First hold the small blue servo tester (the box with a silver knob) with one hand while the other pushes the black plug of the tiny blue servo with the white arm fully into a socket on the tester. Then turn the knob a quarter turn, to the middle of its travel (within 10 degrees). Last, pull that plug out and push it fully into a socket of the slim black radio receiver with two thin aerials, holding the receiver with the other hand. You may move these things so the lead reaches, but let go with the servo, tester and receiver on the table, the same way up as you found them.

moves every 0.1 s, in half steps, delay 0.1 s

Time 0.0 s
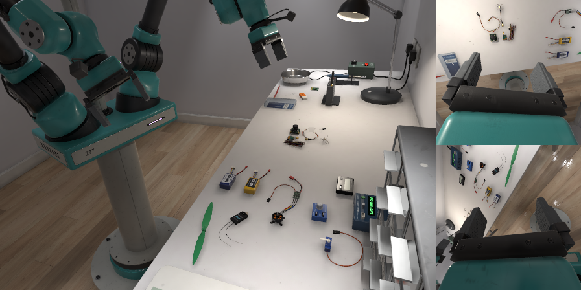C530 R445566410547584473414538466094 L541571500533590472437499422094

hold
L501502490
L501508477503500500495
L501516452503502500500
L500524425506502499491
L501532402507502498500
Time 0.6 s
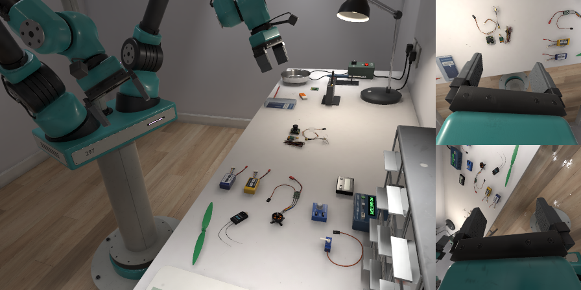C530 R445566410547584473414538466094 L541574491532591474437501423085

L503536388505502497496
L504538383504500495500
L503540380505500494496
L502542382504498493500
L503542380502496491495
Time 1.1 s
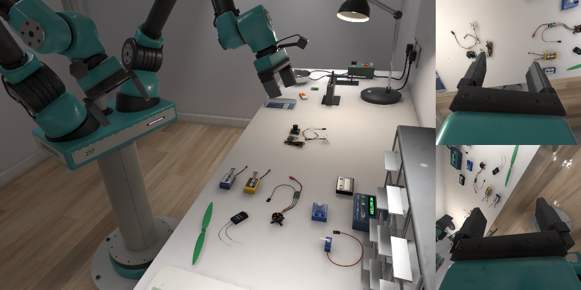C530 R445566410547584473414538466094 L542585459536591479437508423077

L505542379498496490500
L504540383496496489496
L503542380496494489500
L505544382495492488495
L506546380493490486500
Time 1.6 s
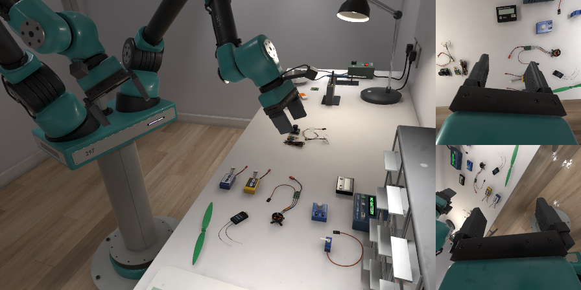C530 R445566410547584473414538466094 L543597427546586480442512419063

L506544383490490484496
L505544382488490483500
L505544382486490483496
L505544382483488483500
L508546384478486482497
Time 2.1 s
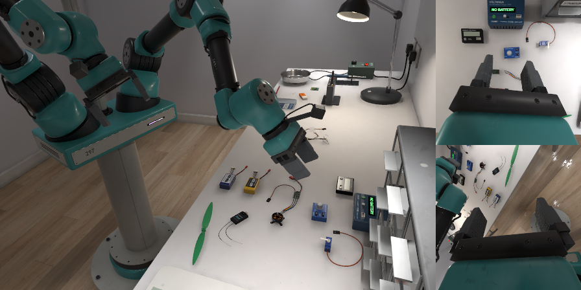C530 R445566410547584473414538466094 L545609395560576477453511413055

L506544390477486481500
L505538403478486482500
L505530426482490485500
L504520451485494490500
L503508474489496494500
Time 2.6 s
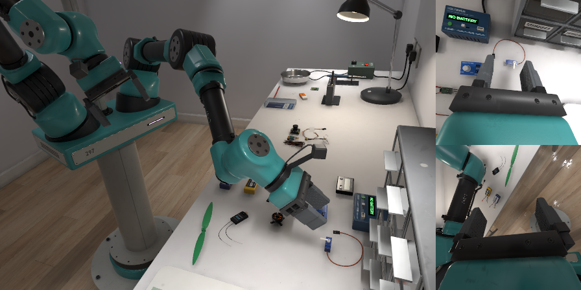C530 R445566410547584473414538466094 L546619372572563472463501407052

hold
L503498497
hold
L502500501500500500497
L503502500
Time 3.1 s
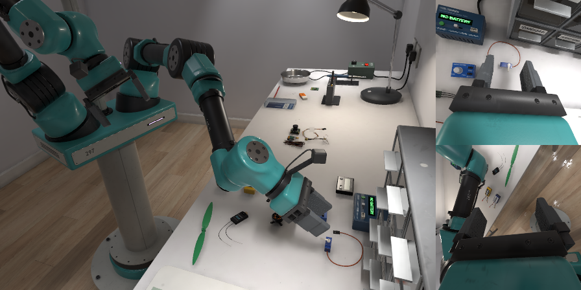C530 R445566410547584473414538466094 L546619371573562471464500407051

L505508497500500500496
L511518493500502500500
L516528490501502498497
L517534488500502500500
L515536492500502500500
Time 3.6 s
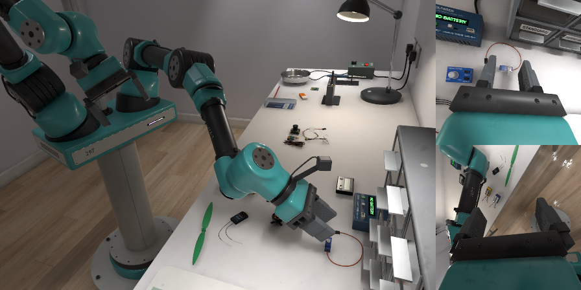C530 R445566410547584473414538466094 L549624369573562471463500407044

L512532495
L507530495
L504522498
L503512500
L501504498
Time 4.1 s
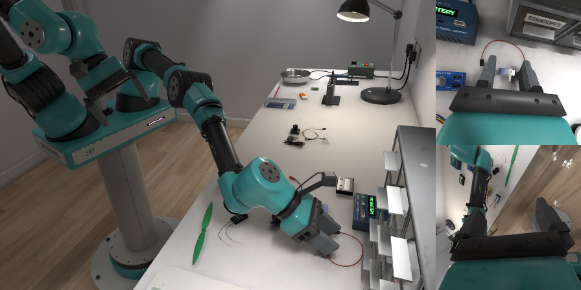C530 R445566410547584473414538466094 L551631368573562471462500407044

hold
hold
L500500500500500500496
hold
L500500500500500500496
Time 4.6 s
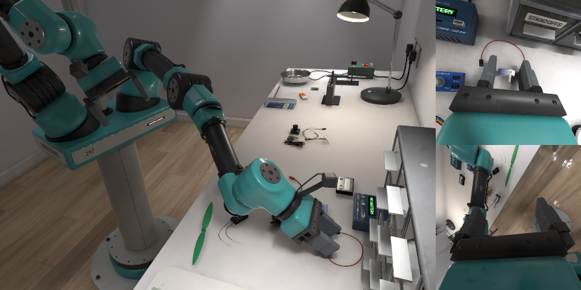C530 R445566410547584473414538466094 L551631368573562470462500407040

L500500500500500500496
L500500500500500500496
L500500500500500500496
L500500500500500500496
L500500500500500500496
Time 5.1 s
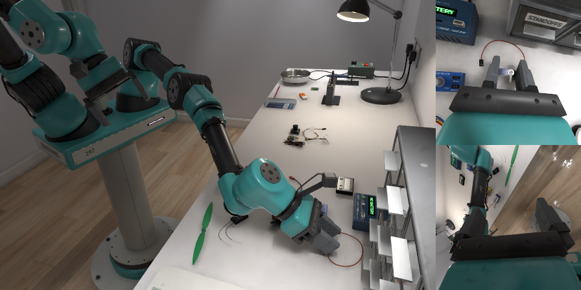C530 R445566410547584473414538466094 L551631368573562470462500407031

hold
L500500500500500500496
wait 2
R508506496497494497500 L500494500
R519514495492488494493 L499484502
R536528491491484482500 L498468506
R547534487492482472489 L495456509
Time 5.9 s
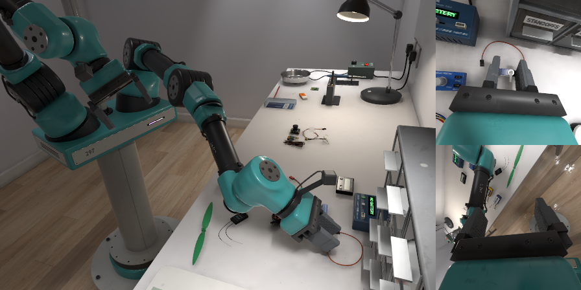C530 R449569409554580474419541458087 L551628368573561470462500407031

R543534486492484475500 L496460507
R535526490495484481500 L498468506
R531522494498486483500 L499472507
R528520495499486486500 L499472507
R526520493499486486493 L499472507
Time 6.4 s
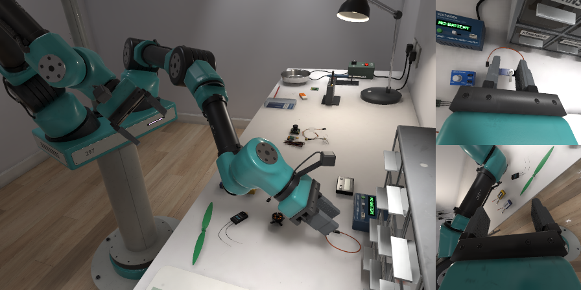C530 R459577407572567480435553445079 L550618370573562470462500407031

R535528490493476486500 L498462509
R549542488485462487500 L497442513
R560552490478450489493 L499432517502502501500
R561560489473442495500 L496426520503506500500
R563566487469438500494 L498426527504516501500
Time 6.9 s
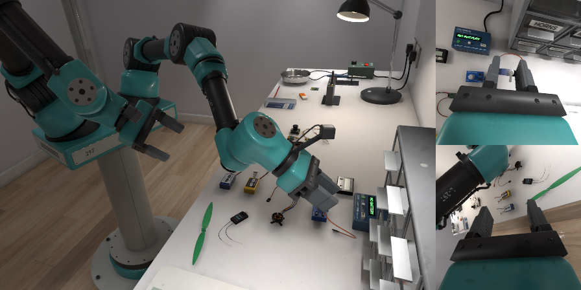C530 R473588404581558501467548419065 L549603374573562469460501408031

R563568487466436503500 L501432537508530499500
R563572487465434507493 L506442549511546499500
R557570488467436512500 L505454559513560500500
R556572486466440516494 L506460570509568505500
R554572485465440517500 L505462582500566513500
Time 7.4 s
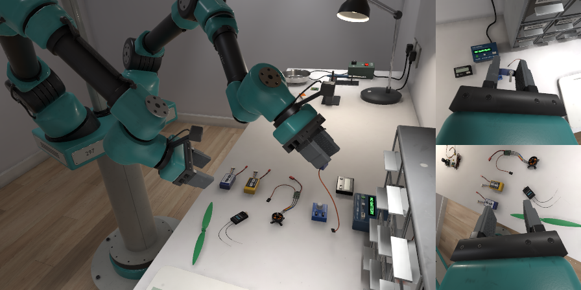C530 R489608400567568529521520404046 L550588388554565446425508435031

R548564486467450517495 L504468579493556518500
R529540490478470511500 L502480554493536515500
R514520493488486505500 L500492531495520512500
R507510495493492505500 L499498520498512509500
R508510499493492505500 L503496521496510507500
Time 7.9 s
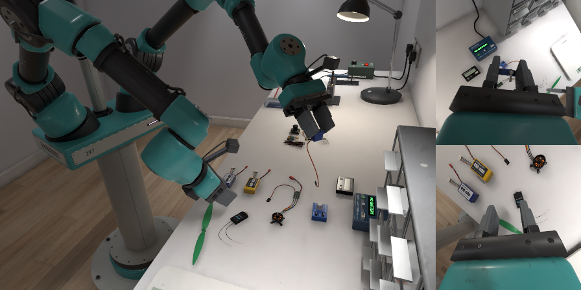C530 R496618398551579532546507411041 L550583401527567431408496460031

R508510496495492503500 L501494521495512506500
R508510496495492503500 L501494521495510506500
R507512498495492503500 L502496520495510506500
R507512498493492502500 L501496521495510506500
R508512496495492503500 L501496521495510506500
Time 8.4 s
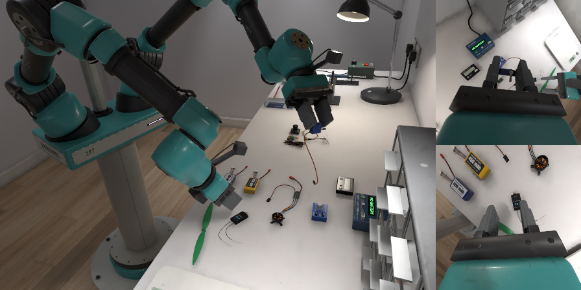C530 R499621397547583532552503415041 L550581407516565426405488470031

R508512496493492505500 L499494526496516505500
R511516496491488505500 L503492552495536503500
R513516497491488505500 L503490578492558501500
R507510498 L504496589492570494500
R501504498499498502500 L502502588492574488500
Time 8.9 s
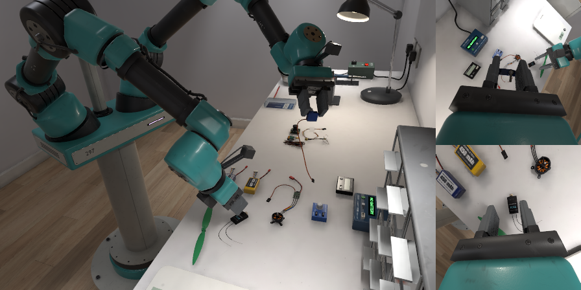C530 R501624397540586530560500420041 L551579422486561422401488508031

L502508588494574485500
L505514588496568486500
L505520585499558489500
L506522578501544493500
L506518565501526496500
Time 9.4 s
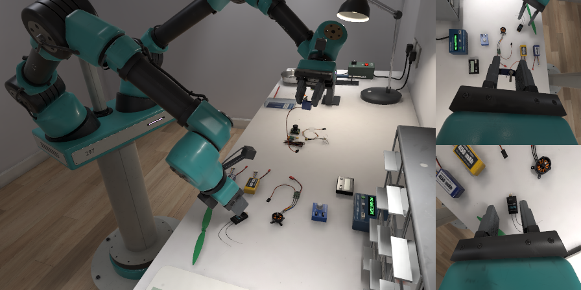C530 R501624397540587530560500420041 L551582444452561437420499560031

L506516552
L505510535500504500500
L502506523
hold
L500502503
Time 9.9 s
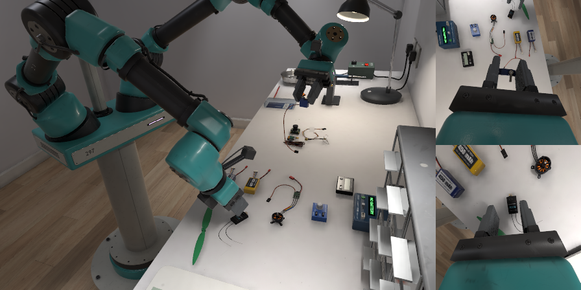C530 R501624397540587530560500420041 L552585453450561439423500564031

hold
hold
hold
hold
hold
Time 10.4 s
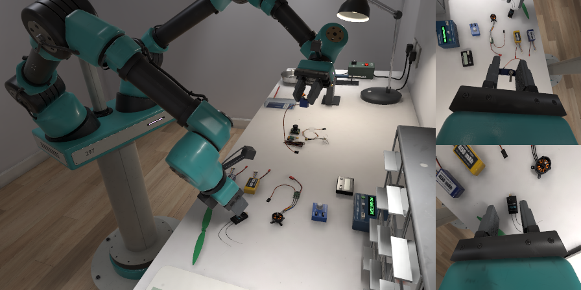C530 R501624397540587530560500420041 L552585453450562439423500564031

hold
hold
hold
hold
hold
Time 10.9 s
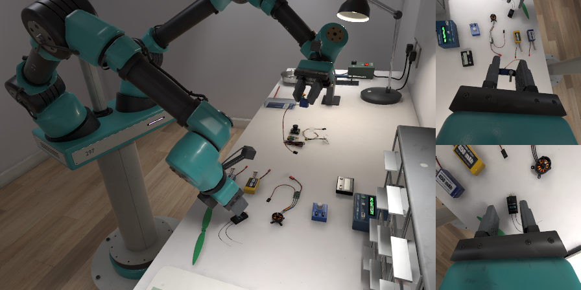C530 R501624397540587530560500420041 L552585453450562439423500564031

hold
hold
hold
hold
hold
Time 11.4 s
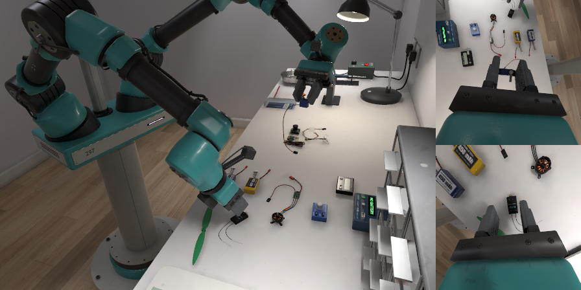C530 R501624397540587530560500420041 L552585453450562439423500564031

hold
hold
R500500500500500500497
R504502501 L503506500
R507508501500500500496 L504514501
R512516502500500500497 L510524503
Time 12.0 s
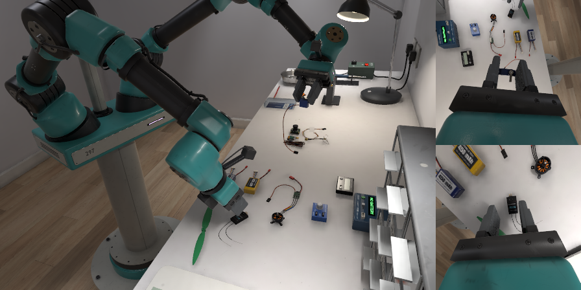C530 R502625397540587530560500420037 L553586453450562440423500564031

R513520503500502500497 L513532506
R515524504 L513540506
R512526505 L510542503
R507526504 L503544503
R504520501 L496546505
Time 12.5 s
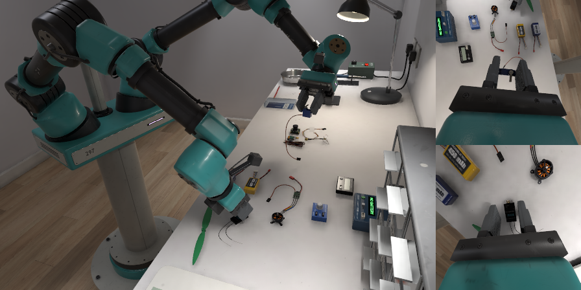C530 R505631398540587530559500419034 L555596454449561439423500564031

R502514501 L487552510
R502510501 L477554518
L468554523
L460556526
L459556528
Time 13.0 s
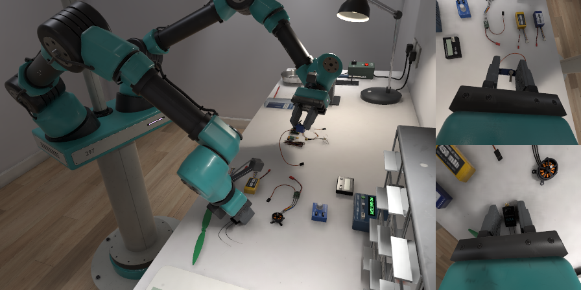C530 R505633398540587530559500419034 L549610458450561439423500564031

L460556526
L468556523
L475556518
L483550512
L491540505
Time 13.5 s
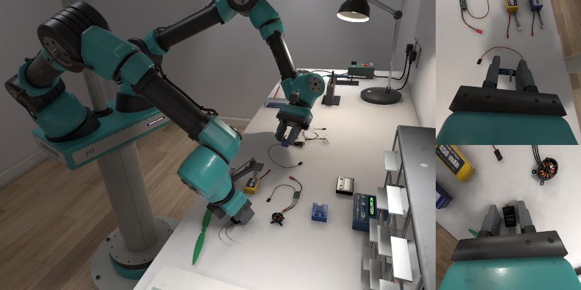C530 R505633398540587530559500419034 L540625464449561439423500564031

L499526502
L500516500
hold
hold
R500502500500500500496
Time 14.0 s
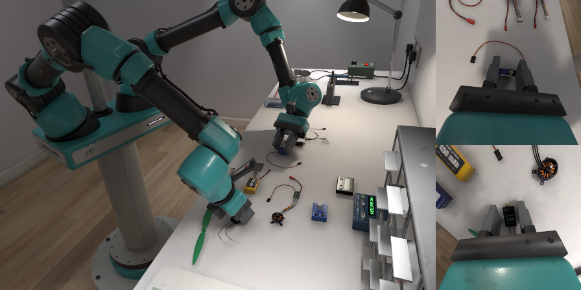C530 R505633398540587530559500419034 L540630464450561439423500564031

hold
R499502502500500500496
hold
R499502502500500500496
hold
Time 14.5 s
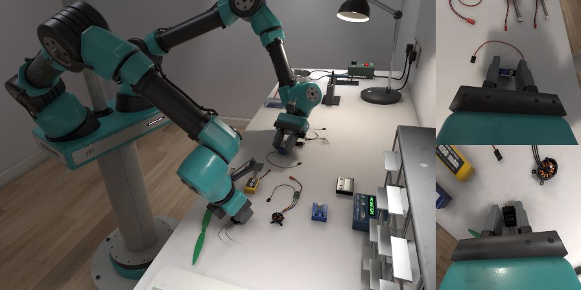C530 R505633398541587529559500419023 L540630464450561439423500564031

R499502502502500501496
hold
R500502500502500501496
hold
R500502500500500500500
hold
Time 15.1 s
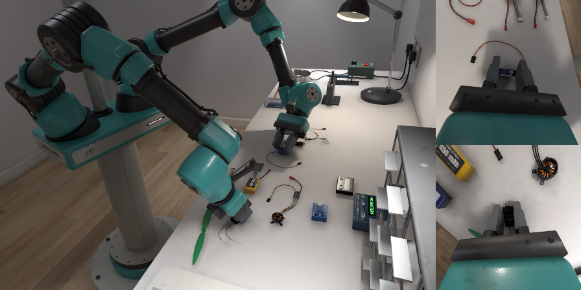C530 R505633398540587530559500419021 L540630464450561439423500564031

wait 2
L500502500
L500504500
L500506500
L500508500
L502510501
R500500500 L500500500
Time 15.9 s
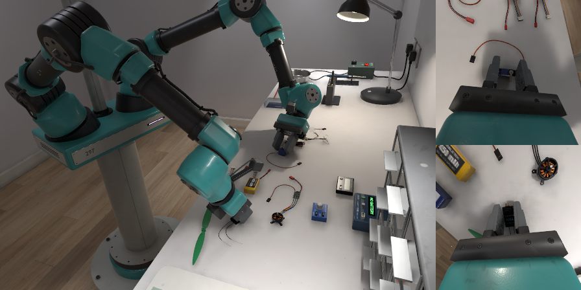C530 R505633398541587530559500419021 L540631464449561439423500564031

hold
hold
hold
hold
hold
L502500501500500500514
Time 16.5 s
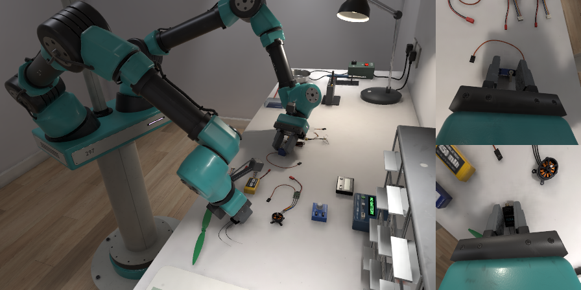C530 R505633398540587530559500419021 L540631464450562439423500564031

L502500501500500500513
L500500500
hold
R500496500 L500496500
R500490500 L502488501
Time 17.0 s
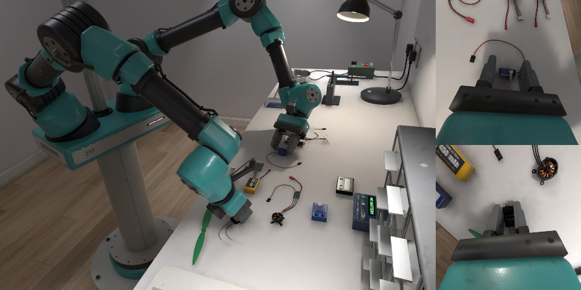C530 R505633398540587530559500419021 L540630464450562439423500564044

R500476500 L503476505
R500464500500502500500 L506464508500498500500
R501456498503510497500 L509458508502492504500
R504454498506520492500 L510458503505480509500
R507462498512534489500 L510468498508466515500
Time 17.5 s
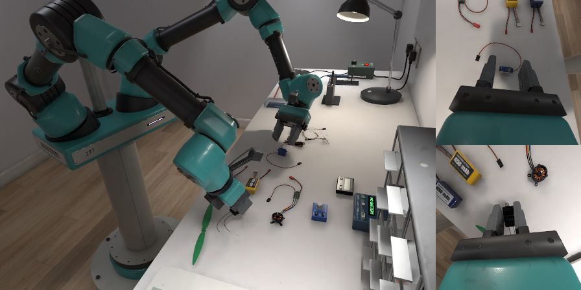C530 R506624397545585528553500415021 L542622466452561437419496558044

R508470496517550486500 L511476493513450522500
R509482495517560483500 L512488489517442527500
R508484494513566482500 L513492487518436528500
R506488489502564486500 L513496487520434529500
R507486485486560488500 L512496489521434531500
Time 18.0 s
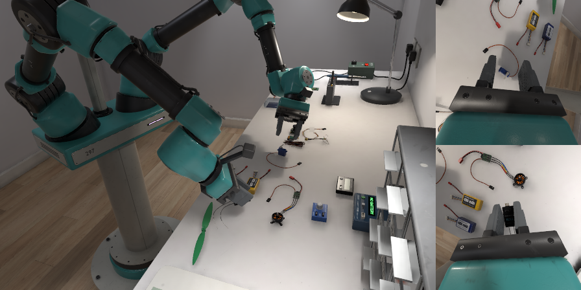C530 R508618396567574506502506400021 L545618463474563426405469507044

R506490487475558492500 L513498487523432532500
R503492487471556494500 L513498490523434529500
R502494488478558495500 L513500490524438525500
R501496490489566494500 L513502490527440520500
R501498490499570492500 L513504490535448508497
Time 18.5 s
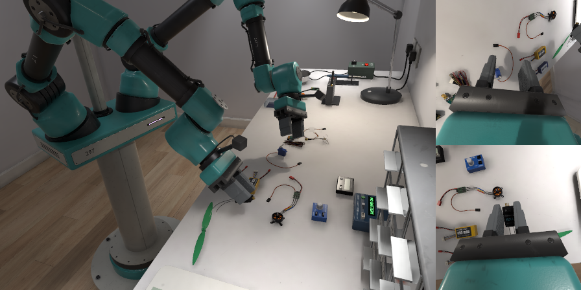C530 R508616392560566456448491415021 L549618460500575434431452446044

R499502492506572489500 L515506492545460493500
R498504493510574491500 L516506490550464487500
R497506495512574492500 L516506493549464488500
R495506496512574492500 L515506492539456496500
R497508497512572492500 L512506492526444506500
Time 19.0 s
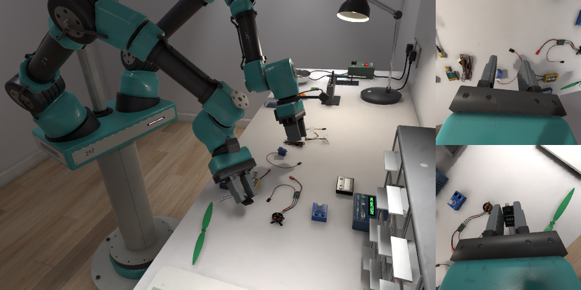C530 R507617390526568431406503467021 L553620459522594472457484411041

R496508499514572493500 L509508492515432513500
R494510501515572494500 L506508492510428516500
R494512501519572495500 L505508491506428518500
R494514501522572495500 L505508491505428519500
R496516502522568495500 L505510491503430521500
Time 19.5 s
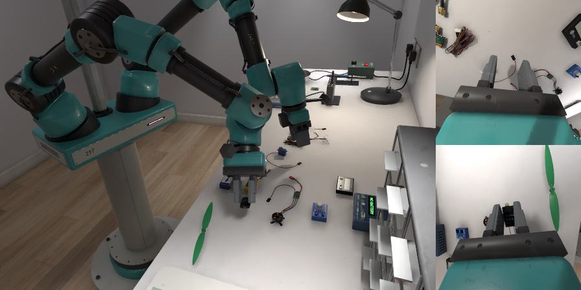C530 R506619391483578440407507535021 L554622457517598494522491403041

R496518505524562496500 L503512490502432523500
R497524503520548498500 L502516491502440520500
R500534503514534499500 L501524493502454517500
R500538503508520499500 L501528496501470511500
R500538500 L501532498501486506500
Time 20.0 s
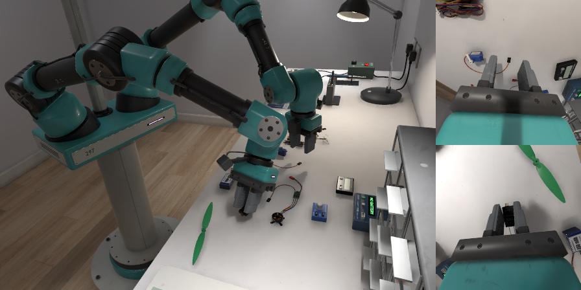C530 R505627392465586464428500570021 L555627455501600500567499425041

R500532500501502498500 L500528500500496503500
R500524500 L502518501
R500512500 L501508498
R500504500
L500502500
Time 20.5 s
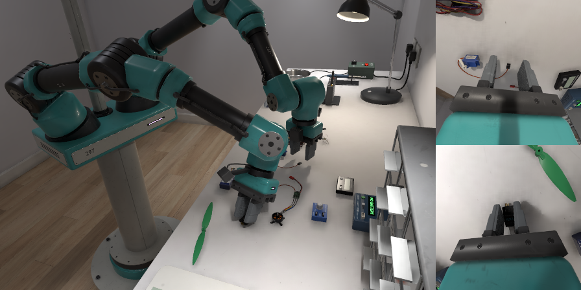C530 R505632392465587464429500570021 L555632455500600500568500427041

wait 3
R500502500
R500504500
R500506500
R500508500
R500510500
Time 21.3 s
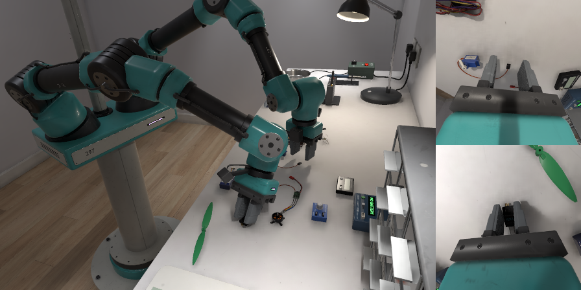C530 R505633392465587464429500570021 L555632455500600500568500427041

R500510500
R500500500
hold
hold
hold
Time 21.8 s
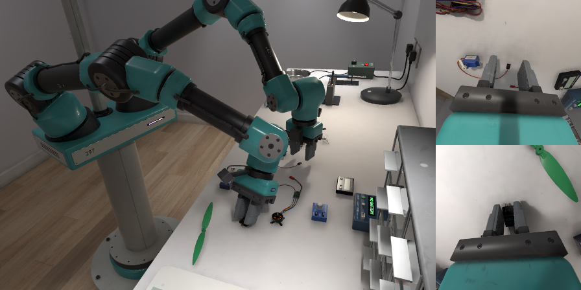C530 R505633392465587464429500570021 L555632455500600500568500427041

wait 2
L500500500500500500497
L500502500
L501504498500500500496
L503506500500498500496
L503508500500498500496
L503510500500498500496
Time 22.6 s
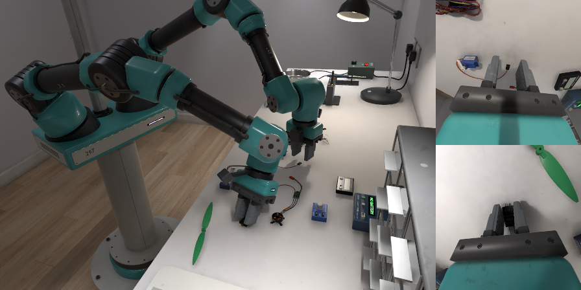C530 R505633392465587464429500570021 L555633455500600500568500427032

L501510498500500500496
L503508500500500500496
L503508500500500500497
L500510500
L500510500
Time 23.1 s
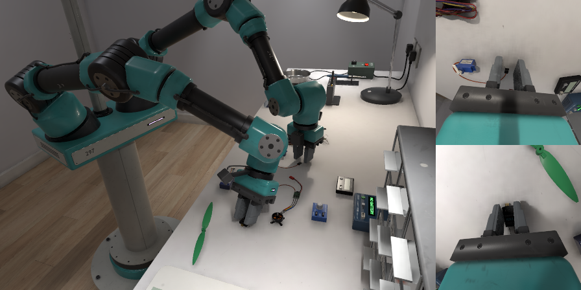C530 R505633392465587464429500570021 L556635455500600500569501427025

L500508500
L500508500
L500508500
L500508500
L500510500
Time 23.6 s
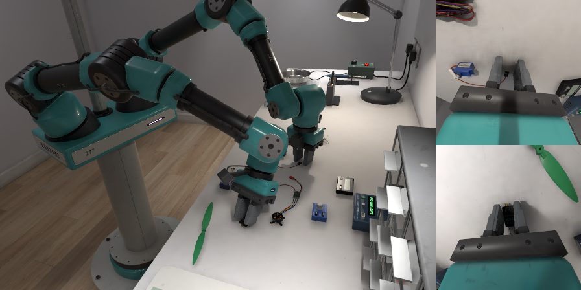C530 R505633392465587464429500570021 L556637455500600500569500427025

L500500500
hold
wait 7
L498500499500500500497
hold
L500500500500500500497
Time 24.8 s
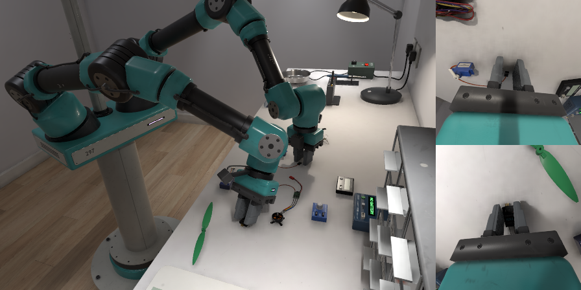C530 R505633392465587464429500570021 L555637455500600500569500427022

hold
L500500500500500500497
hold
L500500500500500500497
hold
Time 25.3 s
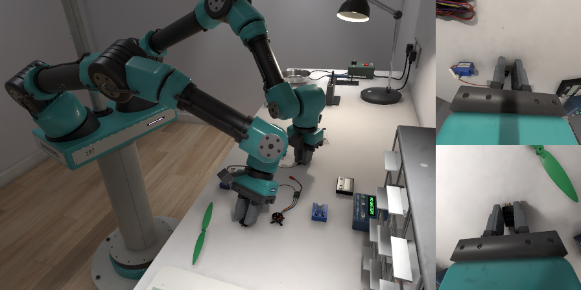C530 R505633392465587464429500570021 L555637455500600500569500427013

L500500500500500500497
hold
L500500500500500500497
hold
hold
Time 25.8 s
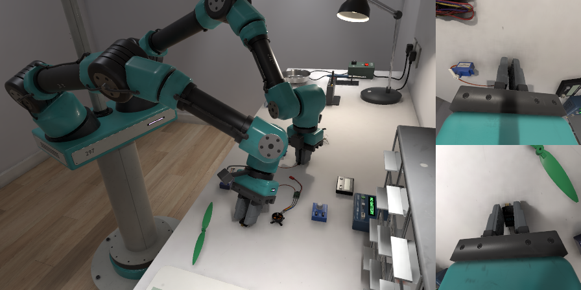C530 R505633392465587464429500570021 L556637455500600500569500427007

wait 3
R500500500500500500515
R500500500500500500513
hold
hold
R502496501 L500498500
R502490501 L500494500
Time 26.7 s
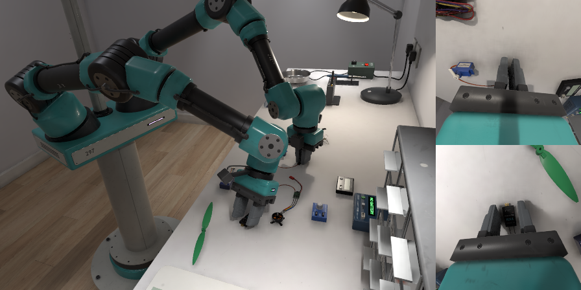C530 R505633392465587464429500570034 L556637455500600500569500427007

R505476504 L500486500
R506464508500498500500 L500480500
R509454510500490500500 L496476499499502502500
R511456515500478500500 L490478499496502505500
R512460517497462500500 L482482500494504508500
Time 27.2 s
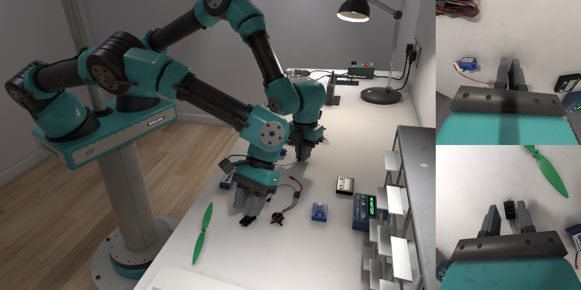C530 R507625394467587463425500566034 L555632455499600500568500427007

R511472522497446500500 L473488501491506511500
R514476524496434499497 L464492499488506514500
R512480526496428499500 L463494498486506517500
R513482529494426501500 L462496499486508517500
R513482529494426501500 L460496501486508517500
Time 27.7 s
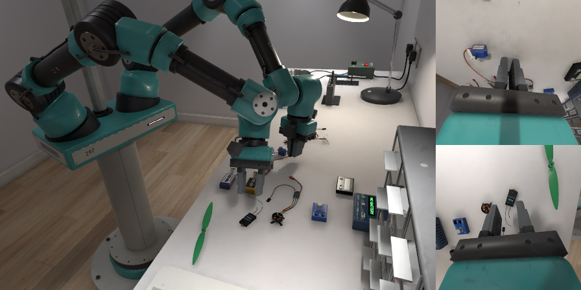C530 R510618400493585448401502516031 L547630455487599490564500423007

R514484530494426501500 L463496501487506518500
R514486530493426499500 L469496500490506515500
R514486533491424498497 L474496499491506511500
R513486534491426498500 L482496500494504508500
R513488534491426498500 L489500501496502505500
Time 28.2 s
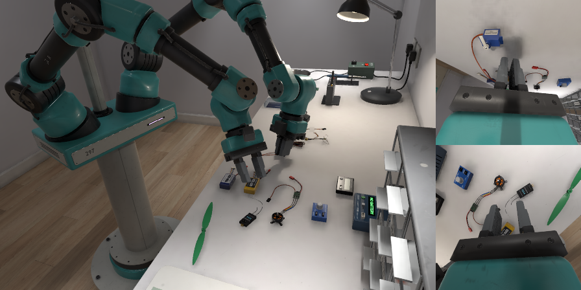C530 R514614408531581450415500448028 L538629454474595481559500420007

R513488534491426495500
R512488539493430489500 L500500500
R514490546503436481500
R513492544509446479497
R508494538515462482500
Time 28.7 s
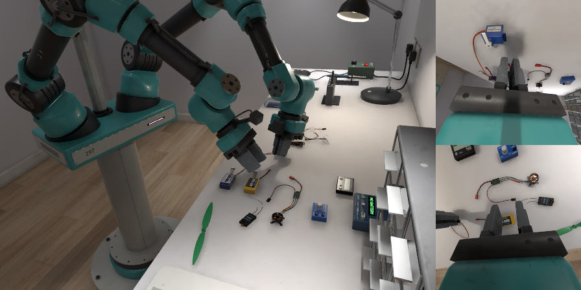C530 R518611419563575478463504407028 L537628455473594480559500419007

R507494532516474484500
R508496528514478483500
R508496528514476480500
R509496536513464475500
R510494547508450468497
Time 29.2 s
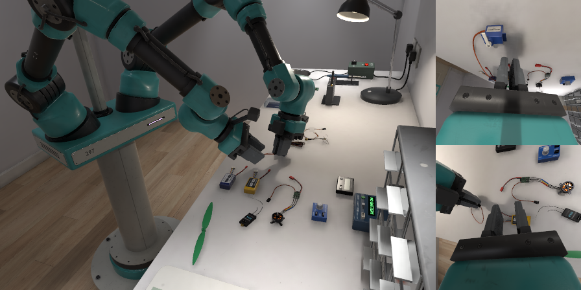C530 R520609428577564506491520402025 L537628455473594480559500419007

R509496549498442465500
R507500545489440463500
R508502543487444463500
R511506540488452467500
R519514537491464474500
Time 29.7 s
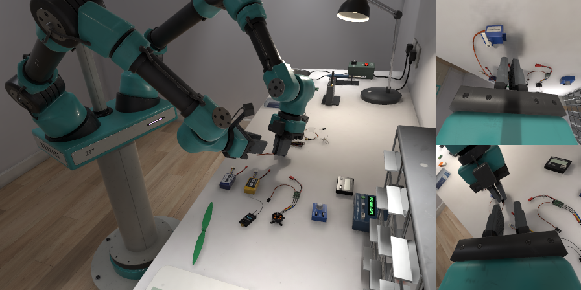C530 R522609441579540545546508412022 L537628455473594480559500419007

R526520532493478484500
R527522527496490492500
R526520522
R521516515
R514510509
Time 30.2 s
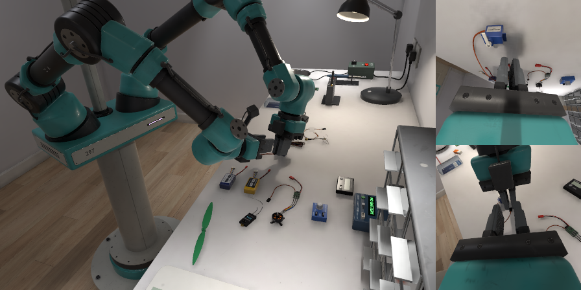C530 R528614448576534555559499419022 L537628455473594480559500419007

hold
hold
R500500500
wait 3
R503502500
R504506501
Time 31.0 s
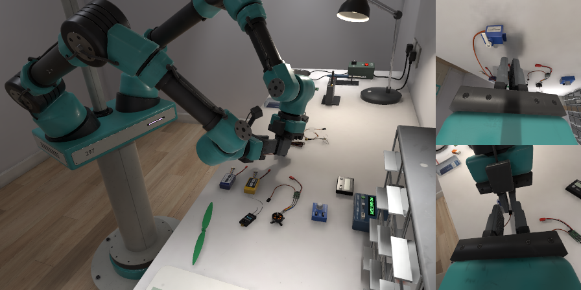C530 R530615449576534555559499419022 L537628455473594480559500419007

R503508503
R502508504
R505510504
R506510505
R505510504
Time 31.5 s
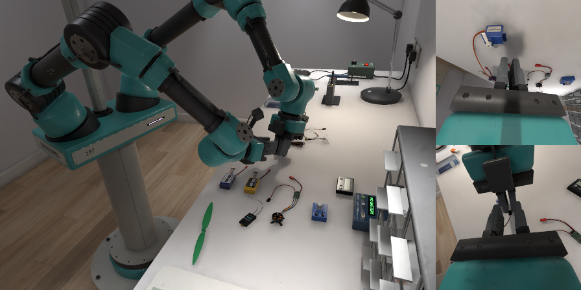C530 R531617450576534555559499419022 L537628455473594480559500419007

R505508504500498500500
R505508504
R505508504499500502500
R505510504
R506508505
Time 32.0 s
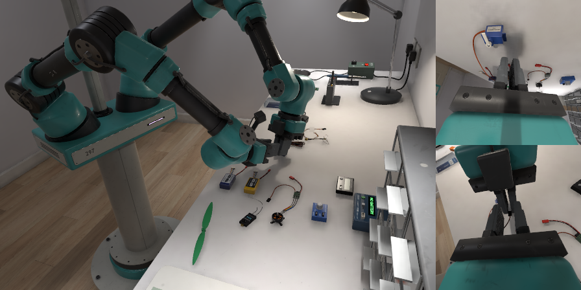C530 R532619451576535556559499420022 L537628455473594480559500419007

R506508505
R505506504
R505506504
R505504504
R505504504
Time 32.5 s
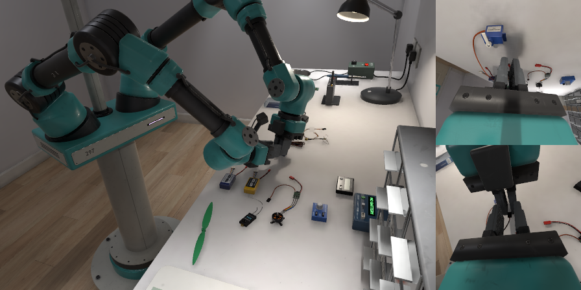C530 R533621452576535556559499420022 L537628455473594480559500419007

R503502503
hold
hold
hold
R501500498500500500493
hold
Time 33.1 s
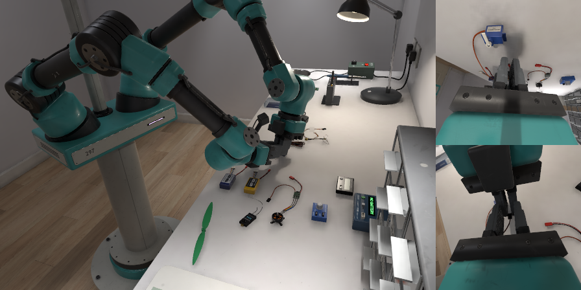C530 R534622453576535555559499420019 L537628455473594480559500419007

R500500500500500500493
R499500502500500500494
R500500500500500500496
R500500500500500500497
hold
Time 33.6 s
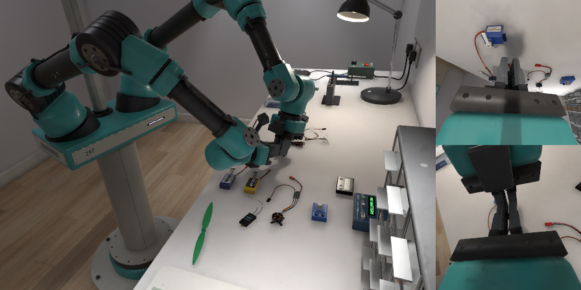C530 R534622453576535555559499420007 L537628455473594480559500419007

R500500500500500500497
hold
hold
L500500500500500500511
hold
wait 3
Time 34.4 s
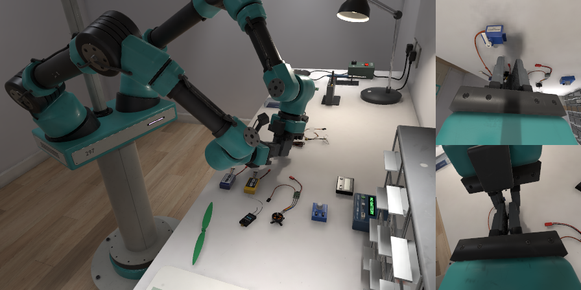C530 R534622453576535555559499420007 L537628455473594480559500419018

L503500503
L508494506
L517486511
L523476514502496501500
L527468515502490504500
L529466509502476507503
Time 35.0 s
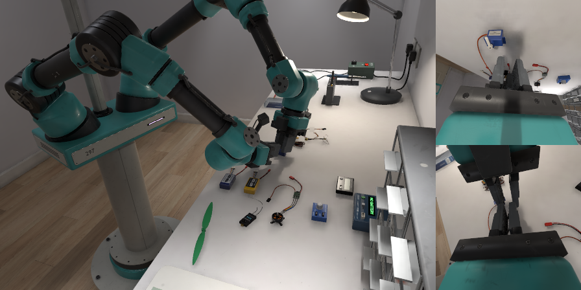C530 R534622453576535555559499420007 L541625457472594480561501421018

L528470500502458510500
L523476488504444514500
L520480483506436521500
L518484478506430524504
L518486476505430525500
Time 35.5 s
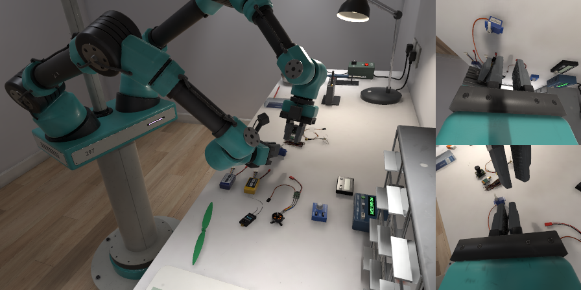C530 R534622453576535555559499420007 L548618455471591470589514457025

L517488473505430528500
L515490473507430529500
L513490472508432530504
L514490470506432534500
L514494470506432536503
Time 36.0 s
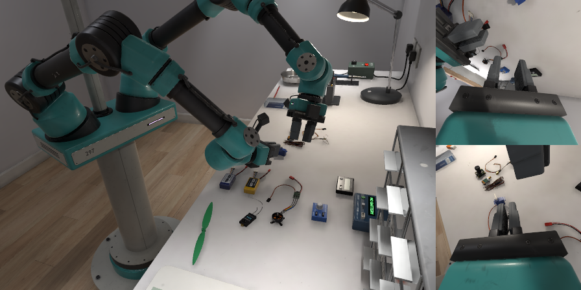C530 R534622453576535555559499420007 L552615448472586457589540521029

L512496471508434538500
L510498466506434539500
L510498466506436539500
L508498465507438542504
L508500462507440545500
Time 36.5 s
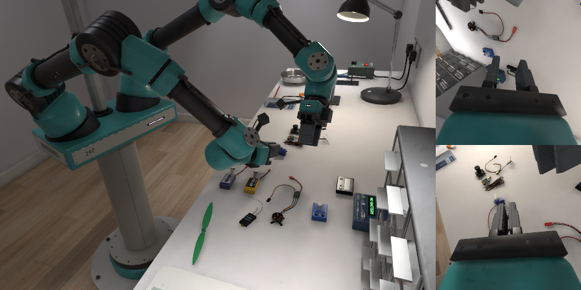C530 R534622453576535555559499420007 L555614439472579445542561567036

L506502461507440548503
L504504461507442548500
L503506459506444549500
L503508459506444552500
L502510457506446552505
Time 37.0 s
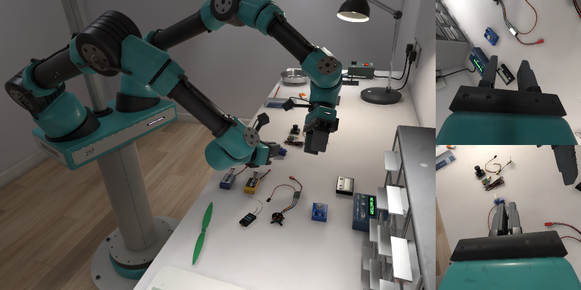C530 R534622453576535555559499420007 L556615428471570435473560576039

L500510456508446553500
L499512455506450555500
L499514455507450558500
L497518453506454555504
L496522452506460549500
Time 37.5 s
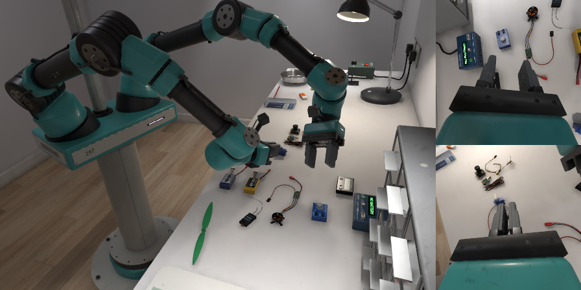C530 R534622453576535555559499420007 L556618416472560425418525551048

L493524455504470539500
L492526460502480525500
L492524470501488514500
L494520479
L498510490
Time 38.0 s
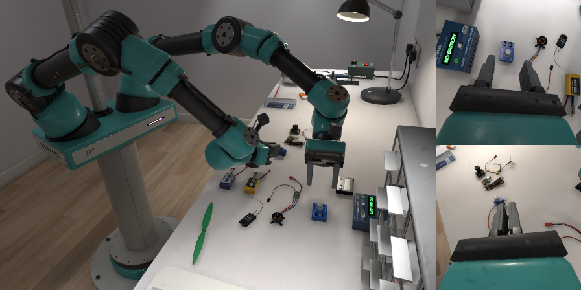C530 R534622453576535555559499420007 L555625406472555421405499533048

L498504496
hold
hold
L500502497
L498506493500500500497
L496512486
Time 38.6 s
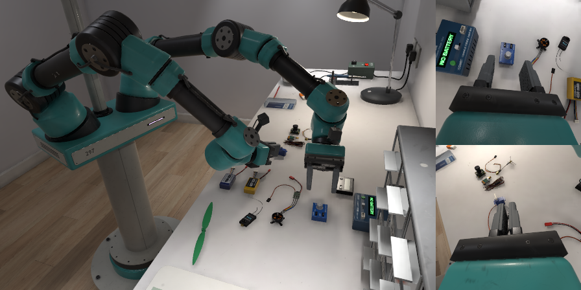C530 R534622453576535555559499420007 L554626404473555421405500533048

L494516482500500500495
L493520481
L494522482
L496520486
L498518490
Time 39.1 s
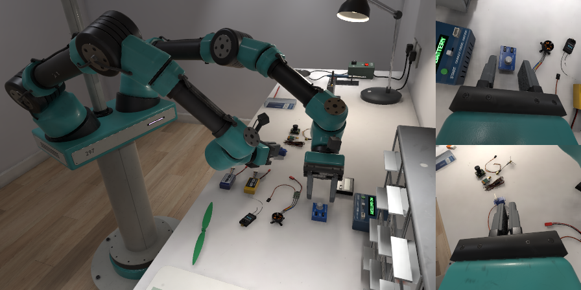C530 R534622453576535555559499420007 L553631400472555421405499533043

L499510494
L498508499
L500502500
hold
L500500500500498500492
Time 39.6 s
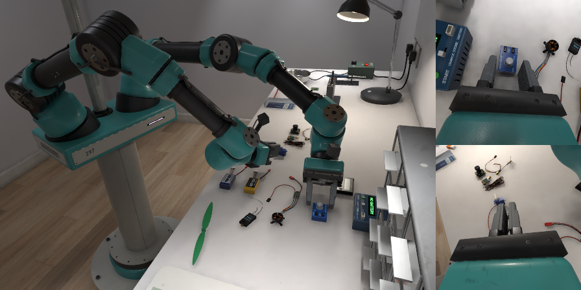C530 R534622453576535555559499420007 L552633399473555421405500533043

hold
L500500500500500500492
L500500500500500500492
hold
L500500500500500500492
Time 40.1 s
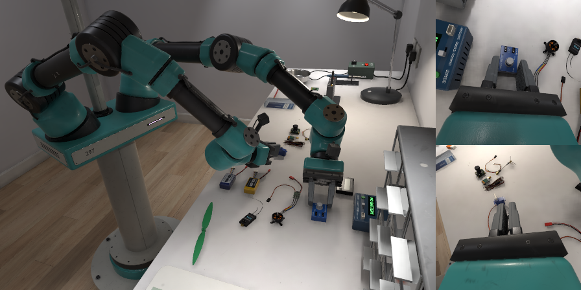C530 R534622453576535555559499420007 L552633399473555421405500532033

hold
hold
R500500503494494498500 L502494501
R498500506485486493500 L502486504
R492500509473476485500 L506472518
R490500509461466481500 L510462535
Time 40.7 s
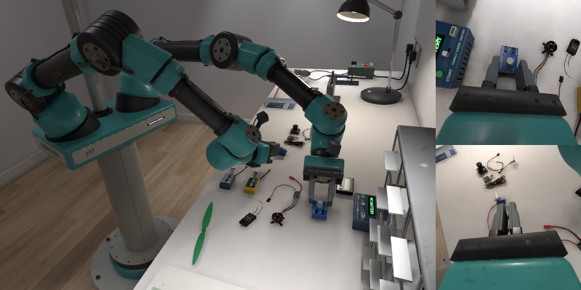C530 R533622454572537559567487427007 L553630400473555421405500532033

R488500514454456477500 L518456559
R487500515451452477500 L520458576
R486500514450448476500 L521460593500498500500
R485502511451448477500 L518468601500494500500
R485504511450446479500 L514472605500492500500
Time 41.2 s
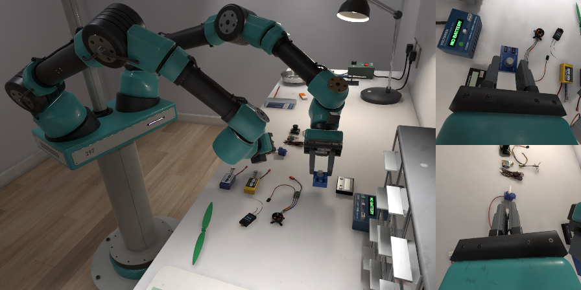C530 R530622457552551568582448476007 L558619422476555420404500529033

R487504510449446481500 L511476608500490500500
R485504508450444482500 L504480608502486501500
R485504506453444484500 L498484605502484501500
R485506506452442486500 L488486608500484500500
R485508503452442489500 L480490608500484500500
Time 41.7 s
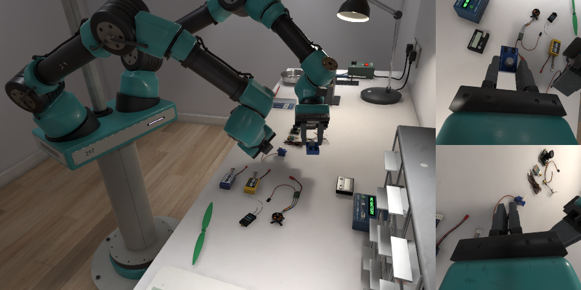C530 R526623459529574560565439544007 L558614450487555417401500516033

R485506503452440492500 L471494603500484500500
R484506500452440492500 L464500600502484501500
R484508497454440493500 L452506595502482501500
R484508494455440494500 L440510585500480500500
R485506493456438497500 L430518572499480502500
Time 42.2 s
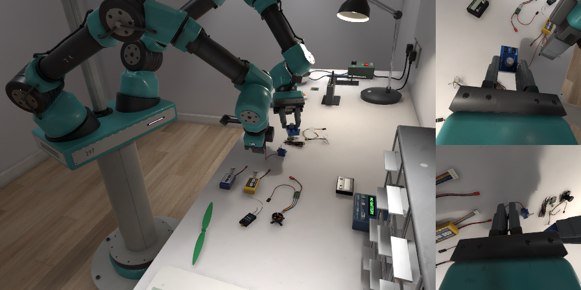C530 R522625458508594534521465591007 L546614476501555417400500499033

R486506491456438497500 L422524560499478502500
R488508493460444498500 L420532537499476502500
R488508493466452500500 L419536519500476500500
R492506494476464501500 L428542490500478500500
R495504496484476500500 L436546465500478500500
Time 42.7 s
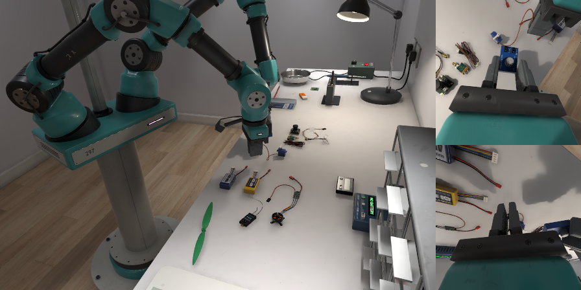C530 R519626456500600504474496596007 L525623484519555419403500477033

R497502497492488501500 L457544446500484500500
L478536435498490499500
L494524438
L504514451
L507506470
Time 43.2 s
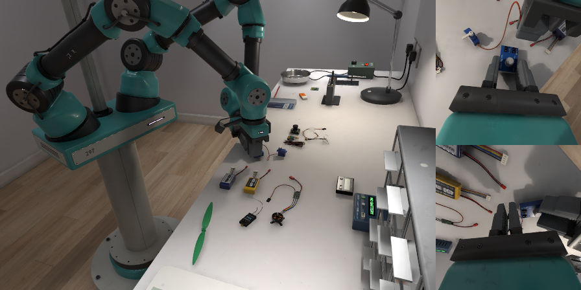C530 R518626455500600500469500595007 L519631470526555421405500469033

L505502481
L502500491
hold
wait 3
L501502498
L501504498
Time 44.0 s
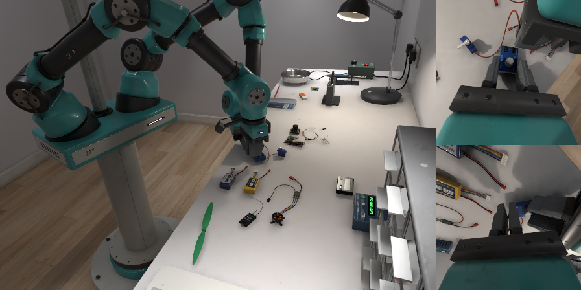C530 R518626455500600500469500595007 L520631467526555421405500469033

L500508500
L499510502
L500510500
L500500500
hold
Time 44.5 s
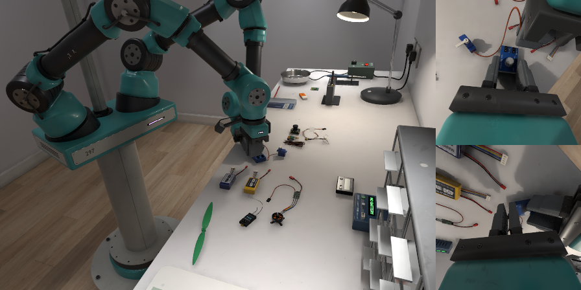C530 R518626455500600500469500595007 L520632467526555420405500469033

hold
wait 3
R500500503
R499500504
R499502507
R498504509
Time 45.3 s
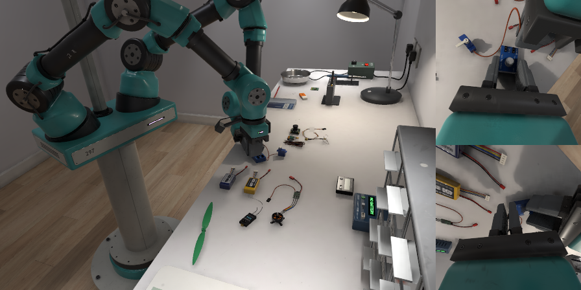C530 R518626456500600500469500595007 L520632467526555420405500469033

R498504509
R498504506
R499504504500498500500
R499504502
R500502500
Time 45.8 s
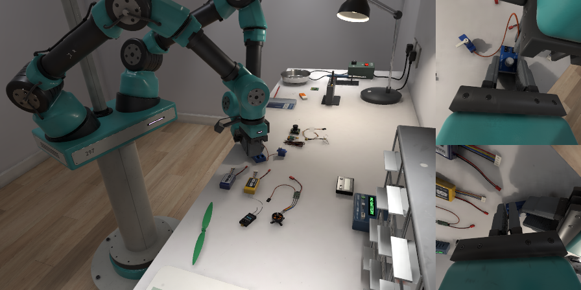C530 R518627458500600500468500595007 L520632467526555420405500469033

hold
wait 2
R500502500
hold
R499504502
R499506502
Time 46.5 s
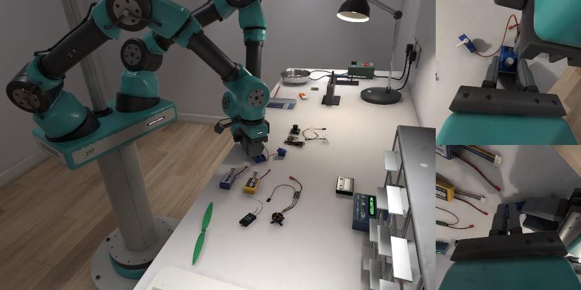C530 R518628458500600500468500595007 L520632467526555420405500469033

R500508500
R500508500
R500508500
R498508499
hold
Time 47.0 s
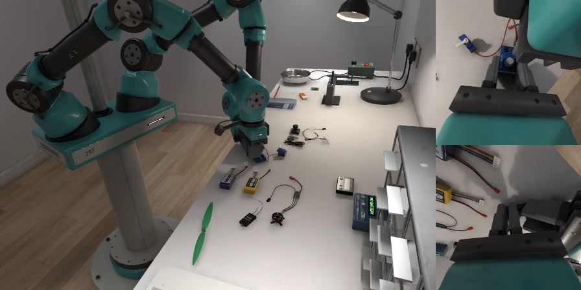C530 R518630458500600500468500595007 L520632467526555421405500469033

R498506499
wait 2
R498504499
R498502499500500500507 L500500500500498500514
L500500500500498500511
R500500500
hold
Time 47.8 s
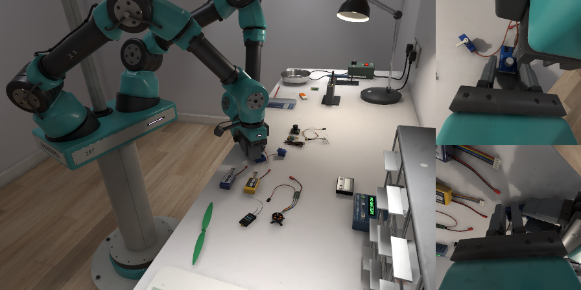C530 R518630458500600500468500595014 L520632467526555421405500468044

hold
R498498499 L498498506
R494498498 L496494515
R490496497 L493488530
R487494497500502500500 L489484548
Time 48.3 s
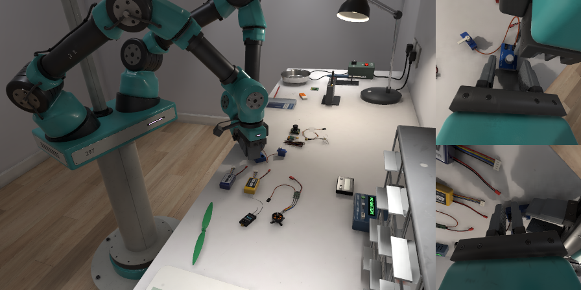C530 R516630457501600500468500595014 L519631471526555421405500468044

R487488500499508502500 L486478569
R492486506499516502509 L484476585
R499486520500532500500 L486476592
R504490529500550500517 L486478585
R507494535500560500500 L489484564
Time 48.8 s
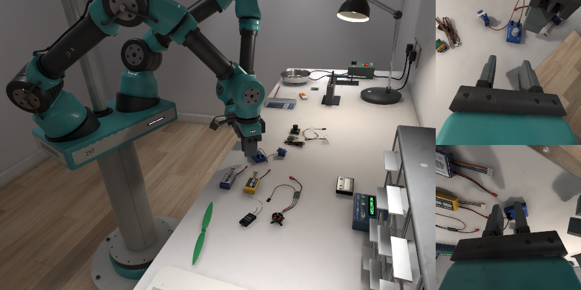C530 R515626461500600500492500600031 L515625492527555421405500468044

R507498535500558500503 L494492539
R507500526500544500500 L499496517
R504500517500528500500
R502500507500514500500 L500500500
hold
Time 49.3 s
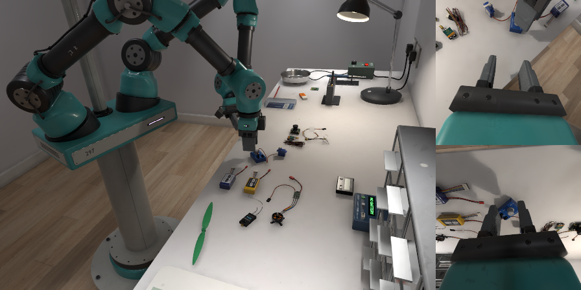C530 R516626467500600500527500596034 L514624497526555421405500468044

hold
R503504500500500500497
R504508501500502500496
R506512499502504501496
R507514501500504500496
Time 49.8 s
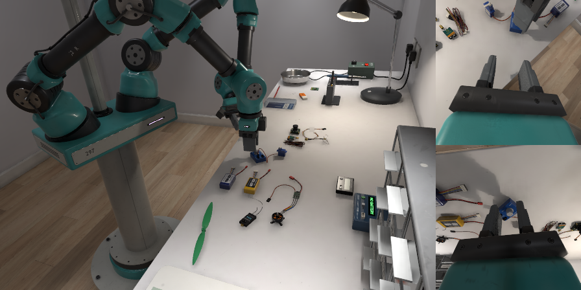C530 R517628467500600500528500596029 L514624497526555421405500468044

R506518499500502500496
R504516501
R503512500
R502506501
R500504500
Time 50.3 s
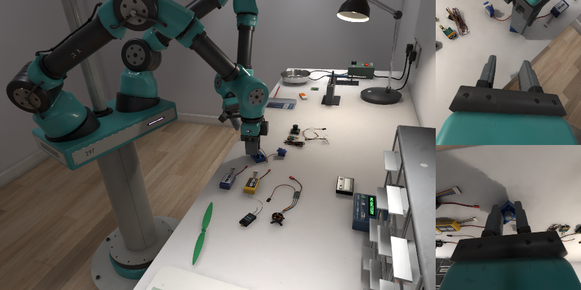C530 R518631467500600500529500596025 L514624497526555421405500468044

hold
R500502500500500500496
hold
hold
R500500500500500500496
hold
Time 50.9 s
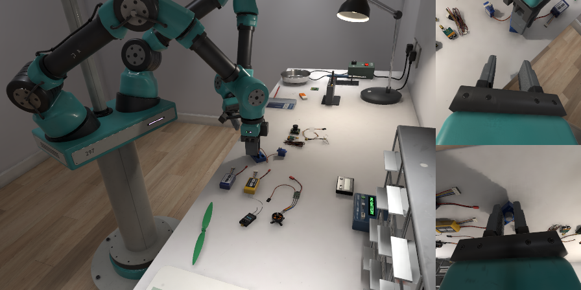C530 R518631467500600500529500596017 L514624497526555421405500468044

R500498500500500500496
hold
R500500500500500500496
hold
hold
hold
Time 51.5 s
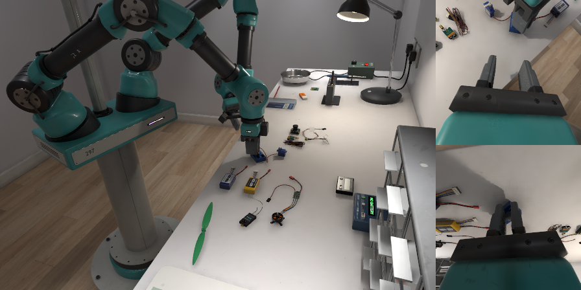C530 R518631467500600500529500596013 L514624497526555421405500468044

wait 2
R500502500
R500504500
R500504500500502500500
R500504500500508500500
R499504502500514500500
R500504503500522500500
R500504503500528500500
R502504504500534500500
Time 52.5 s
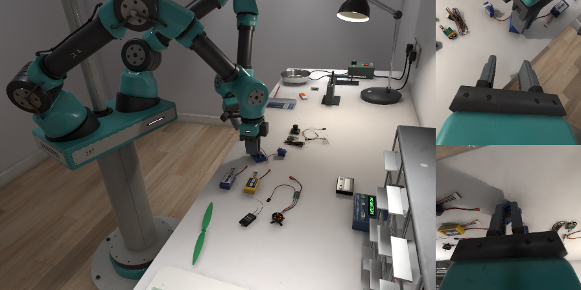C530 R518631467500600500544500590013 L514624497526555421405500468044

R502504504500536500500
R502502504500538500500
R502504504500536500500
R502504504502536501500
R503502503502538501500
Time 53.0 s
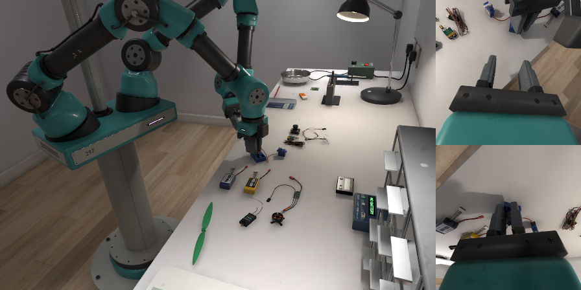C530 R519631468500600500572500570013 L514624497526555421405500468044

R503504503500538500500
R503504503500536500500
R503502503500536500500
R503502503500538500500
R503502503500538500500
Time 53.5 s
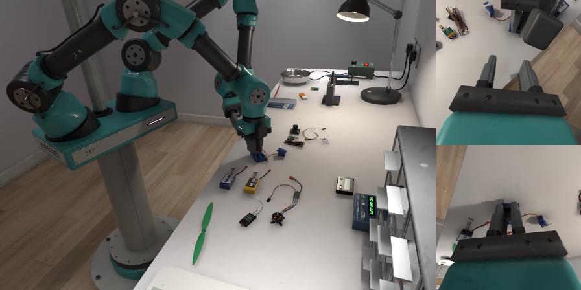C530 R520631469500600500591500541013 L514624497526555421405500468044

R504502501500536500500
R504502501500536500500
R503504500500536500500
R503502500500538500500
R503502500500538500500
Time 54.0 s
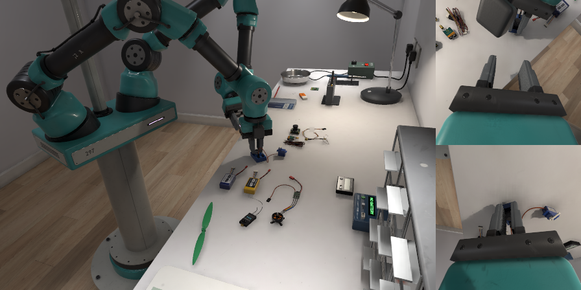C530 R521631469500600500600500508013 L514624497526555421405500468044

R503502500500536500500
R504504498500536500500
R504504498500534500500
R503502500500532500500
R503502500500526500500
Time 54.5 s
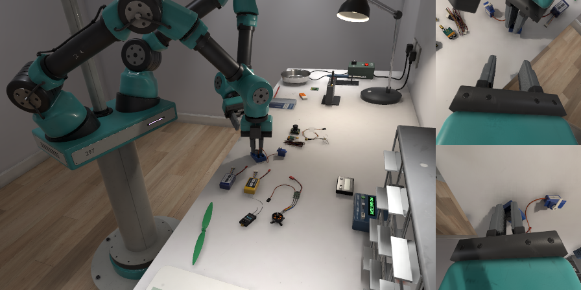C530 R522631469500600500597500475013 L514624497526555421405500468044

R503504500500516500500
R501504498500508500500
hold
hold
R500500500
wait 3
R500500500500500500514
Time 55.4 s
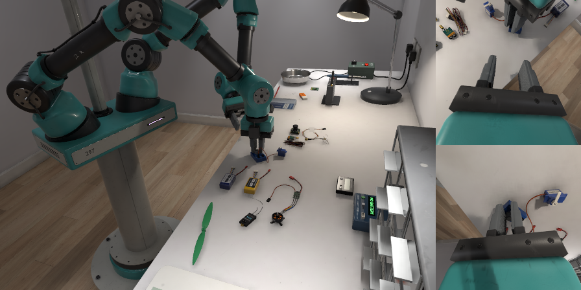C530 R522631469500600500595500467013 L514624497526555421405500468044

R500500500500500500511
hold
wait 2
R500498500
R500494500
R498488499500496500500
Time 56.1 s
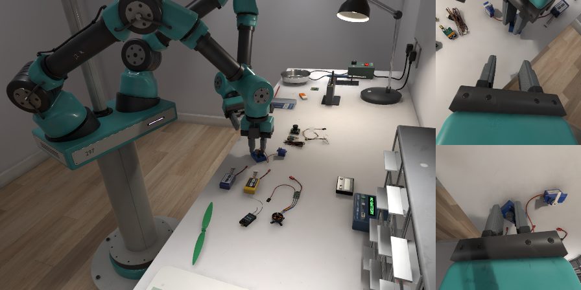C530 R522631469500600500595500467024 L514624497526555421405500468044

R498482499500492500500
R497480495497478497500
R495484491495462496503
R492492488494444495500
R489496485492432494500
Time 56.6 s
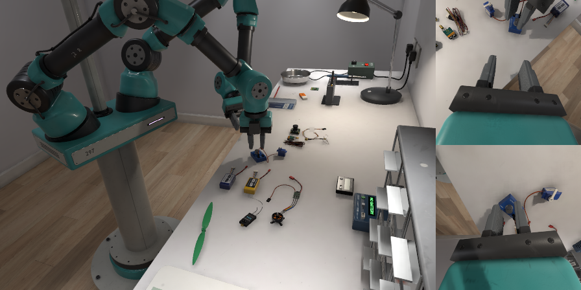C530 R521627468503600498599497489027 L514624497526555421405500468044

R490498484494428492500 L501502490
R490500484494428492500 L504504477500502500503
R489500485492426494500 L507508457
R489498485491426492503 L511512436
R489500485492426491500 L515514426500502500500
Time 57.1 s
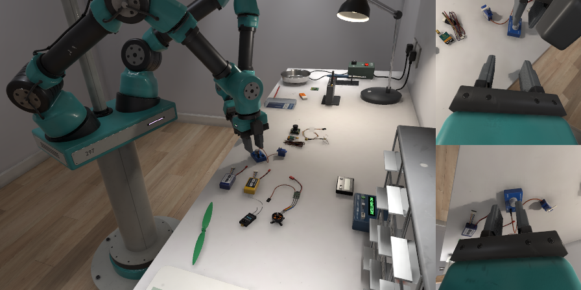C530 R519626464512599496583493555028 L516625490526555421405500469047

R489500485494426492500 L515512426
R489500485492428494500 L510508444498502499500
R487500487492428494503 L505506463498500499503
R487500487494426492500 L503504481500500500500
R489498485494428492500
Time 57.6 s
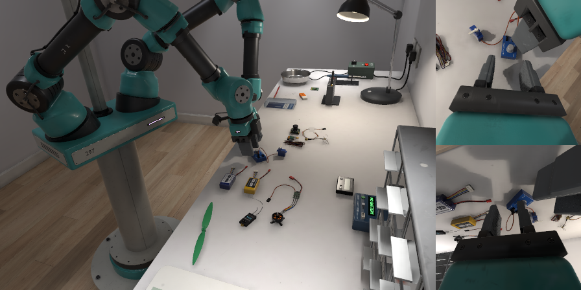C530 R515626460521598500528494596033 L518628475525555420405500470050

R489500488492432494500
R489500491494438495500 L500500500
R492500494495454496500
R497498495497470497500
R497500497498484499500
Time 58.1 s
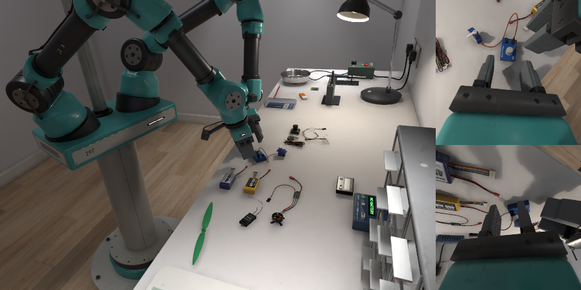C530 R513626457524597507475499597033 L519628475525555420404500471050

hold
hold
L501500496500500500497
L502502491500500500495
L504504485500498500500
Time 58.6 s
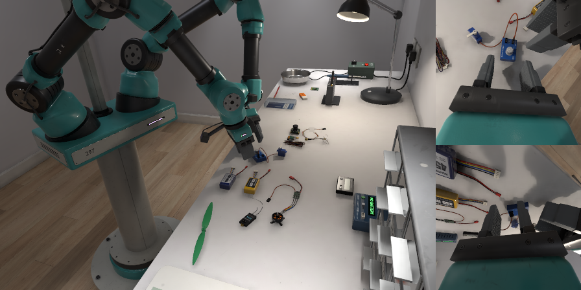C530 R513626457524597508470500595033 L519628474525555420404500471050

L507506480
L506508477
L505512478500498500495
L504514483
L503514490
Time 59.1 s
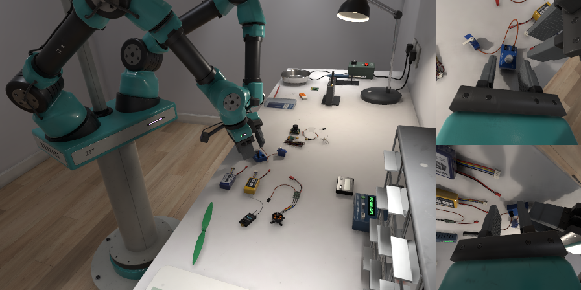C530 R513626457524597508470500596033 L520630469526555420405500469043

L502512494
L503508497
hold
hold
L499500502500500500492
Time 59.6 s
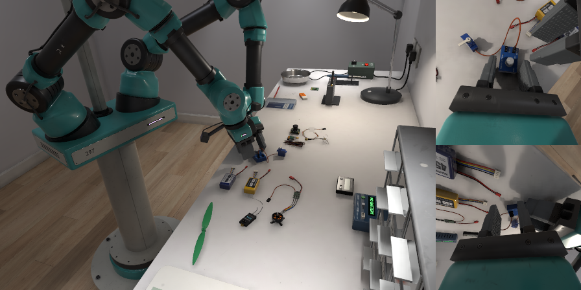C530 R513626457524597508470500596033 L521632468526555420405500469043

hold
L500500500500500500492
hold
L500500500500500500492
hold
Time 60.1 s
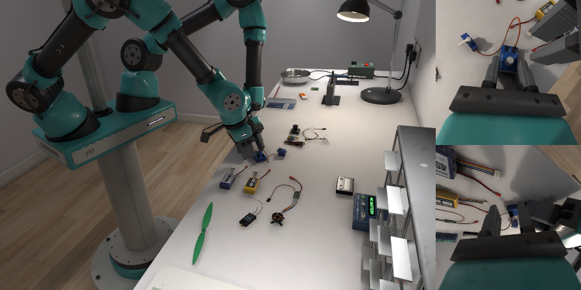C530 R513626457524597508470500596033 L521632468526555420405500469033

L500500500500500500492
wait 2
R503502500
R504504501500500500493
R506506502
R509508502500498500493
R512512502
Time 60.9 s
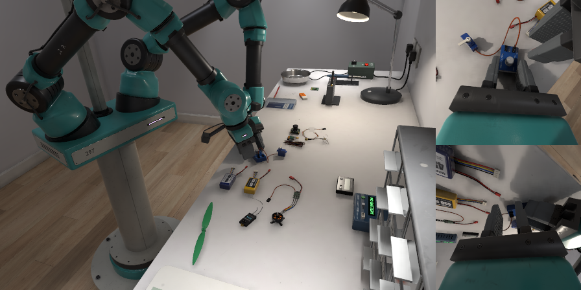C530 R514627457524597508470500595022 L521632468526555420405500469033

R513514503500498500493
R512512505
R510510503
R510510503
R510508503
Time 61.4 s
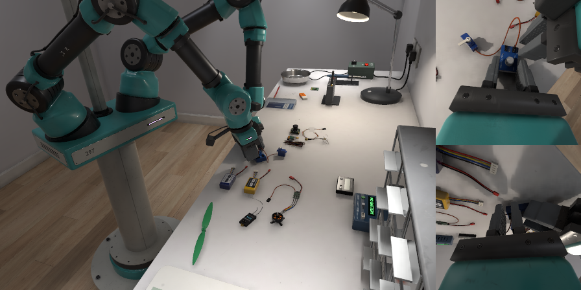C530 R517630458524597508469500595014 L521632468526555420405500469033

R510504503
R509502502
R507502501
R504502501
hold
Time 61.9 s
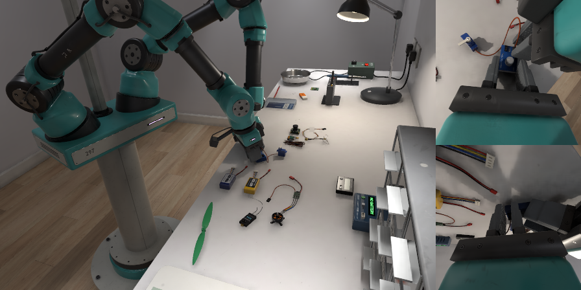C530 R519631459524597508469500595014 L521632468526555420405500469033

hold
R500500500500500500495
hold
R500500500500500500497
hold
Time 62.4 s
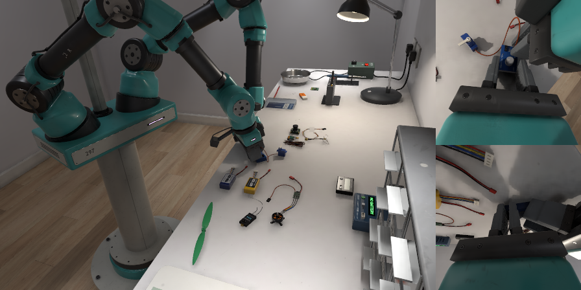C530 R519632459524597508469500595007 L521632468526555420405500469033

hold
R500500500500500500497
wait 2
R501498498
R501496498
R500494500
R500490500
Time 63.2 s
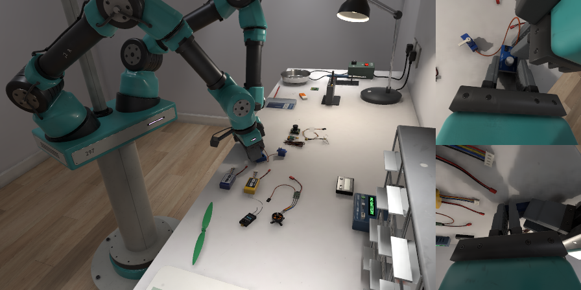C530 R519631459524597508469500595007 L521632468526555420405500469033

R500488500
R500490500
R500492500
hold
R500498500
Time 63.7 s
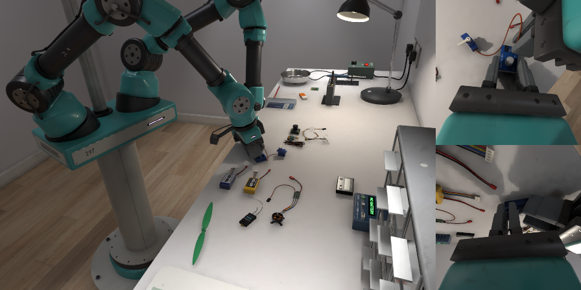C530 R519629459524597508469500595007 L521632468526555420405500469033

hold
hold
L499500504
L497498510
L494494526
L494490539
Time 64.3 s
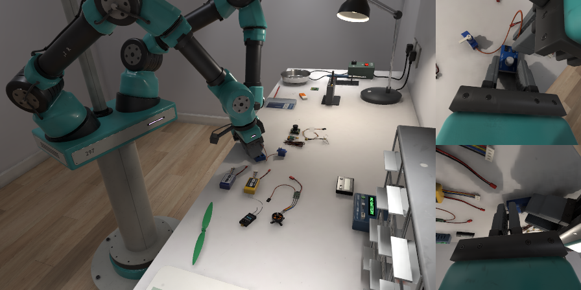C530 R519629459524597508469500595007 L520632471526555421405500469033

L501480555500504500500
L514470561500508500500
L534460559500516500500
L551454551500522500500
L567456529500526500500
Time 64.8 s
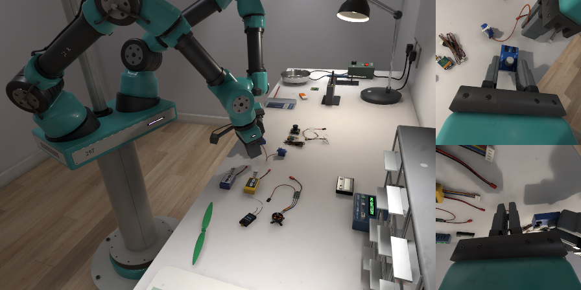C530 R519629459524597508469500595007 L526623486517554418402500479033

L575462507502526501500
L581466484503526500500
L583468465503526500500
L582476446501526498500
L573484431501526498500
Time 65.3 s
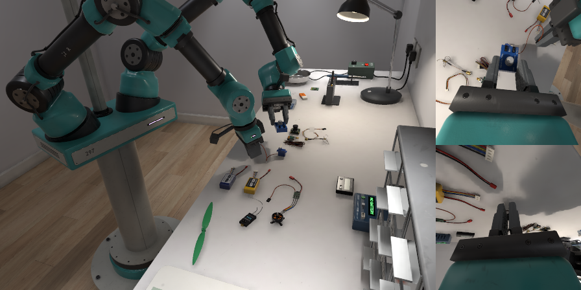C530 R519629459524597508469500595007 L547615481497555416400500504033

L561492418500524500500
L550496409500522500500
L539504403500522500500
L529510399500520500500
L516516399500516500500
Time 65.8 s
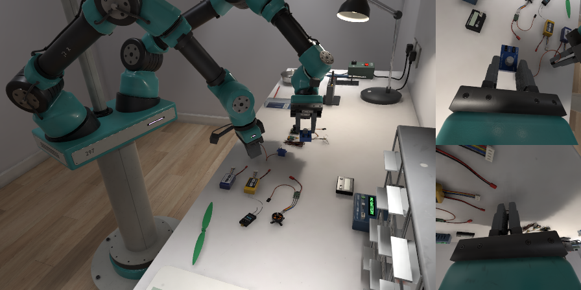C530 R519629459524597508469500595007 L560615457478555419403499526033

L508520397498514499500
L500526396498510499500
L493532396500506500500
L487536409
L484544422498500499500
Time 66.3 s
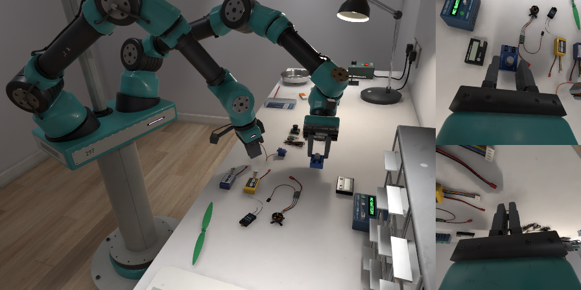C530 R519629459524597508469500595007 L560622431471555422406499534033

L488544446498500499500
L491540467
L496528483
L498518493
hold
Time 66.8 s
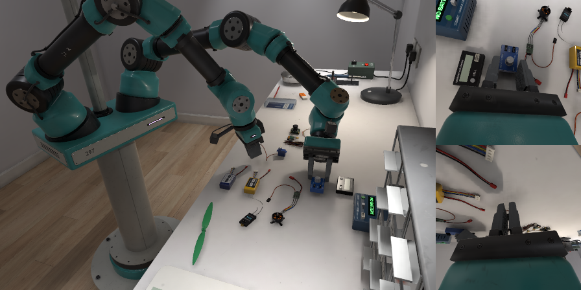C530 R519629459524597508469500595007 L558631423472555421406500534033

hold
L500500500
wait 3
L500502500
L500504500
L500508500
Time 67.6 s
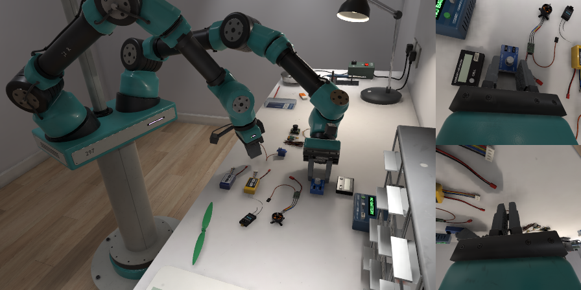C530 R519629459524597508469500595007 L558632423472555421406500534033

L500508500
L500510500
L500510500
L500500500
hold
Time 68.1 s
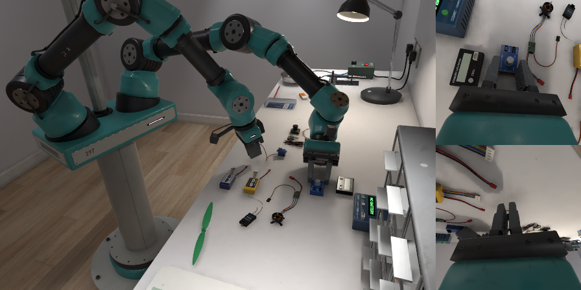C530 R519629459524597508469500595007 L558633423472555421406500534033

hold
hold
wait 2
L500500500500500500515
L500500500500500500511
hold
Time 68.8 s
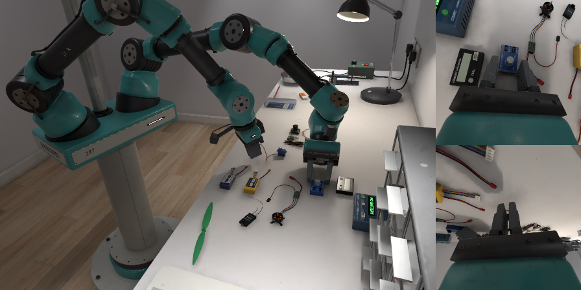C530 R519629459524597508469500595007 L558633423472555421406500534044

hold
L500498500
L500492503
L501482506
L502466510
L500454518
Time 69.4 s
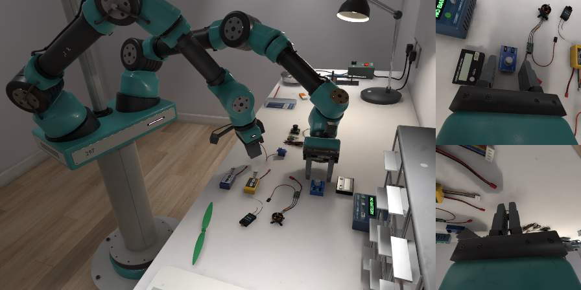C530 R519629459524597508469500595007 L558629424472555421406500534044

L495448535501502498500
L484450554503504497503
L472456578503506497500
L462470596505508497500
L458488610507508498500
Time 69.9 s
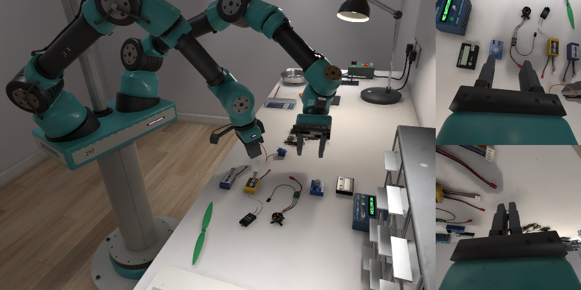C530 R519629459524597508469500595007 L552617441470557424407502537047

L456504609507508498503
L458518603506506499500
L466524584506506499500
L476524560504504501500
L485516534
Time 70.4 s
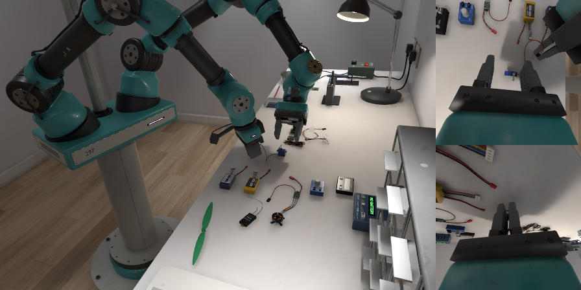C530 R519629459524597508469500595007 L542620465467561428409501542050

L494508516
hold
L500502500
hold
hold
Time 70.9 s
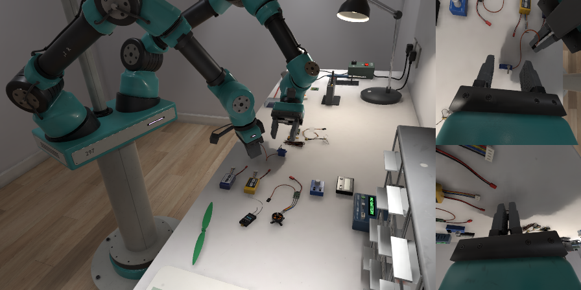C530 R519629459524597508469500595007 L541621467467561428409500542050

L500504497
L498510493502500501496
L495516491
L493522489501500498496
L495528491
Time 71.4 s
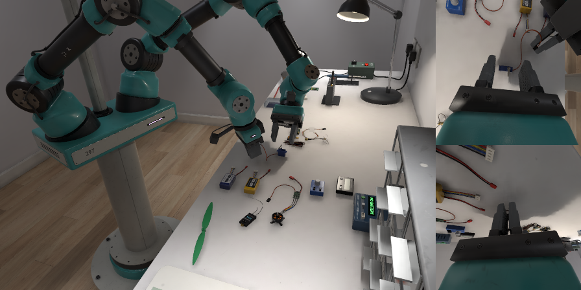C530 R519629459524597508469500595007 L541625465467562429409500542044

L495528491
L498524493
L500520497
L500516500
L500508500
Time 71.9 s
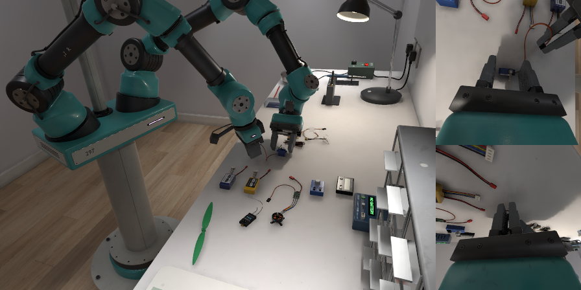C530 R519629459524597508469500595007 L540631463467562429409500542044

hold
hold
L500500500500498500496
hold
L500500500500500500496
L500500500500500500496
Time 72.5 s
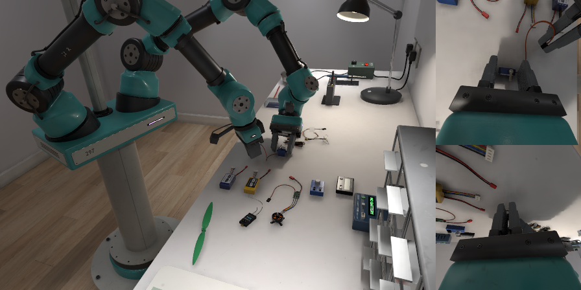C530 R519629459524597508469500595007 L540631463468562428409500541038

L500500500500500500496
L500500500500500500496
L500500500500500500496
L500500500500500500496
hold
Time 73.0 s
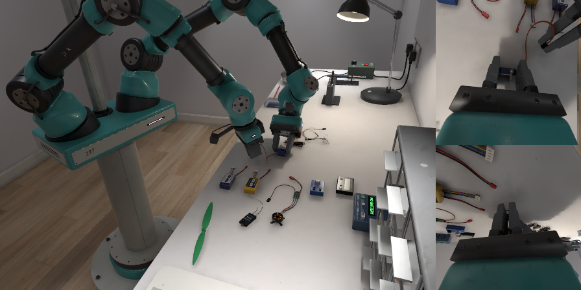C530 R519629459524597508469500595007 L540631463468562429409500541031

L500500500500500500496
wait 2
R500494497 L500492497
R496484492 L497484495
R494472482500498500500 L492472491502498501500
R490464471500496500500 L489464485503494503500
R481462448500492500500 L479462472509482508500
R472466424500488500500 L466466456515468513500
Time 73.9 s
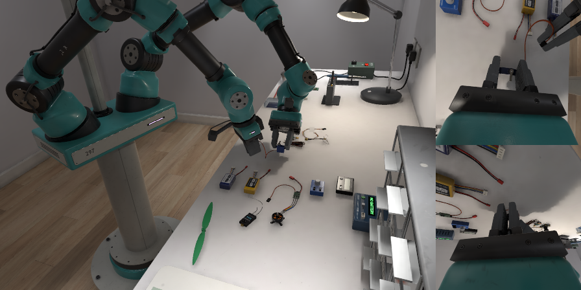C530 R517622454524597509467500594007 L538625461469563428407498538031

R468474398500486500500 L455476439520454517500
R467482384500484500500 L450482429523444516500
R474490382502482501500 L446490427521444509500
R481494385502482501500 L445492425517448498500
R488500399500484500500 L448498428513460485500
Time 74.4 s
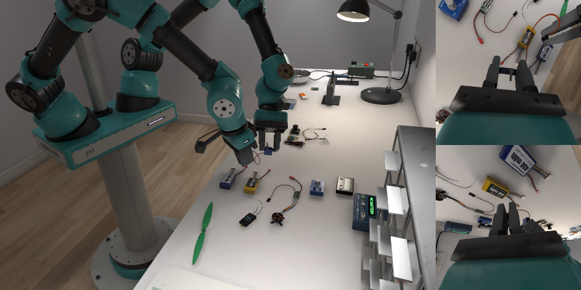C530 R510617425522597513454499589007 L525620443494573432402484491031

R494502414498484499500 L453500432512472473500
R499504439500488500500 L465506455510482475500
R499504463500494500500 L476506472506488484500
R501502480499496502500 L488500480499492492500
R500502482499496502500 L487498478498494493500
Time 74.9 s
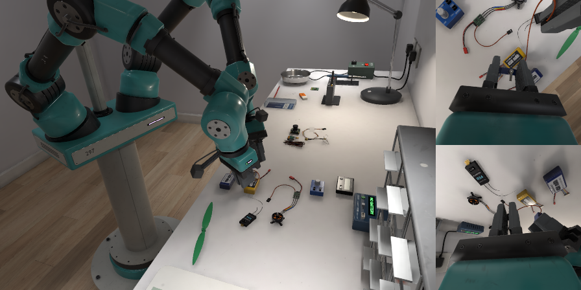C530 R509617408521597515444499583007 L516620430520578440405502470031

R500502482498496499500 L488500480496492492500
R500502482 L488502483499492492500
R498504483500496500500 L487502484501492493500
R498504483 L490502484501492493500
R498502480500496500500 L487502481498492493500
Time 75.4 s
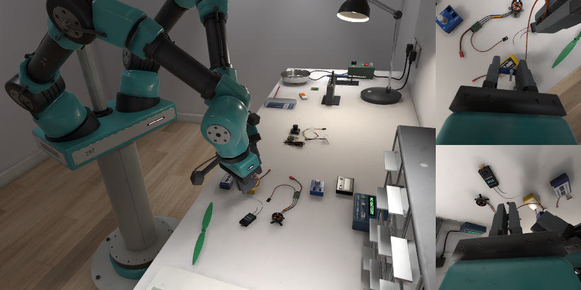C530 R509618403520597515441500581007 L513620425530575441407508463031

R497506466500492500500 L474506465492478494500
R492514447500486500500 L459512443485456496500
R485524440500484500500 L451518433480446496500
R484530450500484500500 L455524439476450498500
R487532466500488500500 L466528453478464498500
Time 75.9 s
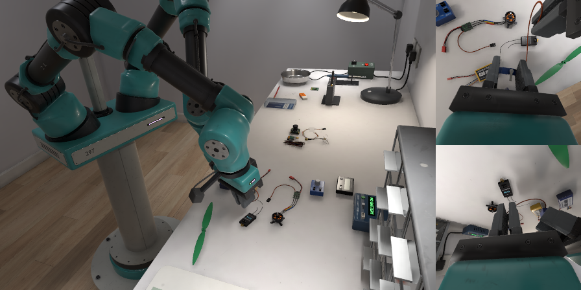C530 R507622391519597517433500574007 L504623413551567446424506435031

R491532477500492500500 L477532471486476498500
R496524489 L490526487
R498518496 L495518493497496500500
R499510502 L498508499
hold
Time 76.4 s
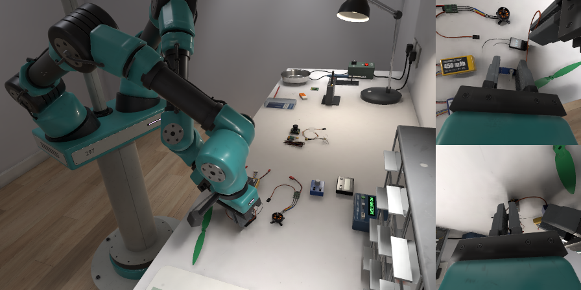C530 R505628387518597518429499571007 L500630407560562449435500424031

R500500500
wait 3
L500502497
L499502494
L498502493
L498500493
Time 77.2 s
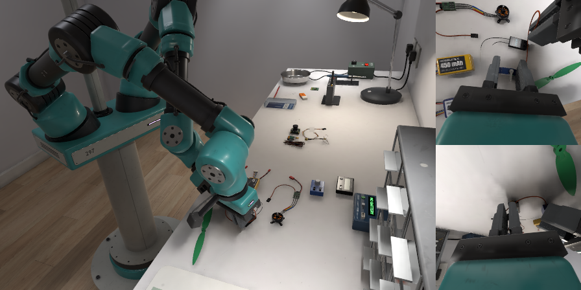C530 R505629387518597518429500571007 L500630406560562449435500424031

L496502492
L498504493
L498506496
L498508499
L500508500
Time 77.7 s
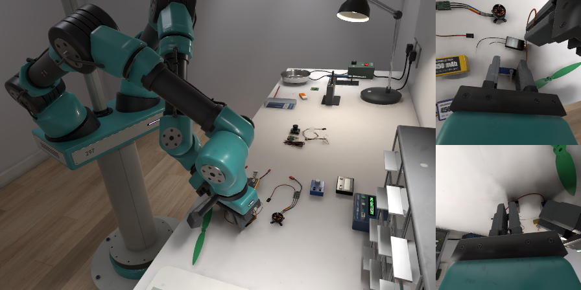C530 R505629387518597518429500571007 L499631405560562449435500424031

L500500500
hold
hold
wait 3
L500500500500500500515
L500500500500500500513
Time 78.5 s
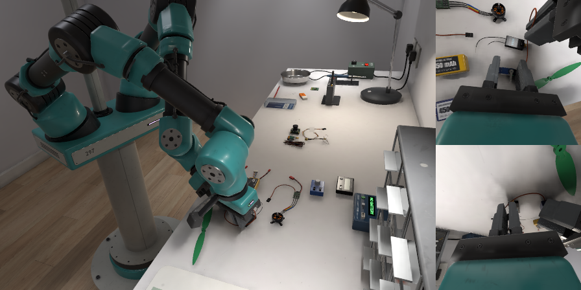C530 R505629387518597518429500571007 L499631405560562449435500424032

hold
hold
hold
L499496502
L496490505
L490480509
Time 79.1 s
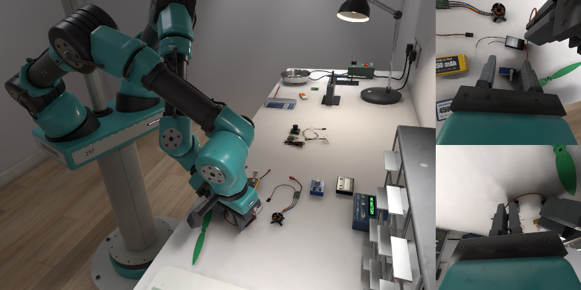C530 R505629387518597518429500571007 L499631405560562449435500424044

L483472514
L482466519504506501500
L486466523507514504500
L498470522512528505500
L508476522516542506497
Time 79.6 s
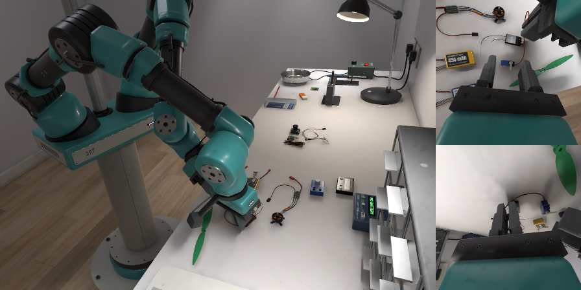C530 R505629387518597518429500571007 L495623410555565447430501429044

L519484521515550513500
L527490517512554520500
L532492511504550529500
L531492503496540536500
L533492498492538538500
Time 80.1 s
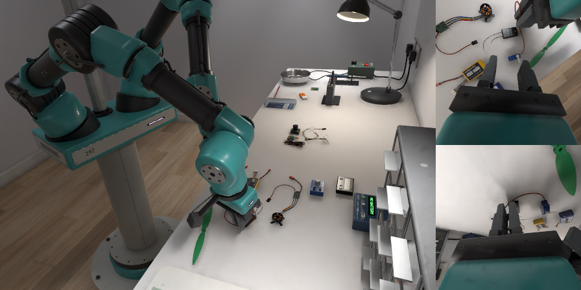C530 R505629387518597518429500571007 L501619414516575436406491466041

L532494493490544534500
L534494487485552521497
L532496480481560505500
L528498476477564494500
L527502473475566487500
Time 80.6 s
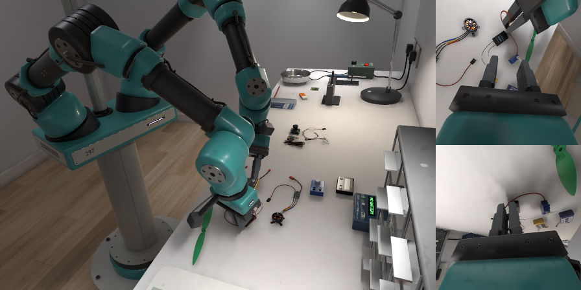C530 R505629387518597518429500571007 L509617410471567432405473515038

L525504474473562483500
L522506471473558483500
L514510470476550485500
L507514472482536487500
L499514479488520493500
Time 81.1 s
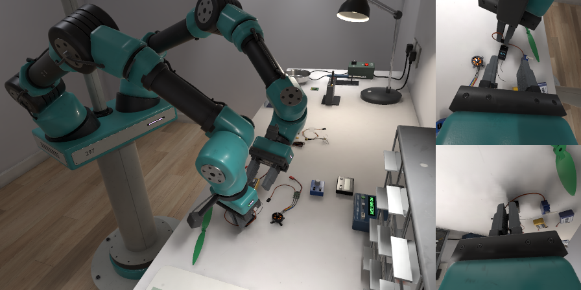C530 R505629387518597518429500571007 L515619403445558440424496565038

L496512486494510498500
L495508493
hold
hold
hold
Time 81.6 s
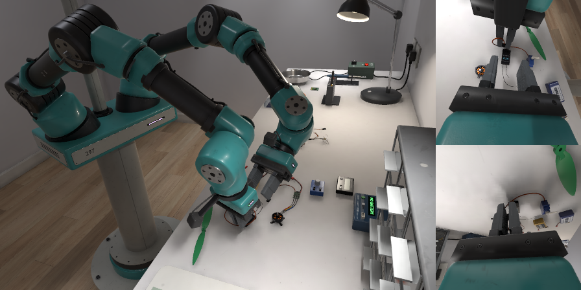C530 R505629387518597518429500571007 L514621401442557442429500570038

L498504496500500500497
L497508495500500500496
L492514491
L489520488
L484528484
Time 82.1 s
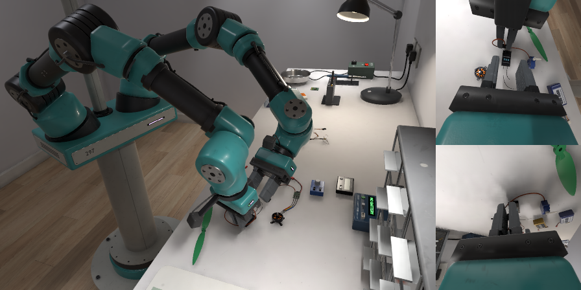C530 R505629387518597518429500571007 L512624399442557442429500570034

L484528484500500500497
L486528486
L489528488
L492522491
L492516494
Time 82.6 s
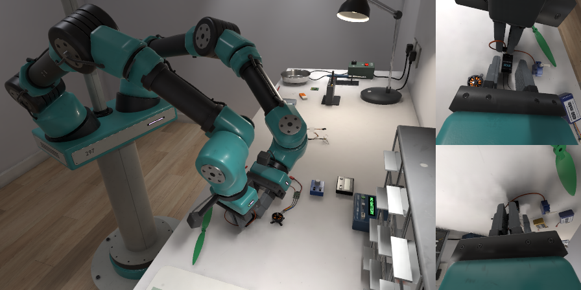C530 R505629387518597518429500571007 L509631395442557442429500571031

L495512496
L498506499
hold
L500500500
L500500500500498500492
hold
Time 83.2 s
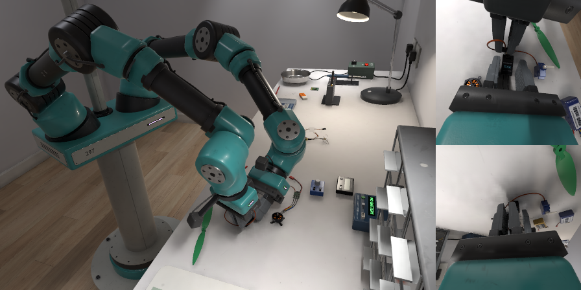C530 R505629387518597518429500571007 L508633395442557442429500570031

L500500500500500500492
L501500498500500500492
hold
L500500500
L500500500500500500492
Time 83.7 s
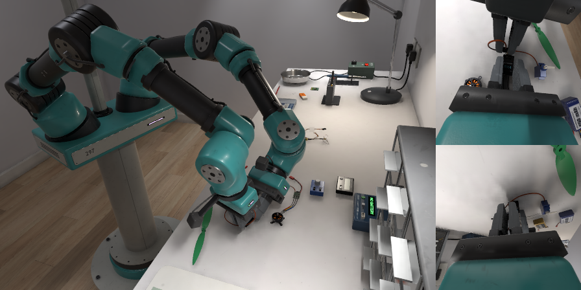C530 R505629387518597518429500571007 L509633394443557441428500570021

L500500500
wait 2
R499502502
R496504505
R496508507
R495510509
R494510508500498500500
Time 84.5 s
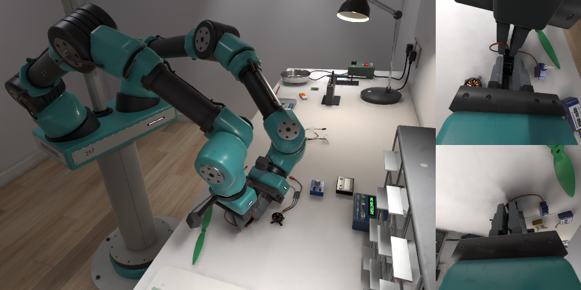C530 R504630388518597518429500571007 L509633394442557441428500570021

R495508506
R497508503
hold
R500502500
hold
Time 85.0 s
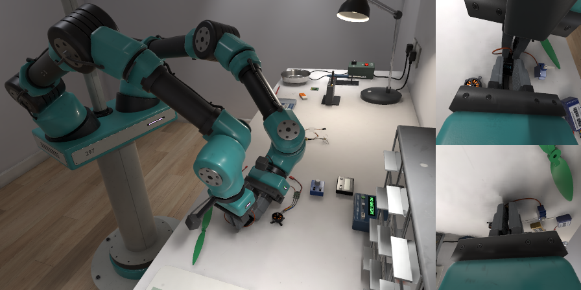C530 R503632389518597518429500570007 L509633394443557441428500570021

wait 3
R501502498
R501504498
R500506500
R500506500
R500508500
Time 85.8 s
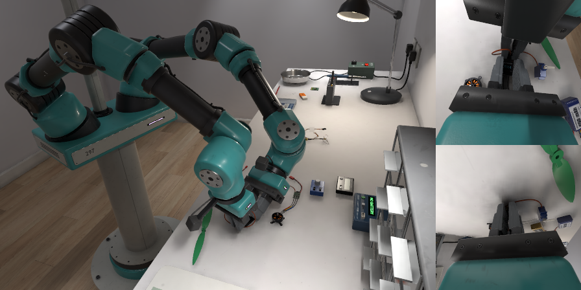C530 R504633389518597518429500570007 L509633394443557441428500570021

R500508500
R500508500
R500510500
hold
R500500500
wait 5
R500500500500500500507 L500500500500500500514
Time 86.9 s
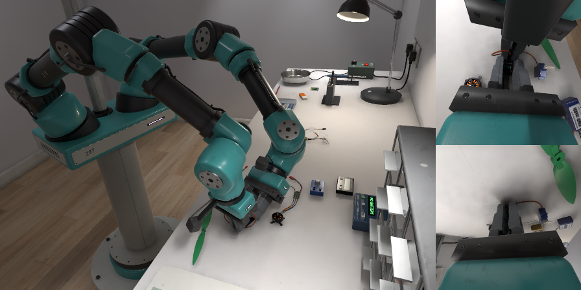C530 R504633389518597518429500570007 L509633394443557441428500570021

L500500500500500500509
hold
hold
hold
R500498497 L503496503
R495496493 L506492505
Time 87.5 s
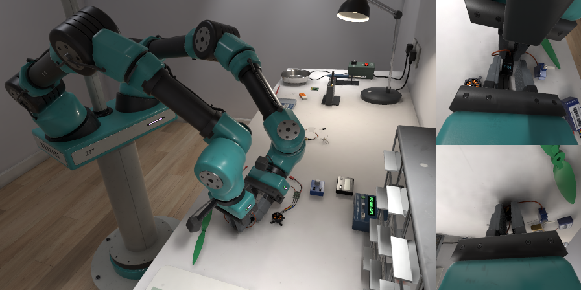C530 R504633389518597518429500570014 L509633395442557441428500570030

R492492491 L509484508501500498500
R491484490 L509476510503500497500
R492474491 L511466512504500495500
R492464491 L512456517508496494500
R492456494 L511446527510492491500
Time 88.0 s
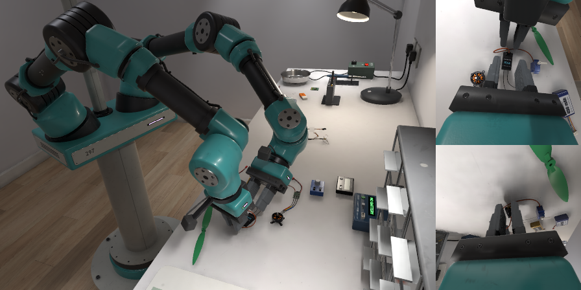C530 R501628386518597518429500570014 L511625398445561443428500569030

R486448491 L509442542512486492500
R475446487 L508440553512480492500
R463444479 L506440562512474492500
R451440475 L504438571512470492500
R442438473 L505442569512470492500
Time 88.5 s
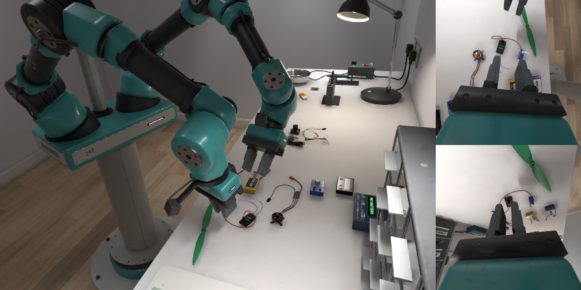C530 R493613382518597518429500570014 L513609413463571440415499552030

R439436470 L503448562511474493500
R439438470 L502458551509478495500
R446448474 L502474533507486498500
R455458478 L500486518504492498500
R472474487 L501496506
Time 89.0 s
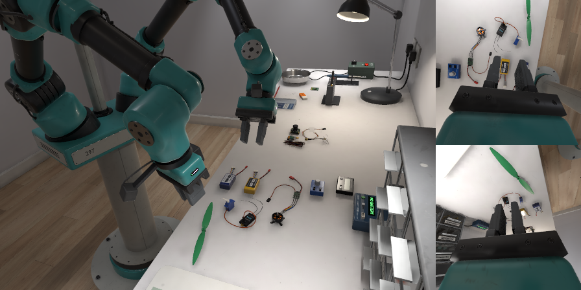C530 R478598374518597518429500570014 L514599425476576440407500537030

R485484493
L501500498
hold
hold
hold
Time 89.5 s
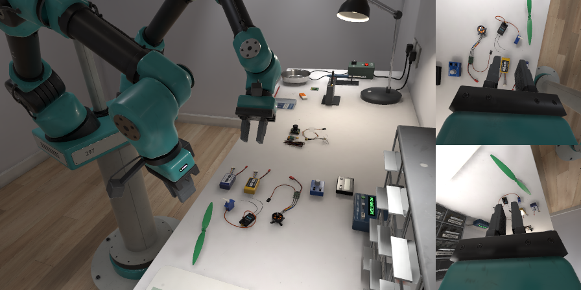C530 R476596374518597518429500570014 L514599425476577440407500536030

hold
hold
hold
hold
hold
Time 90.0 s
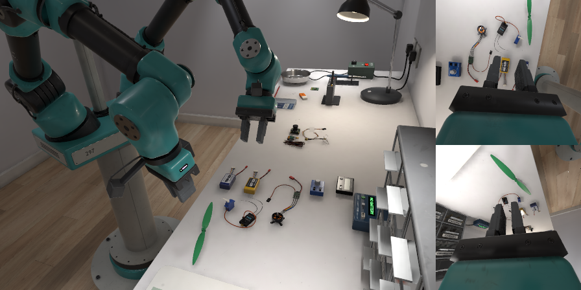C530 R476596374518597518429500570014 L514599425476577440407500537030

done
